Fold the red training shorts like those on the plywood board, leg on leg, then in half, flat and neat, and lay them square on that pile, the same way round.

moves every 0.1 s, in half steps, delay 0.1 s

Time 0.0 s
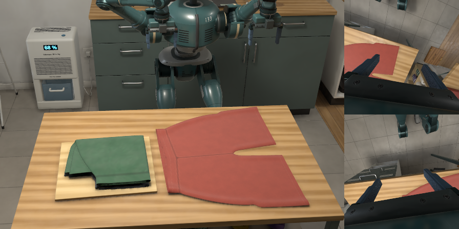C534 R487720722500600499599500515110e423678760 L597706700500600500599500515110e613671770

hold
B503500499
B512502497
B525504494
B537505491
B547506489
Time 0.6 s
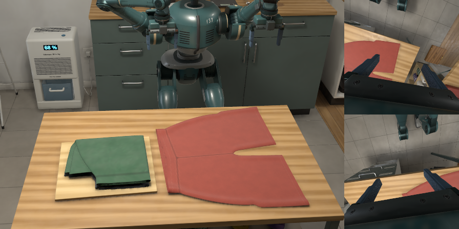C534 R488719714500600499599500513110e424678753 L597705690500600500599500513110e615671760

B555507487
B562508485
B566509484
B566509484
B564509484
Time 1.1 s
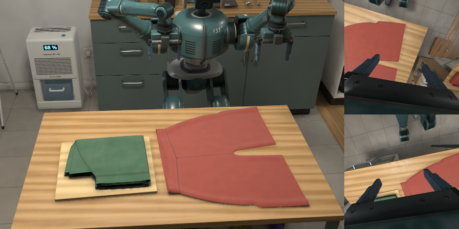C534 R491720684500600499600500508110e429678727 L599706654500600500600500508110e620671723

B559508485
B554507487
B545506489
B535505491
B523503494
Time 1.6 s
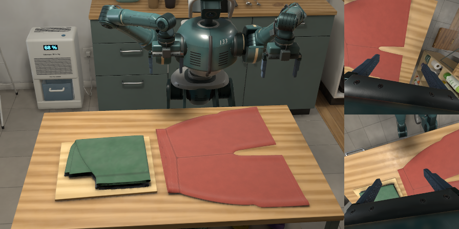C534 R492720658500600500600500503110e433678705 L598706623500600501600500503110e623671693

B510501498
hold
B500500500
B502500499
B504501499
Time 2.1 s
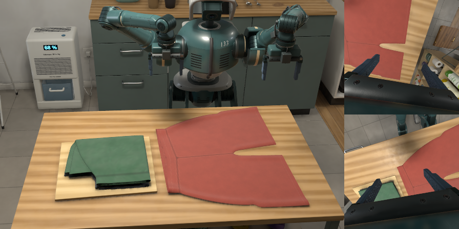C534 R491720657500600499600500502110e433678703 L598706622500600500600500502110e623671690

B505501499
B505501499
B506501499
B507501498
B507501498
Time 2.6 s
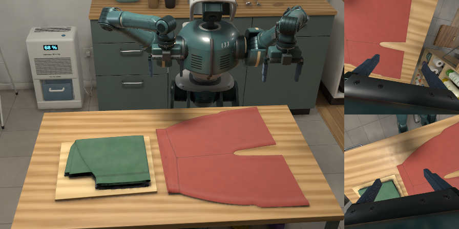C534 R492720655500600499600500502110e433678701 L598706619500600500600500502110e623671687

B508501498
B509501498
B509501498
B509501498
B510502497
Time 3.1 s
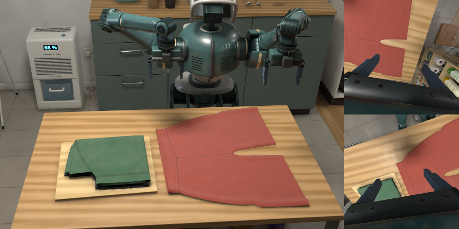C534 R492720651500600499600500501110e433678697 L598706614500600500600500501110e623671682

B511502497
B511502497
B511501498
B511501498
B511501497
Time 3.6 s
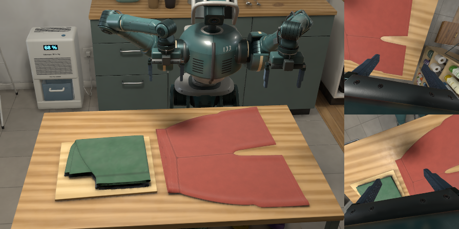C534 R492720645500600499600500500110e434678692 L597706608500600500600500500110e624671675

B511502497
B510502497
B510502498
B510501498
B510501498
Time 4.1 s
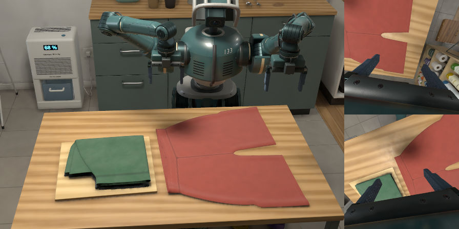C534 R492720640500600499600500499110e434678688 L597706602500600500600500499110e624671669

B509501497
B509502498
B508501498
B508501498
B507501498
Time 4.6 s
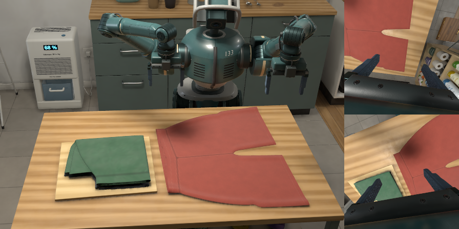C534 R491720636500600499600500499110e434678684 L596706596500600500600500499110e624671663

B506501499
B505501499
B504501499
B503500499
hold
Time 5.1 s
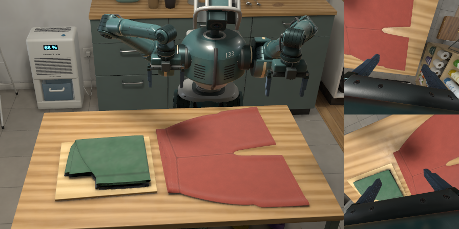C534 R491720634500600499600500498110e435678682 L596706594500600500600500498110e624671661

B501500500
hold
hold
hold
hold
hold
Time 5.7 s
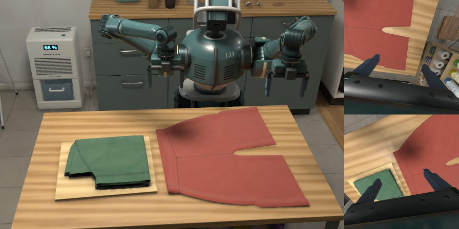C534 R491720633500600499600500498110e435678682 L596706593500600500600500498110e624671660

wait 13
R504506492502506498500 L500506496500494502500
R507512484502512496500 L501514490502486504500e507514488
R509514477504514496500 L503520486502482506500e511522481
R509514477504516494500 L503520484502480508500e509520483
R511516475504518494500 L501520484502480508500e503514488
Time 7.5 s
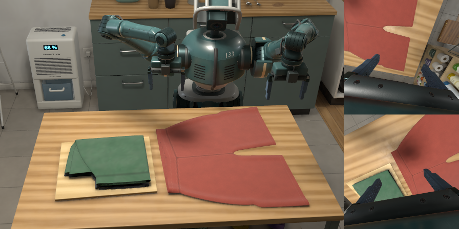C534 R493722629504600502599497488110e436679679 L597709591496600502599503510110e626674658

R511518473504520494500 L501522482502478508500
R512520471504520492500 L501526482505476510500
R512522469504522492494 L503526480505474510494
R514522467504522492500 L503526480503474510500
R514522467506524492488 L501528478503472510494
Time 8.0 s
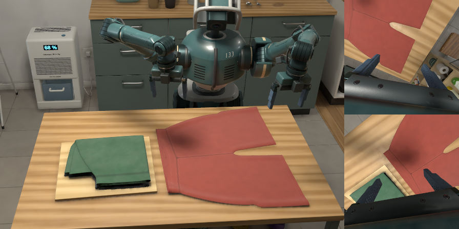C534 R496727622510599504595491471110e438680674 L597715586489599503595510530104e627678654

R514522467506524492500 L503530476505472510500
R514524463504526492483 L503530476505470510494
R516524461504526492500e515504479 L501530476505470512500e513528485
R516524461505528490479e515504479 L503530474503468512495e515532483
R518526459505528490500 L504534472505468512500
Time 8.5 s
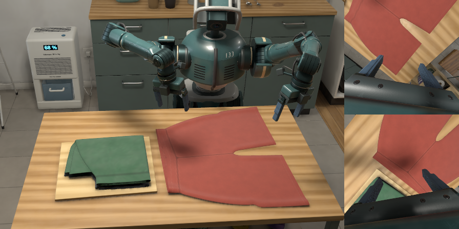C534 R500733613519598505585486450094e442682668 L597723580478598502582517554088e629685650

R516528459505528490491 L502534472505466512494
R516526459505528490500 L501532474505466512500
R518526459505530490495 L502534472505466512494
R518528457505530490500 L504534470505466512500
R518528455505530490494 L504536470505464512494
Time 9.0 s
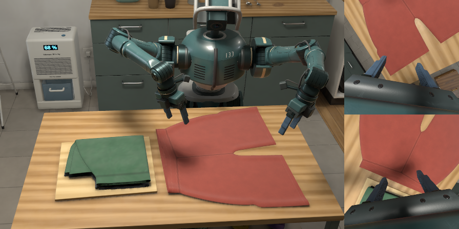C534 R504741601530595503565482426076e445686661 L598733572467594498557522580075e630691647

R518528455505530490500 L502534470503464514500
R518526455505530490494e519512477 L502534470503466514494
R518528455505530490500 L504534470505466512500
R518526455505530490494 L504536470505464512495
R516528455505532490500 L504536470505464512500
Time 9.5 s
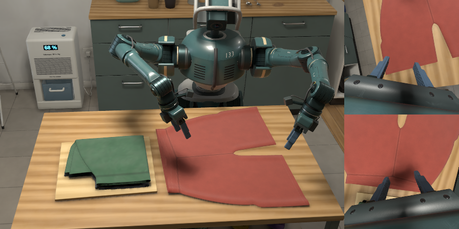C534 R509748590539592499543481412059e450690654 L599741565459591490529523593059e632697645

R516526455505530490495 L504534470505466512494
R516528455505530490500 L504534470505466514500
R518528455505530490500 L504534470505464514500
R516526455505530490500 L506534470505466512500
R516524457505528490500 L504532470503466512500
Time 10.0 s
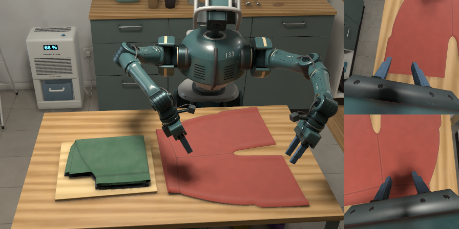C534 R513755578546588493515484403052e455697648 L600750557454586480494520598052e633703643

R516526457505528490500 L504532470503468512500
R516526457505528490500 L504532472505468512500
R514524457504526492500 L504530472505468510500
R514522459504526492500 L505530474505470510500
R512522463506526492500 L507528474503470510500e504526496
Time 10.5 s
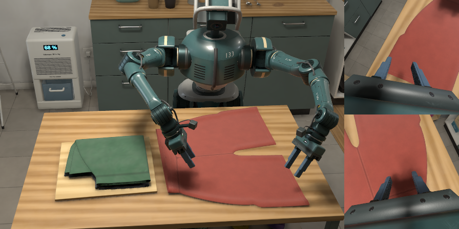C534 R517762566551584484489488401052e460703643 L601759549453583469464514592052e633709641

R512522463506524492500 L507528476503472510500e504526496
R512522463504524492500 L505528476503474510500e498522494
R512520465504522492500 L505526478505474510500e492516492
R510520467504520494500 L505524478504474508500
R510518469504520494500 L505524480502476508500
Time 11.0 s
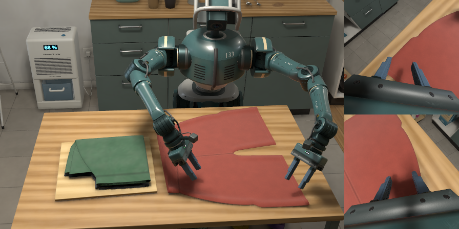C534 R520768556553581476466495406052e466710639 L603767542455580460439506579052e632714639

R508516472504520494500 L503522482502478508500
R507516474504518494500 L505520482502480508500
R507514476502516494500 L503516484502482506500
R507512480502514496500 L503516486502484506500
R505506488
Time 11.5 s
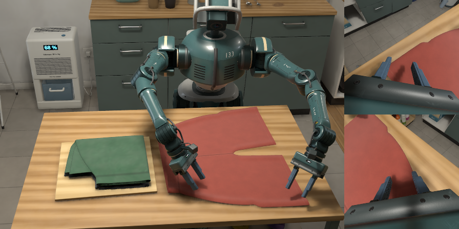C534 R522772550554579470452499412052e471715637 L604772538458578454427501568052e630718638

R502504496
hold
hold
R500504500 L500506500
R500508500 L500510500
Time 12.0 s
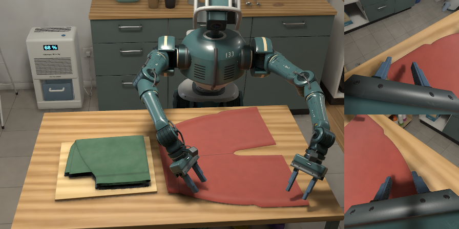C534 R522773549553579470451500413052e472715637 L604773538458578453425500567052e630719638

R500514500 L500514502
R500516500 L498516502
R502518500 L498518502
R502518502 L498518502
R500516502 L498516502
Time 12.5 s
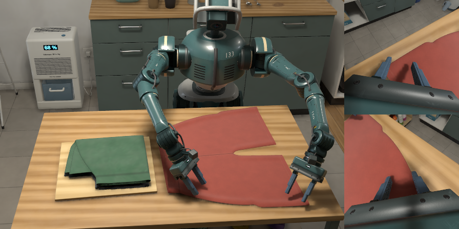C534 R522776549553579470451500413052e472718637 L603776538458578453425500567052e630720638

R498516500 L498516502
R500514500 L498514502
R502512500 L500512502
hold
L500504500
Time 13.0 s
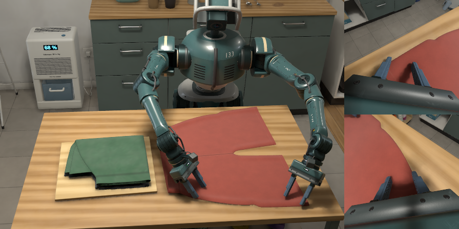C534 R522779549553579469451500413052e472719636 L603780539458578453425500567052e631722638

R500508502
hold
hold
L500502500
L500504500
L500508498
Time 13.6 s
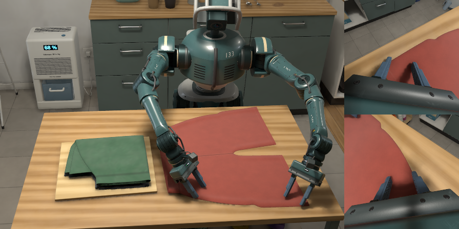C534 R522779549553579469451499413052e472719636 L603780539458578453425500567052e631722638

L500508498
hold
R502508500502500500500
hold
hold
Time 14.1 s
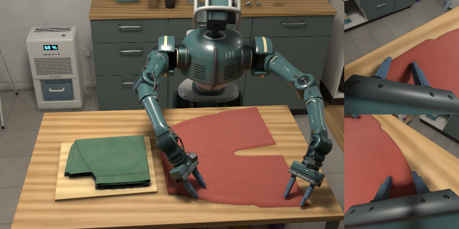C534 R522779549554579469451500413052e472719636 L603780539458578453425500567052e630722638

R502508504500500500493 L498506502500500500493
R502508506500500500490 L496506504500500500490
R504508508502500500490 L496506504
R504508508 L496508502502500498492
R504508508 L496508504
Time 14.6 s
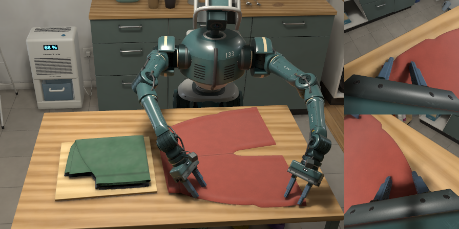C534 R523779550554578469450500413048e471718637 L602780539458577453425500567035e631721638

R504508508502500502490 L496506504500500498494
R504508508502500502490 L496506504
R504508508502498502490 L496506504500500500494
R502508506500498502490 L496508504
R502508506500500500490 L496508504502500500495
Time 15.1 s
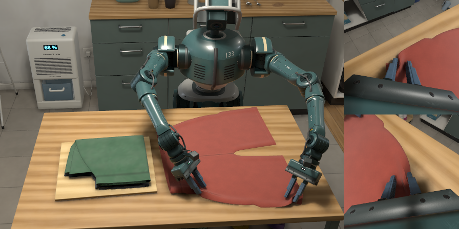C534 R524779552554578469451500413023e470717637 L601780541458577452425500567023e633720639

R500508506 L496506504502500498500
R502508506502500502492 L496508504502500498494
R502508508 L494508504
R502508508502500502494 L496506504500500500494
R502508508502500500494 L494506506500500500494
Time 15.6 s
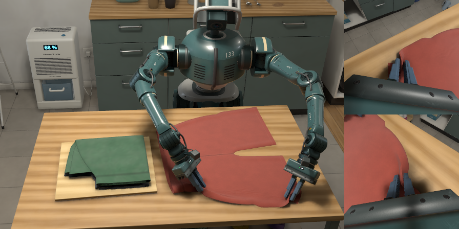C534 R525779553554578469450500413004e468716638 L599780542458577453425500567005e634719639

R502508508 L496508504
R504508508
L498506502
hold
R500508502
hold
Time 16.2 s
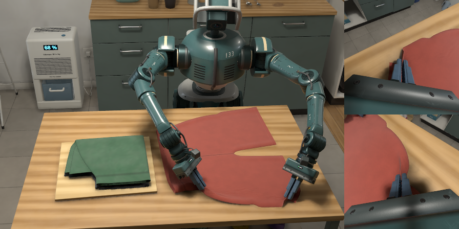C534 R525779554554578469450500413004e468715638 L599780542458577452425500566004e635718640

hold
R500500506500494502500 L498494506500504498500
R501492510498490500500 L497482512498508498500
R501482512494488500500 L497468514496512498500
R501474512494488498500 L497460516494514498500
R501470512494486498500 L497454520494516498500
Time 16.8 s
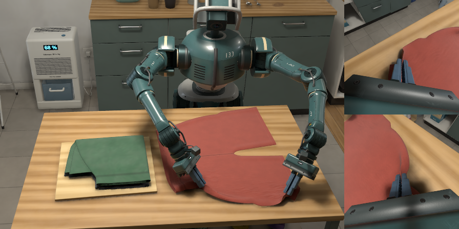C534 R525776556556577471457497410004e465713639 L598775545455576454431503572004e638715642

R497470512494484498500 L497452522492516500500e523470519
R497468516492482498500 L497448524492518500500
R499468518492482498500e484482509 L498446528492518498500
R497466520492482498500 L496442532492520498500
R497464522492482498500 L494440536492520498500
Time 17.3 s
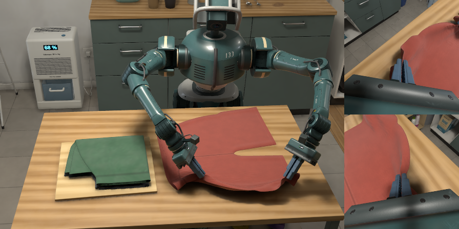C534 R525767561561575475472491404004e460710641 L597761552448574456443509582004e645707648

R495464522490480499500 L494440538492520498500
R495464524490480499500 L494440542490522499500
R496466528492480498500 L495442548490522499500
R496466528492480498500 L495444552492520498500
R496468530492480498500 L493448554492520498500
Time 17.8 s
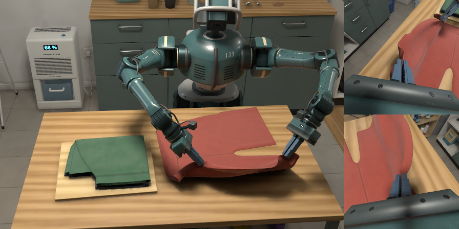C534 R523758567566572480489483402004e454707645 L596745564441571460460517590004e653702657

R494472532492480498500 L493452556492522498500
R494476532492480498500 L493458560492520498500
R494476530492482498500 L493460560492520498500e528488543
R496478532492484498500 L491464561492518498500
R496482530492484498500 L491470559494518498500
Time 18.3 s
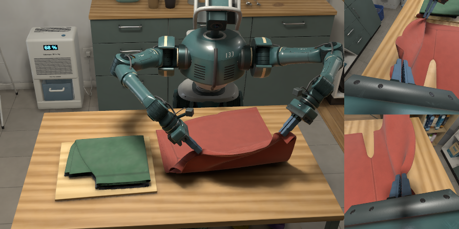C534 R522751577570570487507475403004e447705649 L594733581435568466478526594004e661699667

R496486528494484498500 L493474554494516498500
R497486526494486498500 L495476550494514500500
R495486524494488500500 L494480544494512500500
R497488520496490500500 L496484538496512498500
R499494512 L497490522
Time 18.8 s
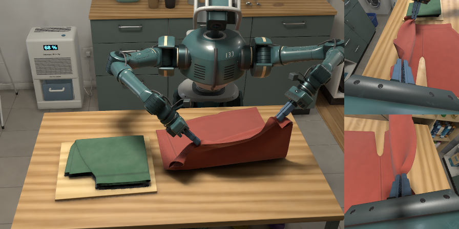C534 R521748582572569491517470406004e443705652 L592728592432567470489530595004e666700674

hold
hold
hold
hold
hold
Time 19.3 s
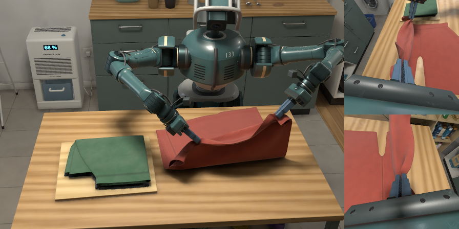C534 R521748583572569491517470406004e443705652 L592728593432567471490530595004e666700674

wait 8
B499500500
B490498500
B475496500
R498496504498500500500 B460493500
B449492499
B446491499
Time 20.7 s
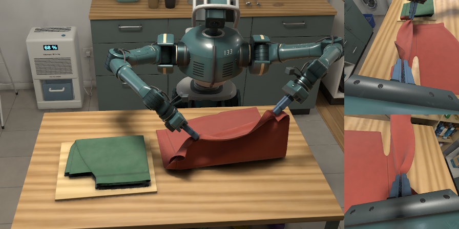C534 R519747598572569491517470406004e441704667 L590728608432567471490530595004e664700689

B448491500
B456492500
R500502498 B470495500
B487498500
hold
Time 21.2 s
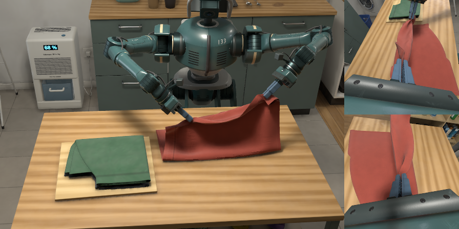C534 R516747618572569490517469406004e437705687 L587727628432567471490531595004e661700709

hold
hold
hold
hold
hold
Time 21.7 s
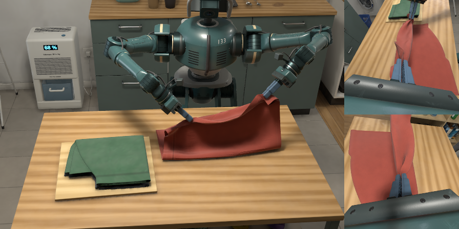C534 R516748617572569491517470406004e438705687 L587728627432567471490530595004e661700708

hold
R500504506498496500500 L499506512498504500500
R499508512496492500500 L497514526496508500500
R497510518496490498500 L496520536496510498500
R497510518494488498500 L494522540494512498500
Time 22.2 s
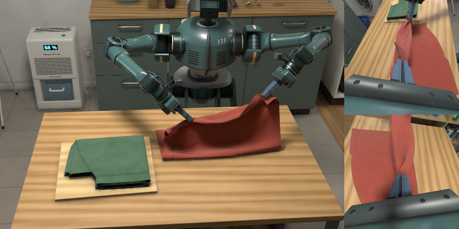C534 R516749619572569493521468408004e436706687 L586730632431567473494532595004e663702711

R497514520494486498500 L494524544494514498500
R497516522494486498500 L495528548494516498500
R497518524494486498500 L495532550494516498500
R497518526492484498500 L493534550492518498500
R497520526492482498500 L493538550492518498500
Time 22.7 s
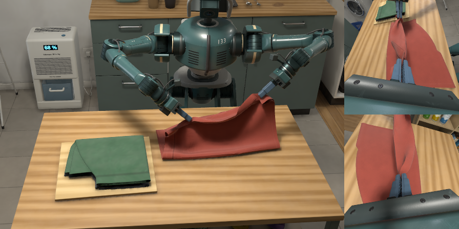C534 R515753624574567497531462413004e433709689 L585737643429566478506537593004e668709717

R495522526492482498500 L495542550492518498500
R495522526492482498500 L495546548492518498500
R497522526492482500500 L494546544492520498500
R497524524492482500500 L494548540494520498500
R497526524494482498500 L496550538494518498500e505514514
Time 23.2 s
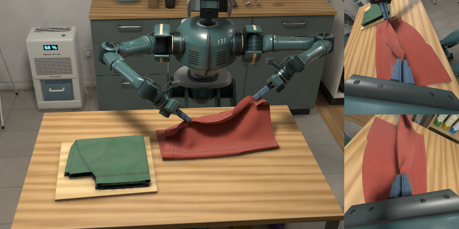C534 R514759631574567505545456422004e430714690 L583749656426566485522544587004e671716723

R495524522494484498500 L496550536492518498500
R497522522492484498500 L496546534492518498500
R497522522492484498500 L496544532494516498500
R497522520494484498500e496508502 L496542530494516498500
R497520518494486498500e498502502 L497536526494514498500
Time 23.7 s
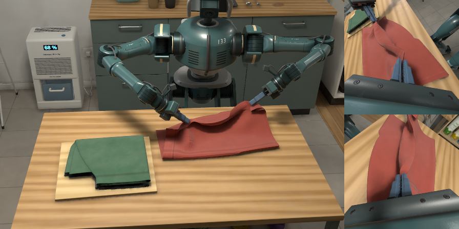C534 R514765637574567511555450433004e429717691 L582761665425566493536550579004e672720726

R499518516494488500500e498502502 L497532524494514500500
R499514514496490500500 L497528520496512500500
R499512512496490498500 L497524518496510498500
hold
L500504504
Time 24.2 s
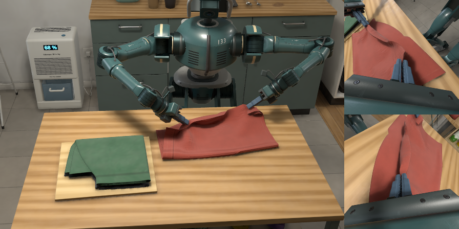C534 R513769641573567516561447441004e428719692 L581769671425566498544553572004e673722727

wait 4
L502500498
hold
hold
hold
R500502504 L498504504
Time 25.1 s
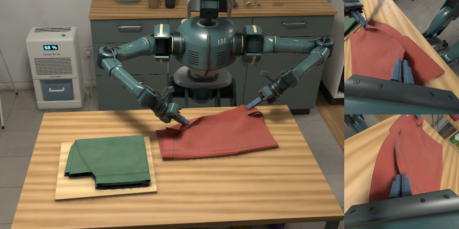C534 R513769641573567516561447441004e428719692 L582769671425566498544553572004e673722727

R498506508 L499508510
R499508512 L499510514
R499508512 L499510516
R497510512 L499512516
R497510514 L499514516
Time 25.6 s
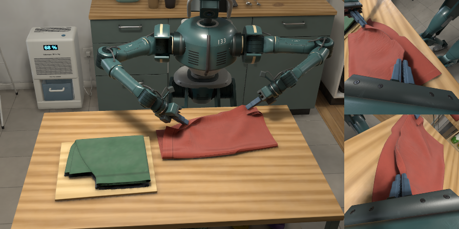C534 R513771644573567516561447441004e427719693 L581771674425566498544553572004e673723730

R499510514 L499516514
R499510512 L499516514
R499510510 L501514512
R498508508 L501510510
L500506506
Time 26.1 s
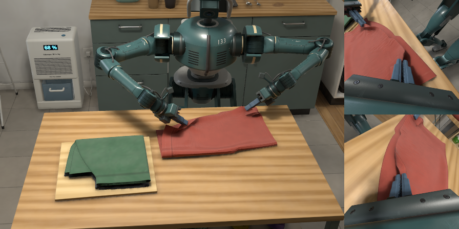C534 R512774647573567516561447441004e425720695 L581775677425566498544553572004e674725732

hold
R500500500
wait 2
R500500502 L498500504
R500500504 L498500508
R498500506 L499500510
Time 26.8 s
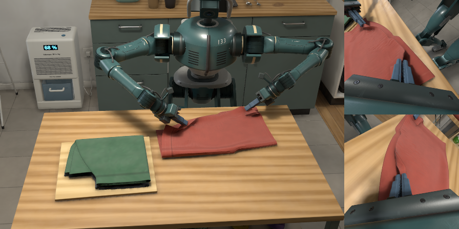C534 R512774647573567516561447441004e425720695 L581775679425566498544553572004e674725733

R498500506 L499500510
hold
hold
hold
hold
R500496502500500500528 L500496500500500500528
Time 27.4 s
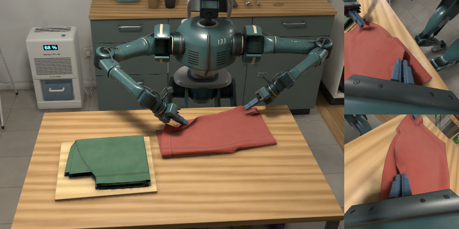C534 R512774648573567516561447441004e424720695 L581775680425566498544553572004e674726734

R500492502 L500492500
hold
L502498502
R496500506 L504500508
R495500514 L509500514
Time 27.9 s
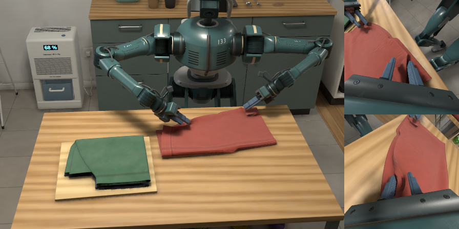C534 R512773649573567516561447441032e424720696 L581774680425566498544553572032e674726735

R493498520 L513500519
R491498525 L515500523
R489498527 L517498525
R487496527 L517496525
R487492527 L519494523
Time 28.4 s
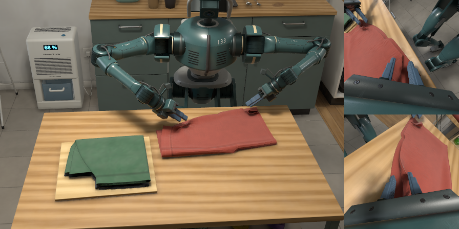C534 R509773655573567516561447441032e420720701 L585774686425566497544553572032e675730745

R488490529 L521490523
R487488527 L523486521
R487484525e487486523 L523486519
R489484523e489486521 L521486517
R489484521e489494521 L519484515
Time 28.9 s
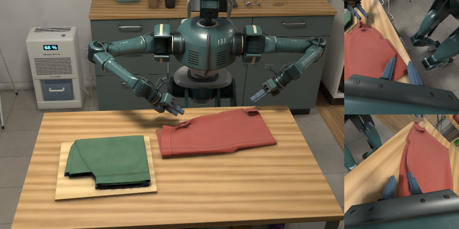C534 R506769662573567515561447441032e416718708 L592770692425566498544553572032e673735756

R491488517e491498517 L517486513
R493488514e493498514 L513488509
Re496502506
L502498502
hold
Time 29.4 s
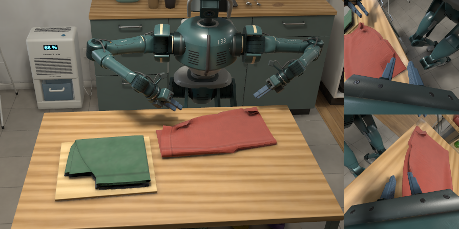C534 R505767665573567516561447441032e414718711 L594768694425566498544553572032e672736760

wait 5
R500500498
hold
hold
hold
R502496496500502508468 L498496492502500494468
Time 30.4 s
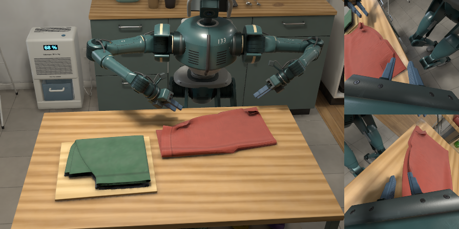C534 R505767664573567516561447441032e414718710 L594768694425566498544553572032e672736760

R503492490501504514500 L493492486503498488500
R505490484501504518500 L493490480505498482500
R507490482501504520500 L493490480505498480500
R509490479503506522500 L491488476505498478500
R509490479503506524500 L489488475507496478500
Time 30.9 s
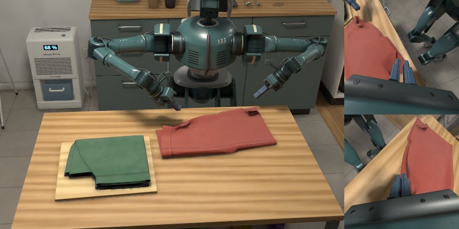C534 R506764660562577514566458438000e419712705 L592765689436577500551542575000e674730747

R509490477502506528500 L487488473507496476500
R509490473502506528500e542454466 L486488471507496474500
R510492471502508530500 L484488469508498472500
R510494469502508530500 L482492467508498472500
R512496467502508530500 L482494465508496470500
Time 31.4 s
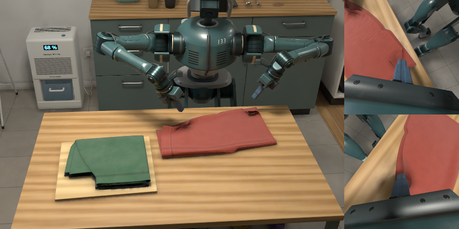C534 R509762654543589513570476433000e430701695 L588763682455589504557525578000e671718724

R512500467504508532500 L480496465508496470500
R514504467504508532500 L478500463508496470500e451444413
R514508467502508532500 L478504463508496470500e441444417
R512512469502506532500 L478506465506496470500
R510514471502506532500 L478510469506496470500
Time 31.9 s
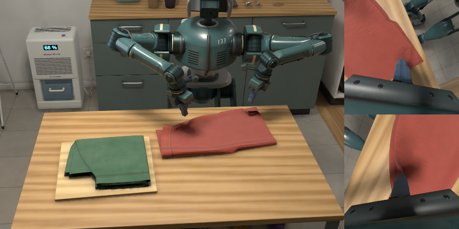C534 R512763645517598513569498428000e448694685 L583763672482598510558502581000e657704701

R511516473502508532500 L481516473508498470500
R509520477502508532500 L483520475508498472500
R507524482504506528500 L487524479507496474500
R505524486501506522500 L489526485505496478500
R503524490501504512500e535504488 L493528488503498488500
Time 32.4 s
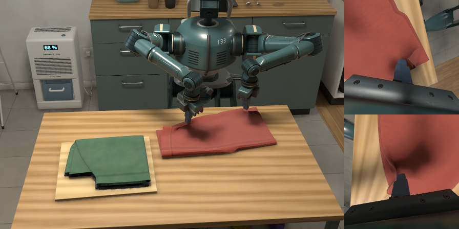C534 R515768639490598516562519424000e466694678 L579768666508598516553482583000e640699686

R504526494 L493528490
R504524494 L496526492
R504524496 L496526494
R502520496 L498524494
R502518498 L498520496
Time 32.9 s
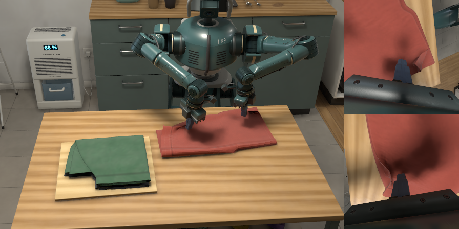C534 R516774638487598517561521423000e469697676 L577775663511598517552479583000e638702683

R502510498 L498512498
hold
hold
hold
R496504506 L506504506
R493510510 L511508511
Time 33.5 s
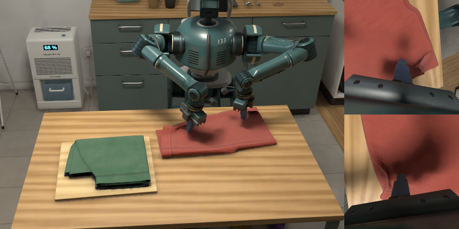C534 R516776638487598516561521423000e469697675 L577777663511598517552480583000e638703682

R493512512 L513510513
R493510512 L513510513
R491506513 L513506515
R489502513 L511502519
R491500515 L511500519e509492512
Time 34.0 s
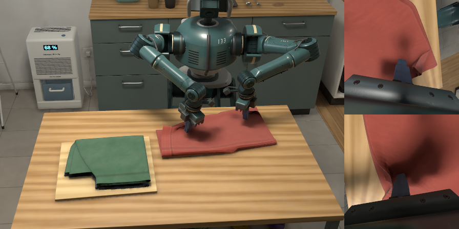C534 R514778641487598516561521423000e465697676 L580779667511598517552480583000e642704685

R491500515 L511500519
R489500515 L511500519
R489500515 L513500519
R489500515 L513500519
R489500515 L513500517
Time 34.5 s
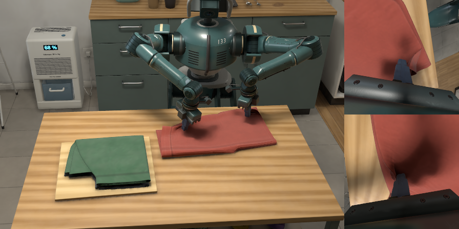C534 R511778645487598516561521423000e462696678 L583779672511598517552480583000e645703688

R489500515 L513500519
R489500515 L511500519
R489500515 L511500519
R489500513 L511500519
R489500515 L513500519
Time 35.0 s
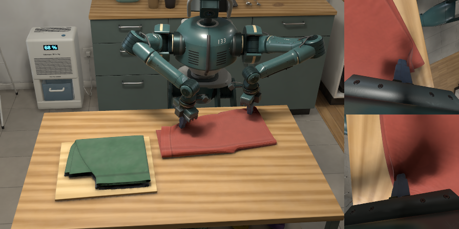C534 R508778649487598516561521423000e458695680 L587779677511598517553480583000e649703691

R489500515 L513500519
R489500515e490490509 L513500519
R489500515 L511500519
R489500515 L511500517
R489500515e480506505 L511502519
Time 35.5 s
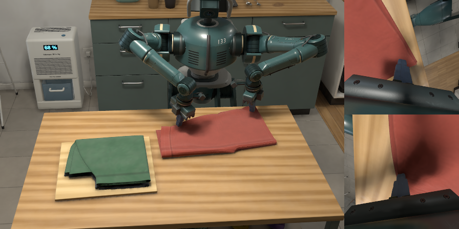C534 R505778652487598516561521423000e455693682 L590779682511598517553480583000e653704695

R489500515e476512505 L513502519
R489500515e478512505 L513500519
R489500515 L513500519
R489500513 L511500519
R489500513 L511500519
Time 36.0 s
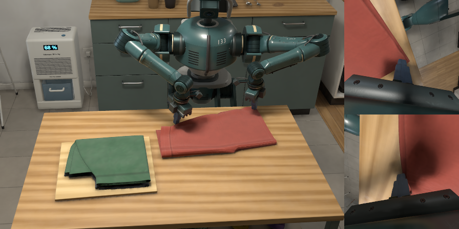C534 R502778656487598516561521423000e450695684 L593779687511598517552480583000e657706699

R489500515 L513500519
R489500515 L513500519
R489498515 L511498517e509498516
R491490513 L509490514
R491482511 L507482510
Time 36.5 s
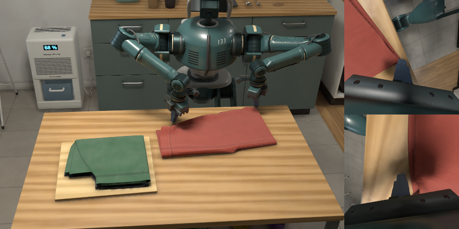C534 R499778660487598516561521423000e446693686 L596779692511598517553480583000e660706704

R492476508 L504478508
R492476508 L504476506
R492476508 L504476506
R492478508 L504478506
R496486506 L502486506
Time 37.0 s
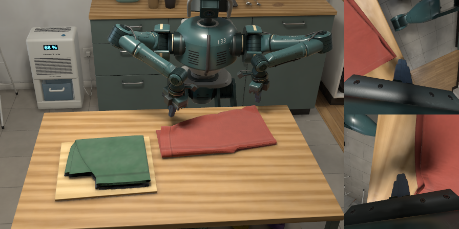C534 R497771662487598516561521423000e443691690 L598772694511598517553480583000e662705708

L500496502
hold
hold
R506498500500506502500 L497498490500494498500
R512496501498514502500 L495494478498486498500
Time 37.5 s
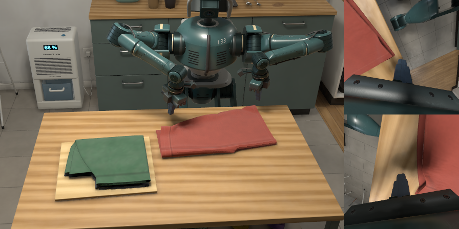C534 R497771663487598516560521423000e443691690 L598772694511598517552479583000e662705707

R514496501498518500500 L494494472498480498500
R514496503498520500500 L492494470498478500500
R516496501498520500500 L492494468498478500500
R518496503498522502500 L492492466498478498500e487486487
R518494503496522502500 L490492466498476498500e485484487
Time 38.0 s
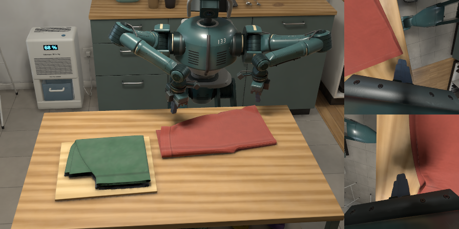C534 R501770663489598517546520414000e446689689 L596770687509598518536480591000e659703704

R518494503496524502500 L490492464498474498500e487486487
R518494503498524500500 L490492464496474498500
R520494503498526500500 L490492462496474498500
R522494503496526500500 L488492461498472500500
R522494503496526502510e518484501 L488492461498472500510
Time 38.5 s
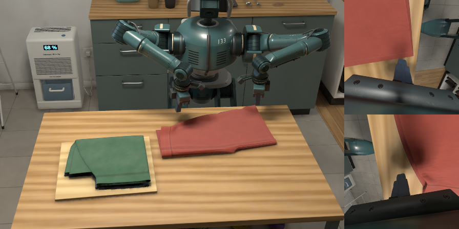C534 R506768664492598516525518405000e449686689 L593768677507598517513482598000e655700700

R522494505498528502509e520484501 L486492459496470498509
R522494503498528502512e518486501 L484492459496470498513
R524494503496528500500e516488501 L484492457496470498500
R526494503496530500510e518486501 L482492457496468498511
R526494505496530502500 L480492457496468498500
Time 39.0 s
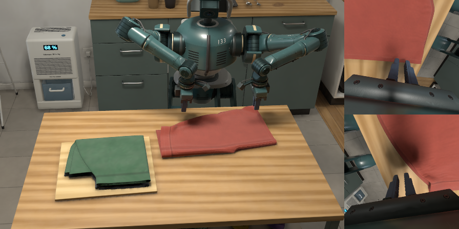C534 R512766665495599515500515401019e454683689 L589766666504599516485485598019e650697695

R524494503496530502507 L480492457498468498507
R526496503496530500500 L478492457498468498500
R526496503498530500508 L476494457496468498508
R528496504498530502500 L476494457496466498500
R528496502496530502508 L476494457496466498507e467486482
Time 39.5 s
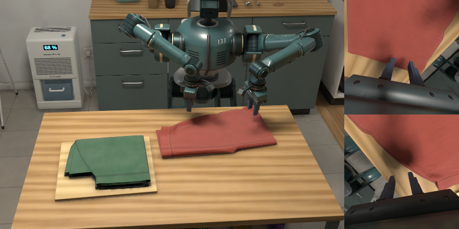C534 R519765666497599513472512405038e460679689 L583764655501599514457488589038e642695689

R528496502496532502500 L472494457496468498500
R526498503496532500507 L472496459496468498508
R526498503496530500500 L472498459496466498500
R526500503496530502508 L472500459496466498508
R526500503496530502500 L470500462496468498500
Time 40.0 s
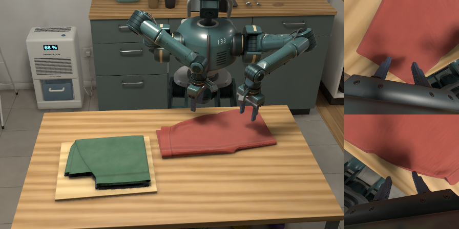C534 R527764666499600510444508418061e466676690 L575763642499599510429492570061e632693684

R526502503496530500507e532484506 L470502462496468500507
R524504503498530500500 L470504462496468500500
R524506503498530502508 L472504463498468498508
R522506501496528502500 L472506463498470498500
R522506501496528502500 L472508465496470498500
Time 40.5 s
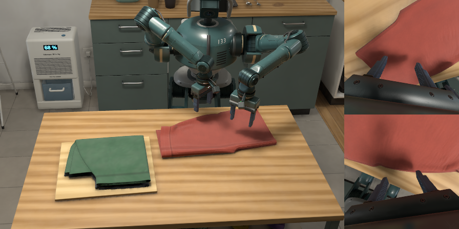C534 R533765667500600507425505434076e475672691 L568764633498600508413495549076e622694678

R522508501496528500500 L472510467496470498500
R520510501496528500500 L472512467496470498500
R518512501496526500500 L474514469498472498500
R516512501498526502500 L476514471498474498500
R516512501498524502500 L476514471496474498500
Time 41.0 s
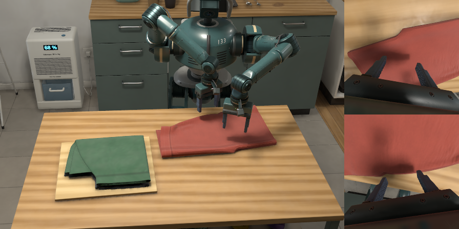C534 R539768667501600504411503454076e482671692 L561767625499600505403498524076e612696674

R516512501498524500500 L479516473496474498500
R514514501496522500500 L479516475498476498500
R512514501496522502500 L481516475498476500500
R512514501498520502500 L481516477498478500500
R512512499498520500500 L483514479496480498500
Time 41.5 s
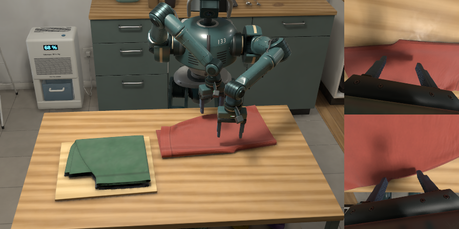C534 R543772668500600501403500476076e489670693 L554771617499600502400499499076e604700671

R510512499498518500500 L483514481498480498500
R508510502498516500500 L485512483498482500500
R506506500498510500500 L491508490498490500500
hold
R500500500
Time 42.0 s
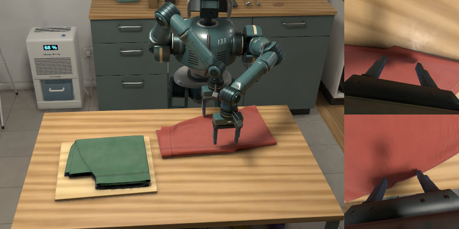C534 R545774668500600500401500487076e493670694 L552774614500600500401500487076e599702670

L500500500500500500500
hold
R500504500 L500506500
R500510500 L502510500
R500514500 L502514500e498500500
R500514500 L502516500
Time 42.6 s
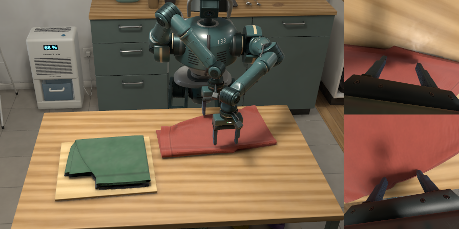C534 R545775668500600500401500487076e494671693 L552775614500600500401500487076e599703670

R502516500 L500518500
R502516502 L502520500
R500516500e499512488 L502518500
R500516500e495514484 L502518500
R500514500 L502516500
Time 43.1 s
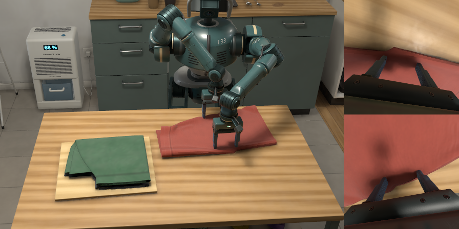C534 R545780668500600500401500487076e494673691 L552780614500600500401500487076e599705670

R502510500 L502512500
L502508500
R500508500
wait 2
R500508500502500502493 L502508500502500500493
hold
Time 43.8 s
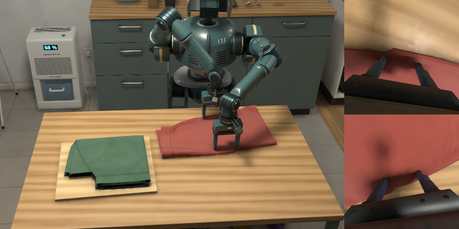C534 R545780668500600499401500487075e494674690 L552781614500600500401500487072e599705669

hold
L500506500500500500500
R498508500500500500495 L500508500500500500495
hold
hold
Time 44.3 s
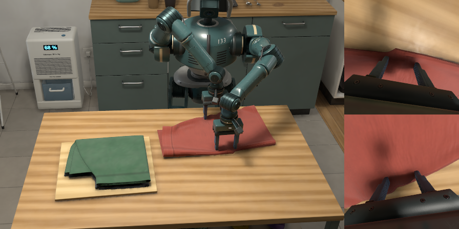C534 R545780668501600499401501487065e494674690 L552781614500600500401500487065e599705669

hold
R498508502502500502494 L500506500500500500494
hold
hold
hold
R498508502500500500494 L500508500502500500494
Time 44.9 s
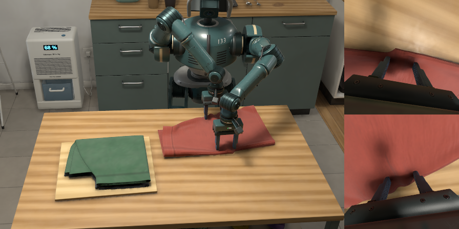C534 R545780668500600500401500487060e494674690 L552781614500600500401500487060e599705669

hold
R498508500502500502500
hold
R498508500502500502494 L500508500500500500494
hold
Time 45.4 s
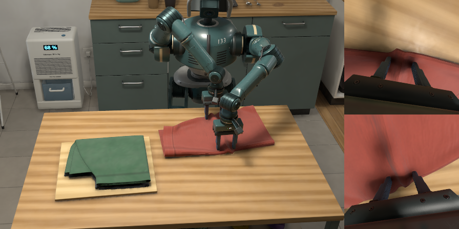C534 R545780668500600500401500487050e494674690 L552781614500600500401500487050e599705669

hold
hold
R498508502500500500494 L500508500500500500495
hold
hold
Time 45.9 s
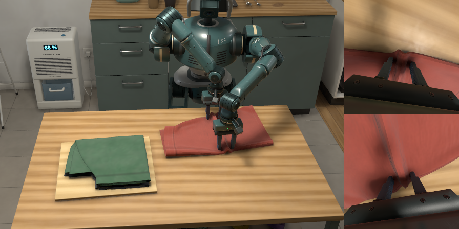C534 R545780668501600499401501487043e494674690 L552781614500600499401500487044e599705669

hold
hold
hold
R498508500502500502494 L500508500502500500493
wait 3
R498508502502500500494 L500508500500500500494
hold
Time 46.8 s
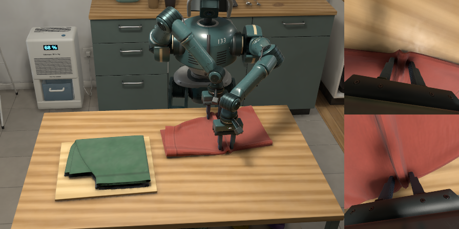C534 R545780667500600499401500487034e494674690 L552781614500600500401500487034e599705669

hold
hold
R498508502500500502493 L502508500502500500494
hold
hold
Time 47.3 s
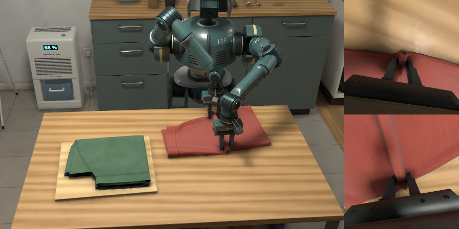C534 R545780668500600499401500487027e495674690 L552781614499600500401499487027e599705669

hold
R498508502502500500494 L502508500500500498493
hold
L500508500
hold
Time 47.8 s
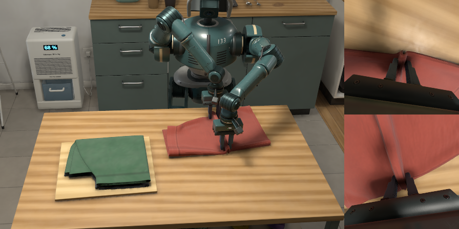C534 R545780668501600499401501487022e494674690 L552781614500600500401500487021e599705669

R498510500502500502493 L500508500500500500494
hold
R500508502
hold
R500510502502500500492 L502508500502500500492
R500508502502500500492 L502508500502500500492
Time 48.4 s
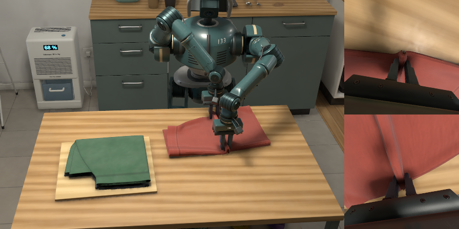C534 R545780668500600499401500487013e494674690 L552781614500600499401500487013e599705669

R500510502502500500494 L502510502502500498495
R500510502502500500494 L502510502500502498495
R500510502502498500494 L502510500500502498495
L502510500502500500495
hold
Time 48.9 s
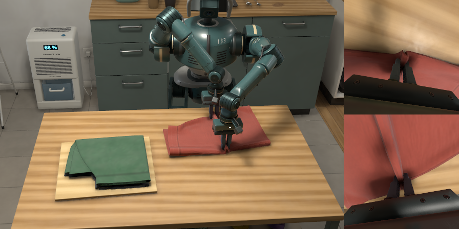C534 R545780668500600499401500487011e494674690 L552781614500600499401500487009e599705669

R502510502
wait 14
R502508502 L502508502
R502500502e502496498 L502502502e498494500
R500490502e502484498 L502490500e498484500
R500476502e502472498 L502476500e498472498
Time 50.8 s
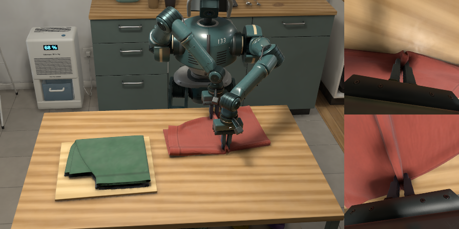C534 R545779668500600500401500487011e495672690 L552780614499600500401499487009e599703669

R500462500e500462498 L500464500e498462500
R500452500e498454500 L500454500e498454500
R500446500e496450504 L500444500e500450502
R500450500e498454504 L500448500e500454502
R500458500e500460500 L500458500e500460500
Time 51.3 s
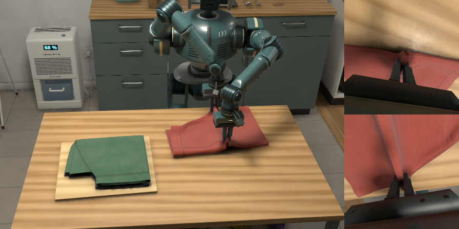C534 R545768668500600500401500487011e494661691 L552769614500600500401500487008e599692670

R500462500e500460498 L500462500e500462500
R500460500e500458500 L500460500e500458500
R500460500e500458500 L500460500e500458500
R500458500e500458500 L500458500e498458500
R500460500e500458500 L500460500e500460500
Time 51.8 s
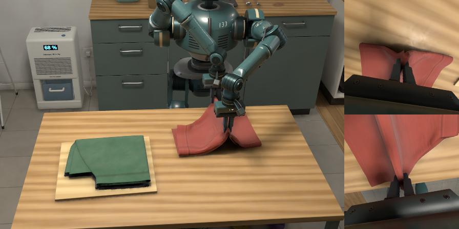C534 R545757668500600500401500487011e494650690 L552758614500600500401500487008e599681670

R500458500e500458500 L500458500e500458500
R500460500e500458500 L500460500e500460500
R500458500e500458500 L500458500e500458500
R500458500e500458500 L500458500e500458500
R500458500e500458500 L500458500e500458500
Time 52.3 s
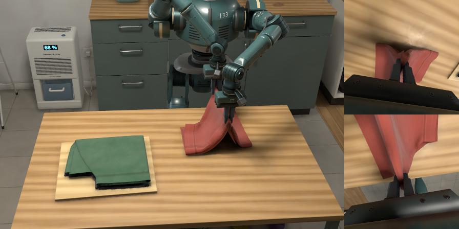C534 R545745668500600500401500487011e494639690 L552746614500600500401500487008e599670670

R500458500e500458500 L502458500e500458500
R500458500e500458500 L502458500e500458500
R500458500e500458500 L500458500e500458500
R500460500e500458500 L500460500e498460500
R500460500e500460500 L500460500e498460500
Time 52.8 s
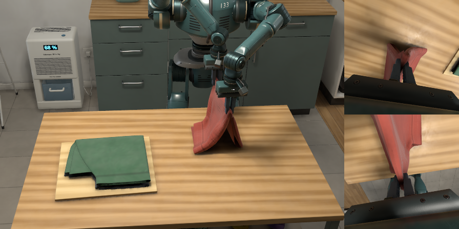C534 R545735668500600500401500487011e494628690 L552736614500600500401500487008e599659670

R500462502e500460500 L500460500e500460500
R500466502e502462498 L500466500e500464498
R500476500e506468496 L500476500e498470498
R500488500e504482498 L500488500
Re502494500
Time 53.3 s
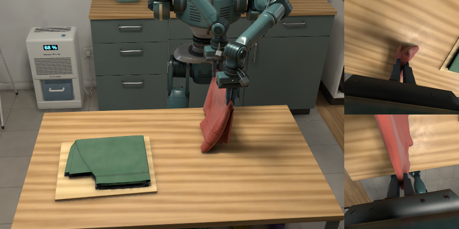C534 R545726668500600500401500487011e495619690 L552727614500600500401500487008e599650669

L500498500
hold
hold
hold
hold
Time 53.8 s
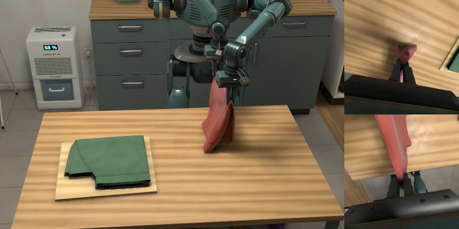C534 R545726668500600500401500487011e495619690 L552727614500600500401500487008e599650669

hold
hold
hold
hold
hold
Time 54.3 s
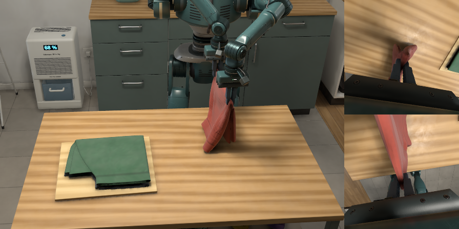C534 R545726668500600500401500487011e495619690 L552727614500600500401500487008e599650669

hold
hold
hold
hold
hold
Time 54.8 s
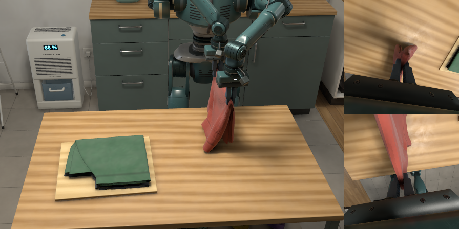C534 R545726668500600500401500487011e495619690 L552727614500600500401500487008e599650669

hold
hold
hold
hold
hold
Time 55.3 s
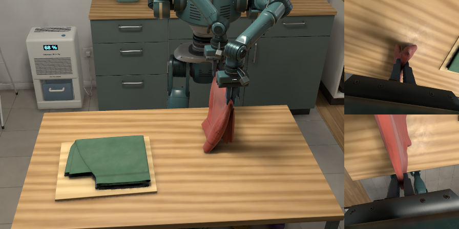C534 R545726668500600500401500487011e495619690 L552727614500600500401500487008e599650669

hold
hold
hold
hold
hold
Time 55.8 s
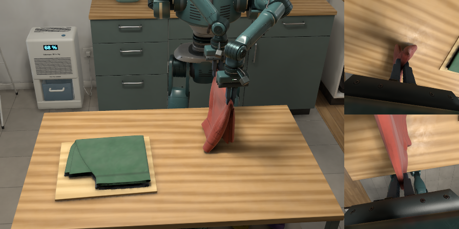C534 R545726668500600500401500487011e495619690 L552727614500600500401500487008e599650669

hold
hold
hold
hold
hold
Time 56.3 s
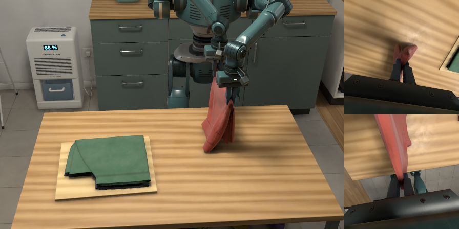C534 R545726668500600500401500487011e495619690 L552727614500600500401500487008e599650669

hold
hold
hold
R498494500 L500490500500498500500
R496490498498498500500 L502482498500496500500
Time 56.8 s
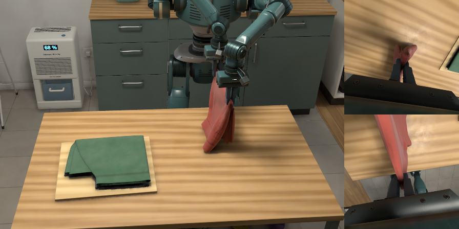C534 R545726668500600500401500487011e495619690 L552727614500600500401500487008e599650669

R496486498498496500500 L504480498500496500500
R496482496500494502500 L506480498500494500500
R494480494500494502500 L506480498500494502500
R492478494500494502500 L506478496498494502500
R492478492500492502500 L506476496498492502500
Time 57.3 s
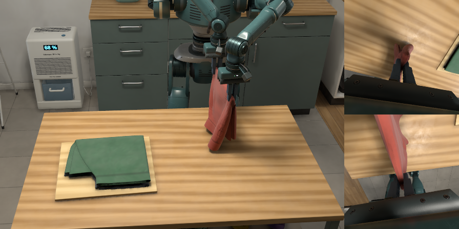C534 R544722667499600499402499483011e492617691 L554722614499600500402499482008e600647670

R491476490500492502500 L506476494500490502500
R491476488500490502500 L508476492500490502500
R489478487498488504500 L508476492500490502500
R487480487498488504500 L510476491498488504500
R485480485498488504500 L509480489498486504500
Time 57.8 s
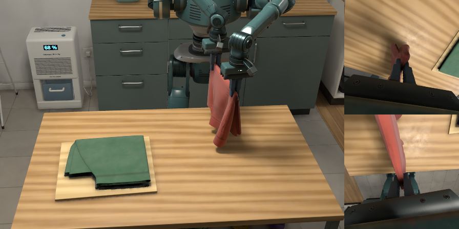C534 R541716664497600499404496474011e488616692 L555716612497600499404497474008e602645671

R485480479498486504500 L511482489498486504500
R483482477498484504500 L511482487498484506500
R483484473498482506500 L513482485498480506500
R480484467498480506500 L513482483498478506500
R476484461496476506500 L515484481496476506500
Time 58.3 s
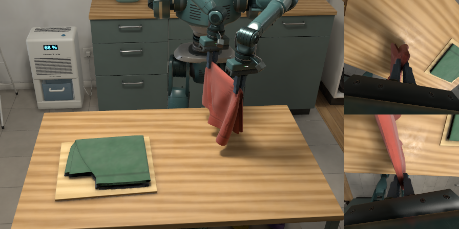C534 R536711656492600496410491458011e484617691 L559711608492600496410491458008e604644672

R474484457496474508500 L517484479496474508500
R473484451494474508500 L517484477494472508500
R475486447492472508500e475520481 L517484475494472508500
R473486443492470508500 L515486475492472508500
R473488437492470508500 L515486475492470508500
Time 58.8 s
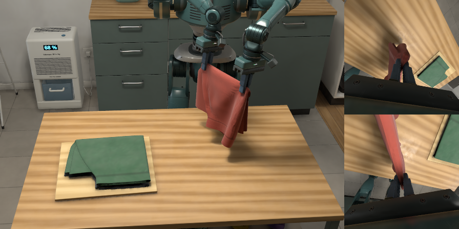C534 R529707643487598488424482438010e479621687 L563707602487598489424482438008e608643673

R474488435490470509500e481526481 L515486475493468510500e520504503
R476488435490470509500e479528481 L515488475491470511500e520506501
R478490433490472509500 L513492473490472509500
R480492431488472509500 L511492473488472507500
R482494435486474507500 L509492473488474507500
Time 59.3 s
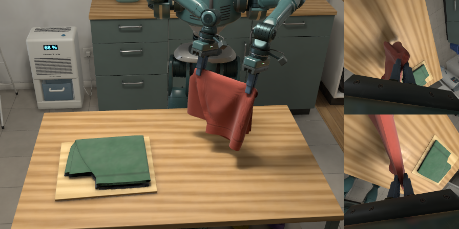C534 R522704626483596476445471422010e476627683 L566704595484596476445471422008e612643673

R485494437486476507500e485526483 L507494476488476509500
R487494437486478507500 L505494474488476509500e508502502
R487498437488478507500 L504496472486478507500e510508499
R489498437486480505500 L504498472486480507500
R491496438484480505500 L505496474484480507500
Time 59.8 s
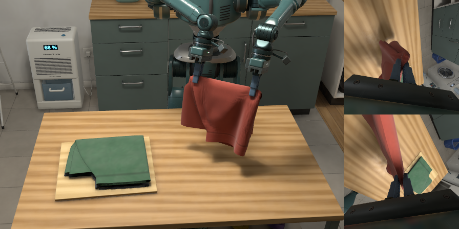C534 R518704609484591462464459416009e474633679 L568703587484591462464459416008e613644673

R493496440484482505500 L505496474484480505500
R493496440484482505500 L502496472484482505500e498502496
R495498440484482505500e493530486 L500498470484484505500e500510496
R495498440482484503500 L500498470484484505500e498508496
R495498442482484503500 L500496470484484505500
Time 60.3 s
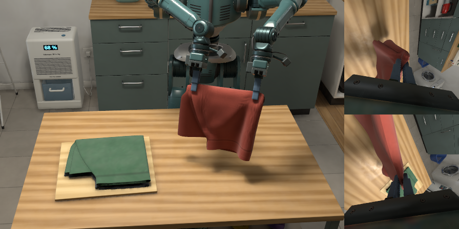C534 R517703595486585449478447418009e474639676 L568703581487585449478447418008e613644673

R495496444484486503500 L500496472484484505500
R497498448484486503500 L502498472484486503500e494510494
R497498448484488501500 L500498472484486503500e494512494
R497498450484488501500 L500498472484486503500e490512495
R498498454484488501500 L501498474484488501500e488510495
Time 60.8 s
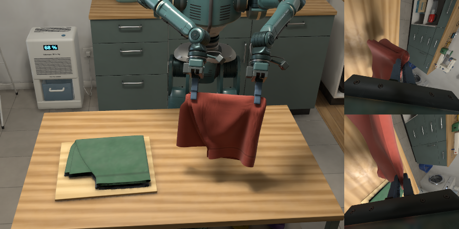C534 R515703580492577436489436424009e475645674 L568703573492577436490436424008e610647672

R498498458486490501500 L501498476486490501500e488510495
R500498460486492501500 L501498476486492501500e488508495
R500498462486492501500 L499498478486492501500e490512495
R498500466488492501500 L499498480488492501500e490512495
R498498470490494501500 L499498482490492501500e490514495
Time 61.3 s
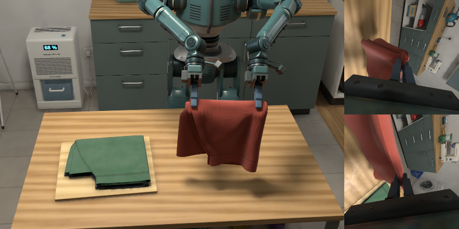C534 R515703569497568427497427432009e477650672 L568703567497568427497427432008e607650670

R501498476492494500500 L499498484490494501500e494514494
R501498486494496500500 Le498508498
hold
L500498500
L500498500
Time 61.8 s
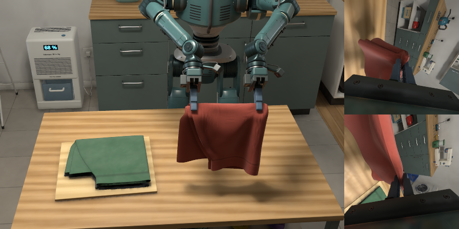C534 R514703565499564423499423436009e478652671 L568702564499564423499423436008e606652670

hold
hold
hold
hold
hold
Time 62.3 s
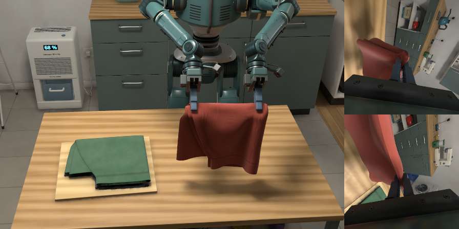C534 R514702565499564423499423436009e478652671 L568702564499564423499423436008e606652670

hold
hold
hold
hold
hold
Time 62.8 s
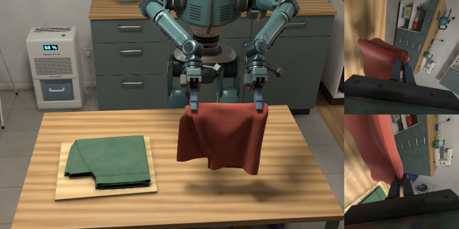C534 R514702565499564423499423436009e478652671 L568702564499564423499423436008e606652670

hold
hold
hold
hold
hold
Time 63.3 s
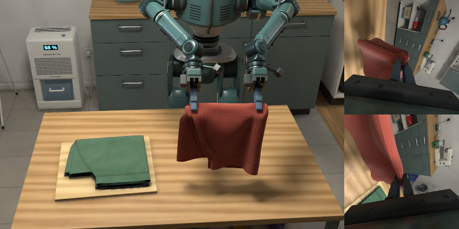C534 R514702565499564423499423436009e478652671 L568702564499564423499423436008e606652670

hold
hold
hold
hold
hold
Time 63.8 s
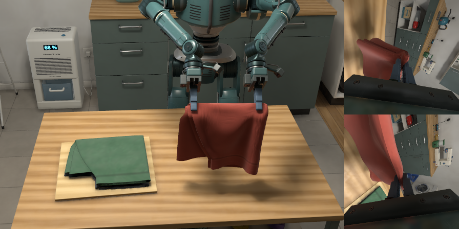C534 R514702565499564423499423436009e478652671 L568702564499564423499423436008e606652670

hold
B500497500
B500494501
B500491502
B500489502
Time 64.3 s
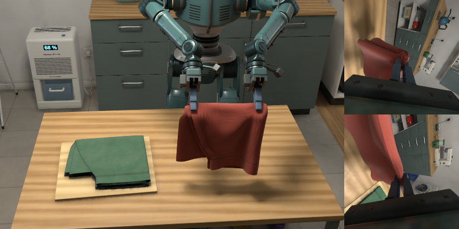C534 R513702565499564423499423436009e476652671 L567702564499564423499423436008e604652670

B500486502
B500484503
B499481503
B499478504
B499476504
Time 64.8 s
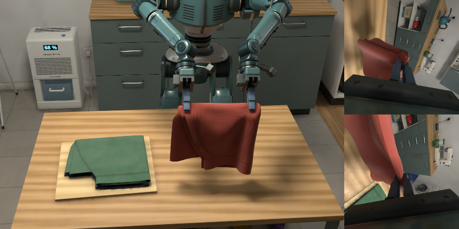C534 R507703565500564423500423436009e468652671 L561703564500564423500423436008e596652671

B499474504
B499472505
B499469505
B499467505
B499466506
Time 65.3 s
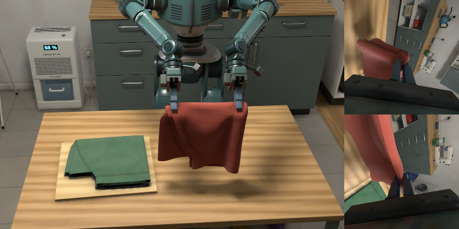C534 R495702565501564423501423436009e454652670 L549702566501564423501423436008e582652673

B499465506
B499463506
B499462506
B499461507
B499461507
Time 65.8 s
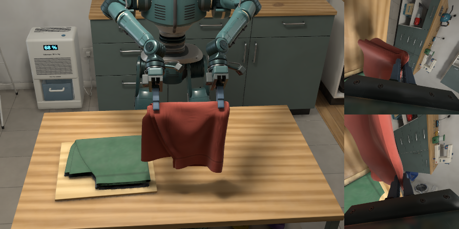C534 R480702565503564423502423436009e436652669 L534702567503564424502423436008e564652674

B498460507
B498459507
B499459507
B499459507
B499459506
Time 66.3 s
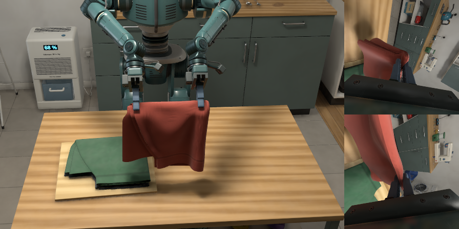C534 R462702564505564424504423436009e417652668 L515702568505564424504423436008e545652676

B499460507
B499461507
B498461507
B498462506
B499463506
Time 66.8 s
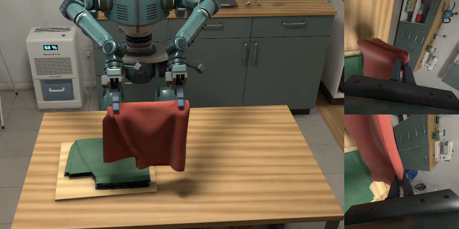C534 R447703564507564424506423436009e398652666 L501703568507564424505423436008e526652677

B499464506
B499465506
B499467505
B499470505
B499472505
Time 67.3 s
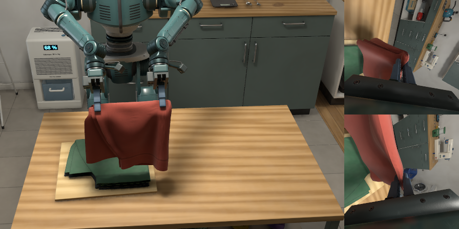C534 R433702563509564424507423436009e382652664 L486702568509564424507423436008e510652678

B499473505
B499476504
B499478503
B500481503
B500483503
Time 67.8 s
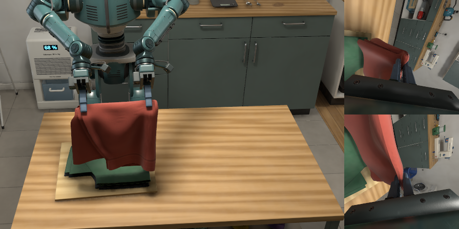C534 R422702562510564424508423436009e371652662 L475702568510564424508423436008e498652678

B500486503
B499488502
B499491501
B500494501
hold
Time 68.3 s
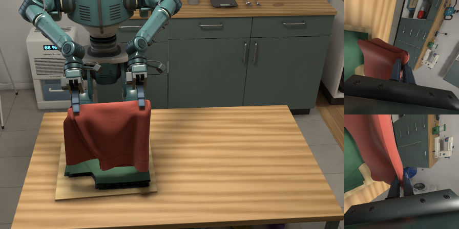C534 R418702561510564424509423436009e366652661 L471702568510564424508423436008e493652678

hold
B501500500
B503499500
B506499500
B507500500
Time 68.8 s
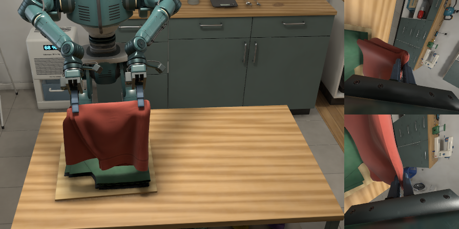C534 R418702560510564424509423436009e366652660 L471702567510564424508423436008e493652677

B500500500
hold
hold
hold
hold
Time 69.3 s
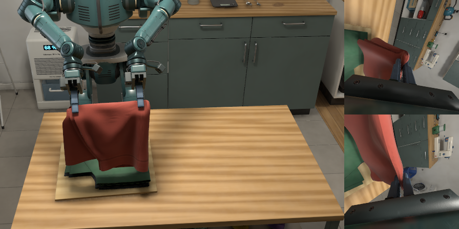C534 R418703560510564424509423436009e366652660 L471703567510564424508423436008e493652677

hold
hold
hold
hold
hold
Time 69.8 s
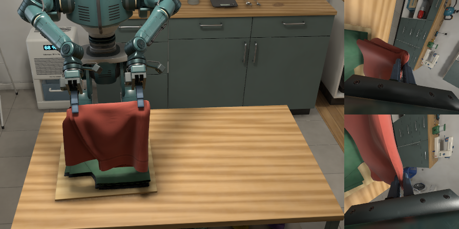C534 R418703560510564424509423436009e366652660 L471702567510564424508423436008e493652677

hold
hold
hold
hold
hold
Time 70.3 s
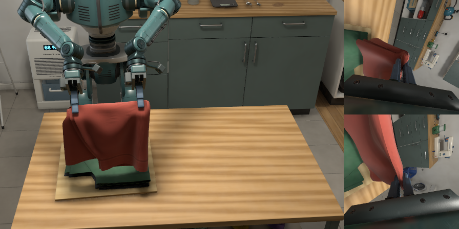C534 R418702560510564424509423436009e366652660 L471702567510564424508423436008e493652677

hold
hold
hold
hold
hold
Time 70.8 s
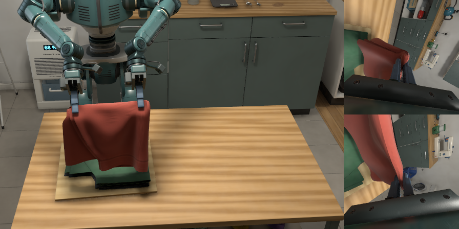C534 R418702560510564424509423436009e366652660 L471702567510564424508423436008e493652677

hold
hold
hold
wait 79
L500500500 B499500500
B498501500
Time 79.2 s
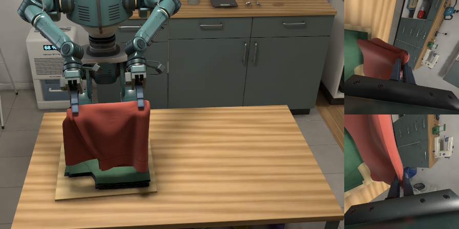C534 R418702560510564424509423436009e366652660 L471703567510564424508423436008e493652677

B500500500
hold
hold
B499500500
B497500500
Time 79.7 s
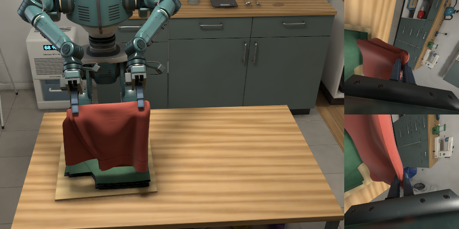C534 R418703560510564424509423436009e366652660 L471703567510564424508423436008e493652678

B495500500
B494500500
B500500500
hold
hold
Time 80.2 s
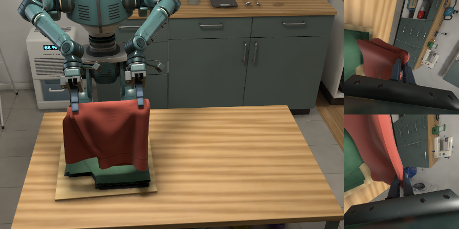C534 R418702562510564424509423436009e366652661 L471702569510564424508423436008e493652678

hold
hold
hold
hold
hold
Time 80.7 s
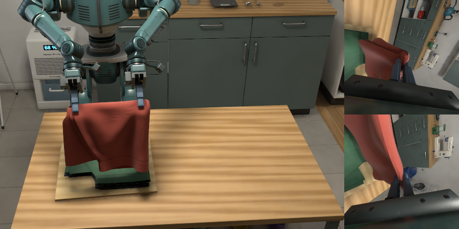C534 R418703561510564424509423436009e366652661 L471703568510564424508423436008e493652678

hold
hold
hold
L500500500
hold
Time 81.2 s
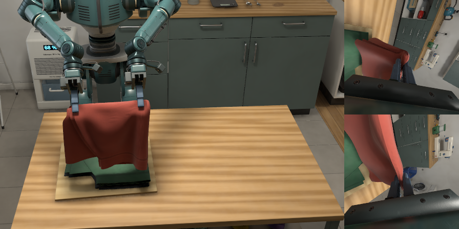C534 R418703561510564424509423436009e366652661 L471703568510564424508423436008e493652678

hold
hold
hold
hold
hold
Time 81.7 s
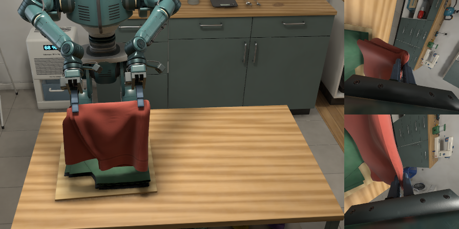C534 R418702561510564424509423436009e366652661 L471703568510564424508423436008e493652678

hold
hold
hold
hold
hold
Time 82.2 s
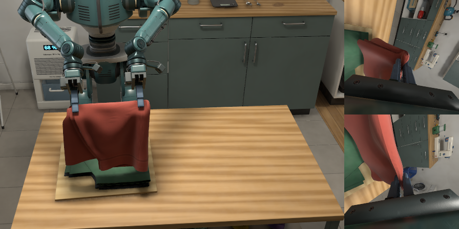C534 R418702561510564424509423436009e366652661 L471703568510564424508423436008e493652678

hold
hold
hold
hold
hold
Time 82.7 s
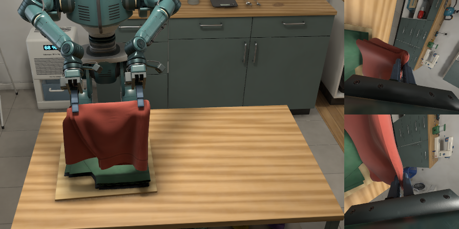C534 R418702561510564424509423436009e366652661 L471703568510564424508423436008e493652678

hold
hold
hold
hold
hold
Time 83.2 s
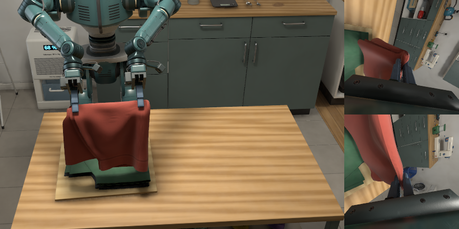C534 R418702561510564424509423436009e366652661 L471703568510564424508423436008e493652678

hold
hold
hold
R498502492498500500500 L498502492498500500500
R495508484496502500500 L497506482496500500500
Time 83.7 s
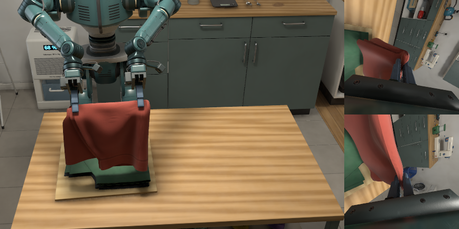C534 R417703561510564424509423437009e366653661 L471703568510564424508423436008e492652678

R495512478496502498500e508528494 L495510476
R495512476496502498500e508534494 L495510474496502500500
R493514476 L493514476494502500500
R495514478496500500500 L495516478494500500500
R497516482494500500500 L497518482
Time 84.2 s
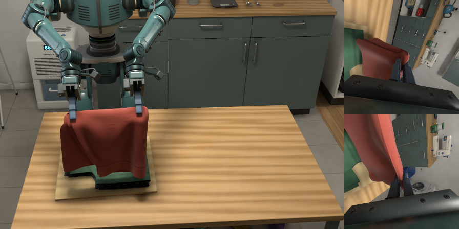C534 R416707555510562422508421439009e369661660 L469707562510561422507421439008e486659675

R497520488 L497520486496500500500
R498524492496500498500 L498520492494500500500
R500522494496500498500 L500522494
R500526496 L502524496496500500500
R500526498498500500500 L500528496
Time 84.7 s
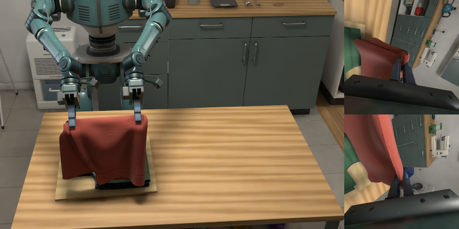C534 R415713553510559420507419441009e371666660 L469713559509559420507419442008e484665674

R500528498496500500500 L500530496
R500530498 L500528498498500500500e498526496
R500528498 L500526498
R500524498 L502526498496498500500
R500524500498500500500 L500524498
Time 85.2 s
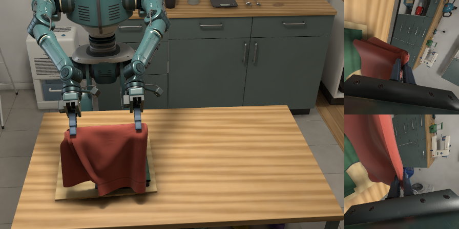C534 R415720552510558419507419442009e373671660 L469720559510558419507418443008e483671674

R500520500e502522502 L500522500
R502512500
R500504500 L500502500
hold
L500498500500500500500
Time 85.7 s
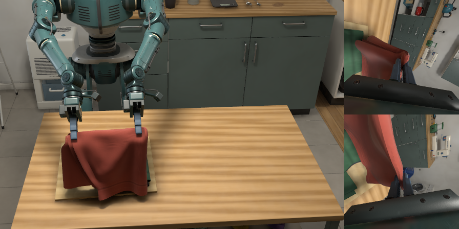C534 R416723552510557419507418443009e373674660 L469723559510557419507418443008e482673674

L500500500
hold
hold
hold
L500498500
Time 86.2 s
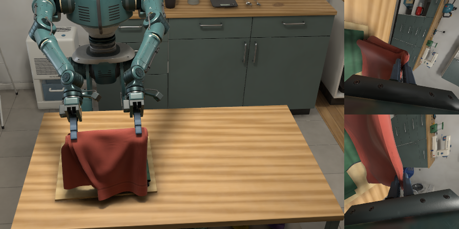C534 R416723552510557419507418443009e373674660 L469723559510558419507418443008e482673674

R498498502
hold
hold
hold
hold
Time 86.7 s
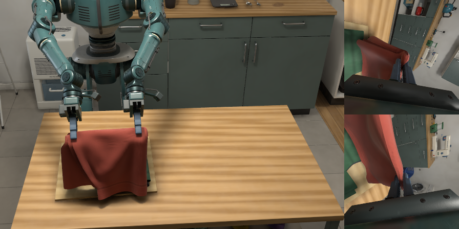C534 R415723552510557419507418443009e372673660 L469723559510558419507418443008e482673674

hold
hold
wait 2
R498504508502500500500 L499502510500500500500
R497508518504500500500 L497506518502500500500
R495508524504500500500 L497508524504500502500e530488504
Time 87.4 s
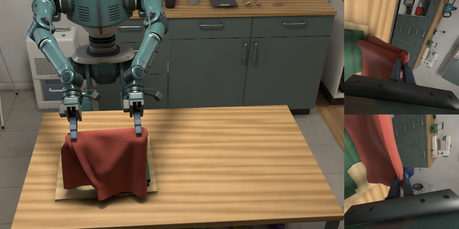C534 R415724553510558419507419442009e370672659 L469724560510558419507418443008e484671674

R498510528506500500500 L497512526506500502500e530492506
R496512530506500502500 L498512528506500502500e532498504
R496514532506500502500 L496512530506500502500e534500508
R494516532506500500500e468494498 L496514534506500502500
R496516534508500500500e466502498 L496516534506500502500e528500506
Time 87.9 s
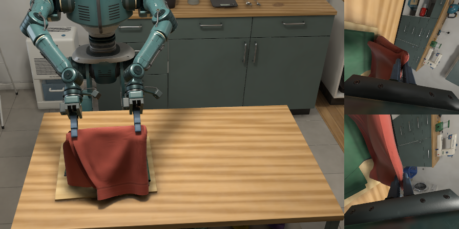C534 R414727561510562422508421439009e363667659 L468727567509562422508422438008e493669676

R496518536508500502500e472500500 L496516534506500500500e530504508
R496518538508500502500 L496520536508500502500e528508508
R494516538506500502500 L496520538508500502500
R494520538506500502500 L494520538506500502500
R494522536506500500500 L494522536506500502500
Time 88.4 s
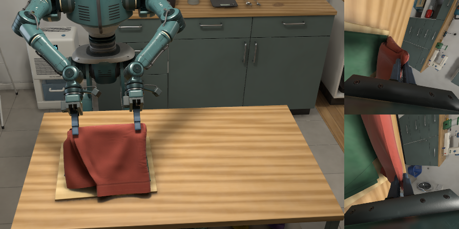C534 R413732571509567426509426434009e357666659 L467732577509567426508426433008e500670678

R494524534506500500500e488498499 L496522532506498502500e521518509
R494524532506500502500e486500501 L496524532e523530509
R496524532e488502501 L496524532504500500500e521532509
R496522530504502500500 L496524530504500500500
R496524530504500500500 L496524530504500502500e517520509
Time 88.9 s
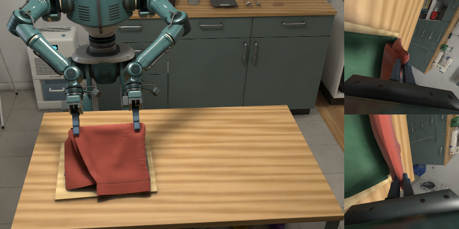C534 R412738579509570429509429430009e353666659 L465738586509570429509429430008e506676681

R494524530506500500500 L498524528504500502500e517524511
R496524530 L496524528504500502500e512522507
R497524526504500502500 L495524526504500500500e508516506
R497522524504500502500 L497522524504500500500
R497518522504500500500 L497518522504500502500
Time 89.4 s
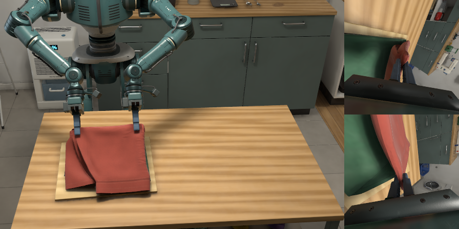C534 R411745587508573432509432428009e351667659 L464744593508573432509432428008e509680683

R497518522504500500500 L497518520504500502500e508518508
R497510512 L499512512e504514504
hold
hold
hold
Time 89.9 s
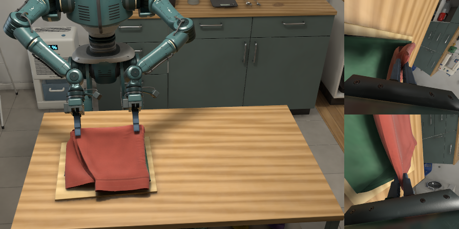C534 R410748590508574434509433426009e350668659 L464748596508574434509433426008e510683684

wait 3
R500500502 L500500502
R500506508 L498506508502500500500
R499514514502500500500 L499512514e504518506
R497518518 L499518518e509524510
R497518520502500500500 L499520520502500500500e509522510
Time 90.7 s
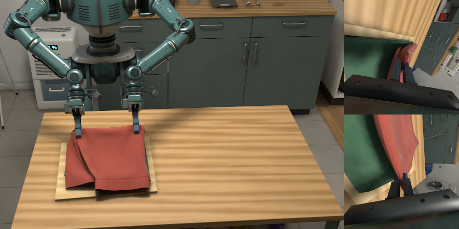C534 R410750592508575434509434426009e349669659 L464750599508575434509434426008e511685685

R497520524502500500500 L499520522
R497522524504500502500 L497520522502500502500
R497522524 L497522524504500502500e507522510
R499522524502500500500 L497524524e507532514
R497522524502500500500 L497522522
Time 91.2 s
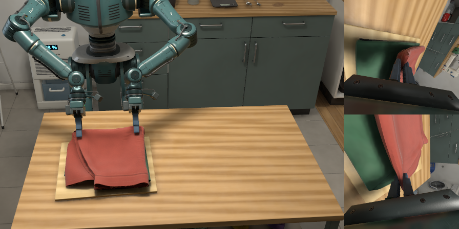C534 R410756598508576436509435424009e348671659 L463756605507576436509436424008e513691687

R497520522 L497520522502498500500
R497520520502500500500 L497520522
R497518520502500500500 L499520520e505520510
R497518520502500500500 L499518518502500502500e507524514
R497518520502500500500 L497516518e505522512
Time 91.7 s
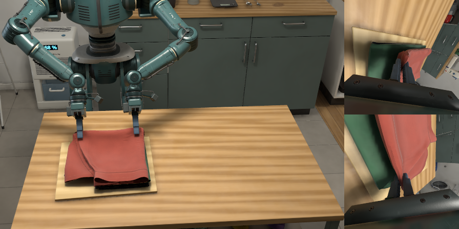C534 R409761604508577437509436423009e347674660 L463761610508577437510436423008e514696690

R497516516 L497516516502500500500e503516510
R499514514 L499514514
R499510512 L499512512
R499510512 L499510512
L498506508
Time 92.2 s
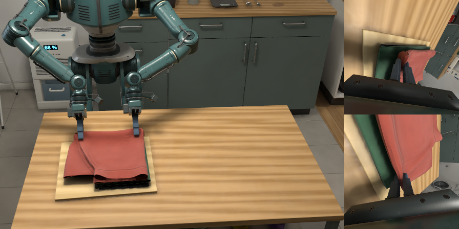C534 R409764607508577437509437423009e347676660 L462764614508578437510437423008e515699692

hold
R500500500502500500500
hold
hold
hold
R502500504 L504500502
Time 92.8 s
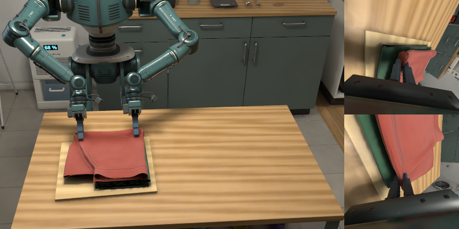C534 R409765608508578438509437423009e347676660 L462765614508578437510437423008e515699692

R506500504 L506502504
R508502506 L506504506
R508502504 L506504506e507510510
R506504504 L508502506e507514512
R506504504 L508502504e507514512
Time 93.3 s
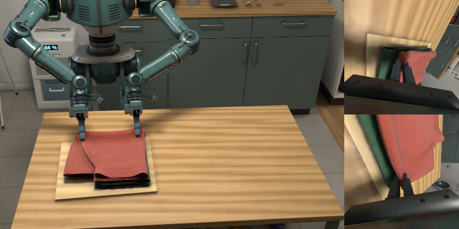C534 R410766609508578438509437423009e348677660 L464765615508578437510437423008e516701694

R506504504 L506504504
R506504504 L506504504
L504504504
R504502502 L504504504
hold
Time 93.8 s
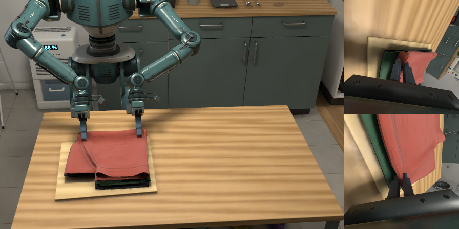C534 R412766609508578438509437423009e349678660 L465766616508578437510437423008e517702695

hold
hold
hold
hold
R502502502
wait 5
R500500498500498500500 L500500502
L498500504502498500500
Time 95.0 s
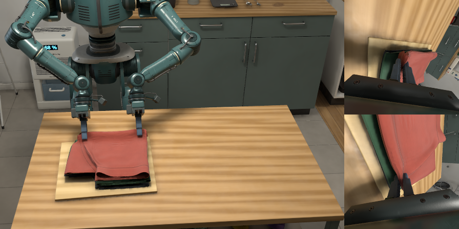C534 R412767609508578438510437423009e349678660 L465766616508578437510437423008e517702695

R498502498500498500500 L498502506502496500500
R498502498500498500500 L498502506500496500500
R500502500500498500500
R500500500
hold
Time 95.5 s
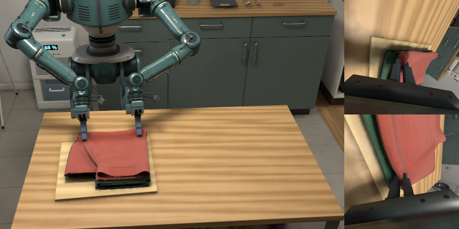C534 R412767609509578438511437423009e349678660 L465767617509578438511437423008e517703695

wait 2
R500498500500500500513 L500496502500500500514
R500494502500500500529 L500492502500500500530
R500490502 L500488502
R500488504500500500530 L498488502500500500534
R498486504 L498488506
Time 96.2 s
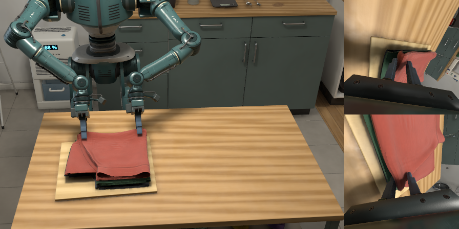C534 R412765610509578438511437423042e348677660 L465765617509578437511437423038e518702695

R498488506500500500524 L498488508502500500528
R497488512502500500500 L499488512
R497488518504500500500e494484500 L497490516504500502500
R497490522504500502500e494482500 L497492522504500502500
R497494524504500502500e496488500 L495494524504500502500
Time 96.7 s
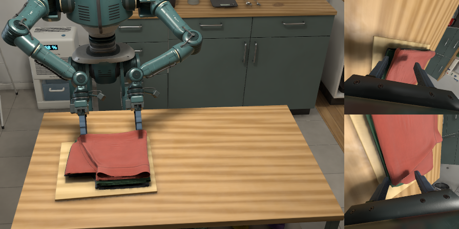C534 R411762613509579439511438422066e347674660 L464762620509579439511439422066e520701696

R495496526506500502500e494490500 L495496526506500500500
R495492526 L495492526506500500500
R494492528506500502500 L496490528506500502500
R496488530510500501500 L496486528508500502500
R496482530512500501500 L496482530512500501500e508484500
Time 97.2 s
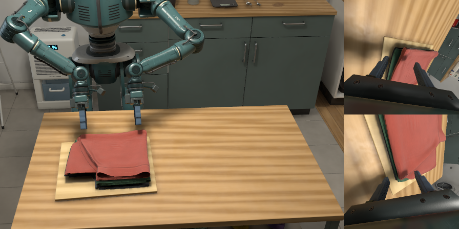C534 R410760620508582443512443419066e344671660 L463760628508582443512443419066e522700698

R496478530512500501500 L494478530514500501500e508480498
R496472528514500501500 L496474528514500501500e508480498
R496468528514500503500 L496470528514500503500
R495464526514500503500 L495466526514500503500
R497464524514500503500 L497464524514500501500
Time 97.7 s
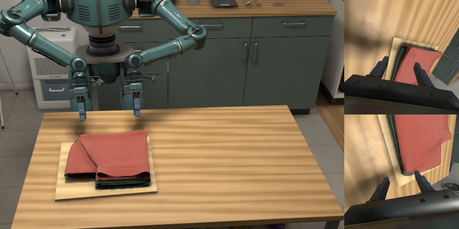C534 R409753628507588453513453413066e341663661 L462753635506588454513453413066e524695697

R497468518512500501500 L497466518512500501500
R499474512510500501500 L497474512510500501500
R498484506 L498484506
R500494502
hold
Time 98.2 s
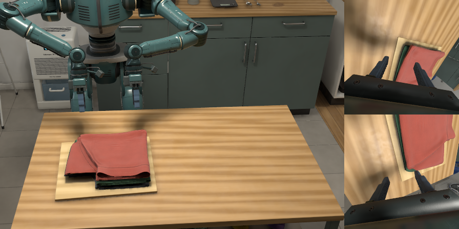C534 R408746631506592461513461409066e340659662 L461746639505592461513461409066e524692697

hold
hold
hold
L500502500
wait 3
R498488508504500500509 L498488508504500500509
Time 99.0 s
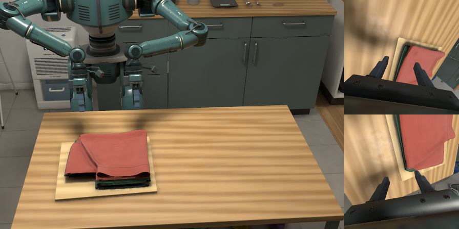C534 R408746631505592461513461409066e340659662 L462746639506592461513461409066e524692697

R497476516506500502518 L497476516506500502518
R495468522508500502500 L495468522508500502500
R495466526508500502517e492470508 L497466524508500502512
R495462526510500501500 L497462526510500501500
R496460528510500501509 L496460528510500501509
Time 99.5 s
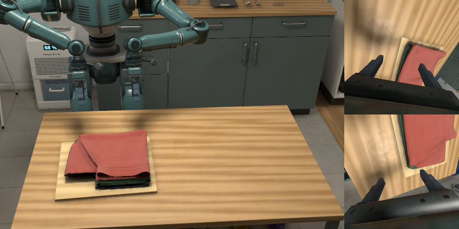C534 R407738637505595468514467406092e338653664 L461738645504595468514468406092e525689696

R496460528510500501500 L496458530510500501500e502476496
R496458528510500501509 L496458530510500501509e502474496
R496460528510500501500 L496460528510500501500
R495464526508500502500 L495464526510500501500
R495468522508500502500 L495468522508500502500
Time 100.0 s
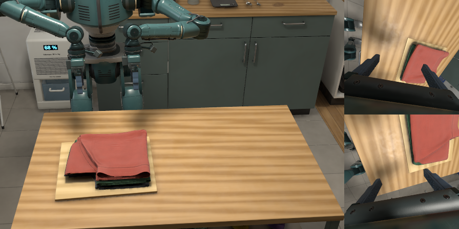C534 R406727645504597477514476404110e334648667 L459727653503597477514477404110e526683696

R497472518508500502500 L497474518506500500500
R499484512 L499484512504500500500
hold
hold
hold
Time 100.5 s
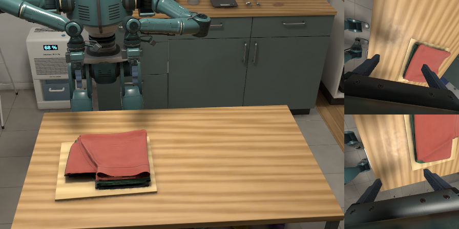C534 R406724647503598479514479403110e333646668 L459724655503598479514479403110e526682695

hold
hold
hold
hold
hold
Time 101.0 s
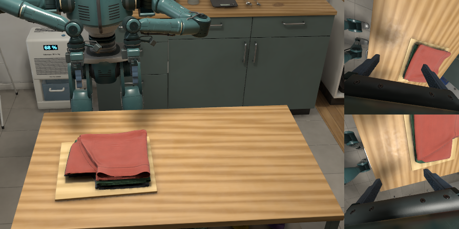C534 R406724647503598479514479403110e333646668 L459724655503598479514479403110e526682695

hold
hold
hold
hold
hold
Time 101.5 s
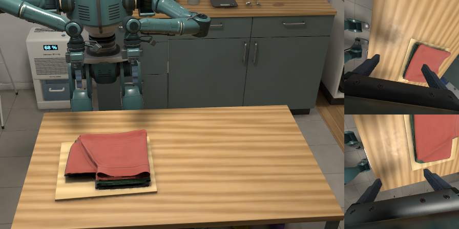C534 R406724647503598479514479403110e333646668 L459724655503598479514479403110e526682695

done
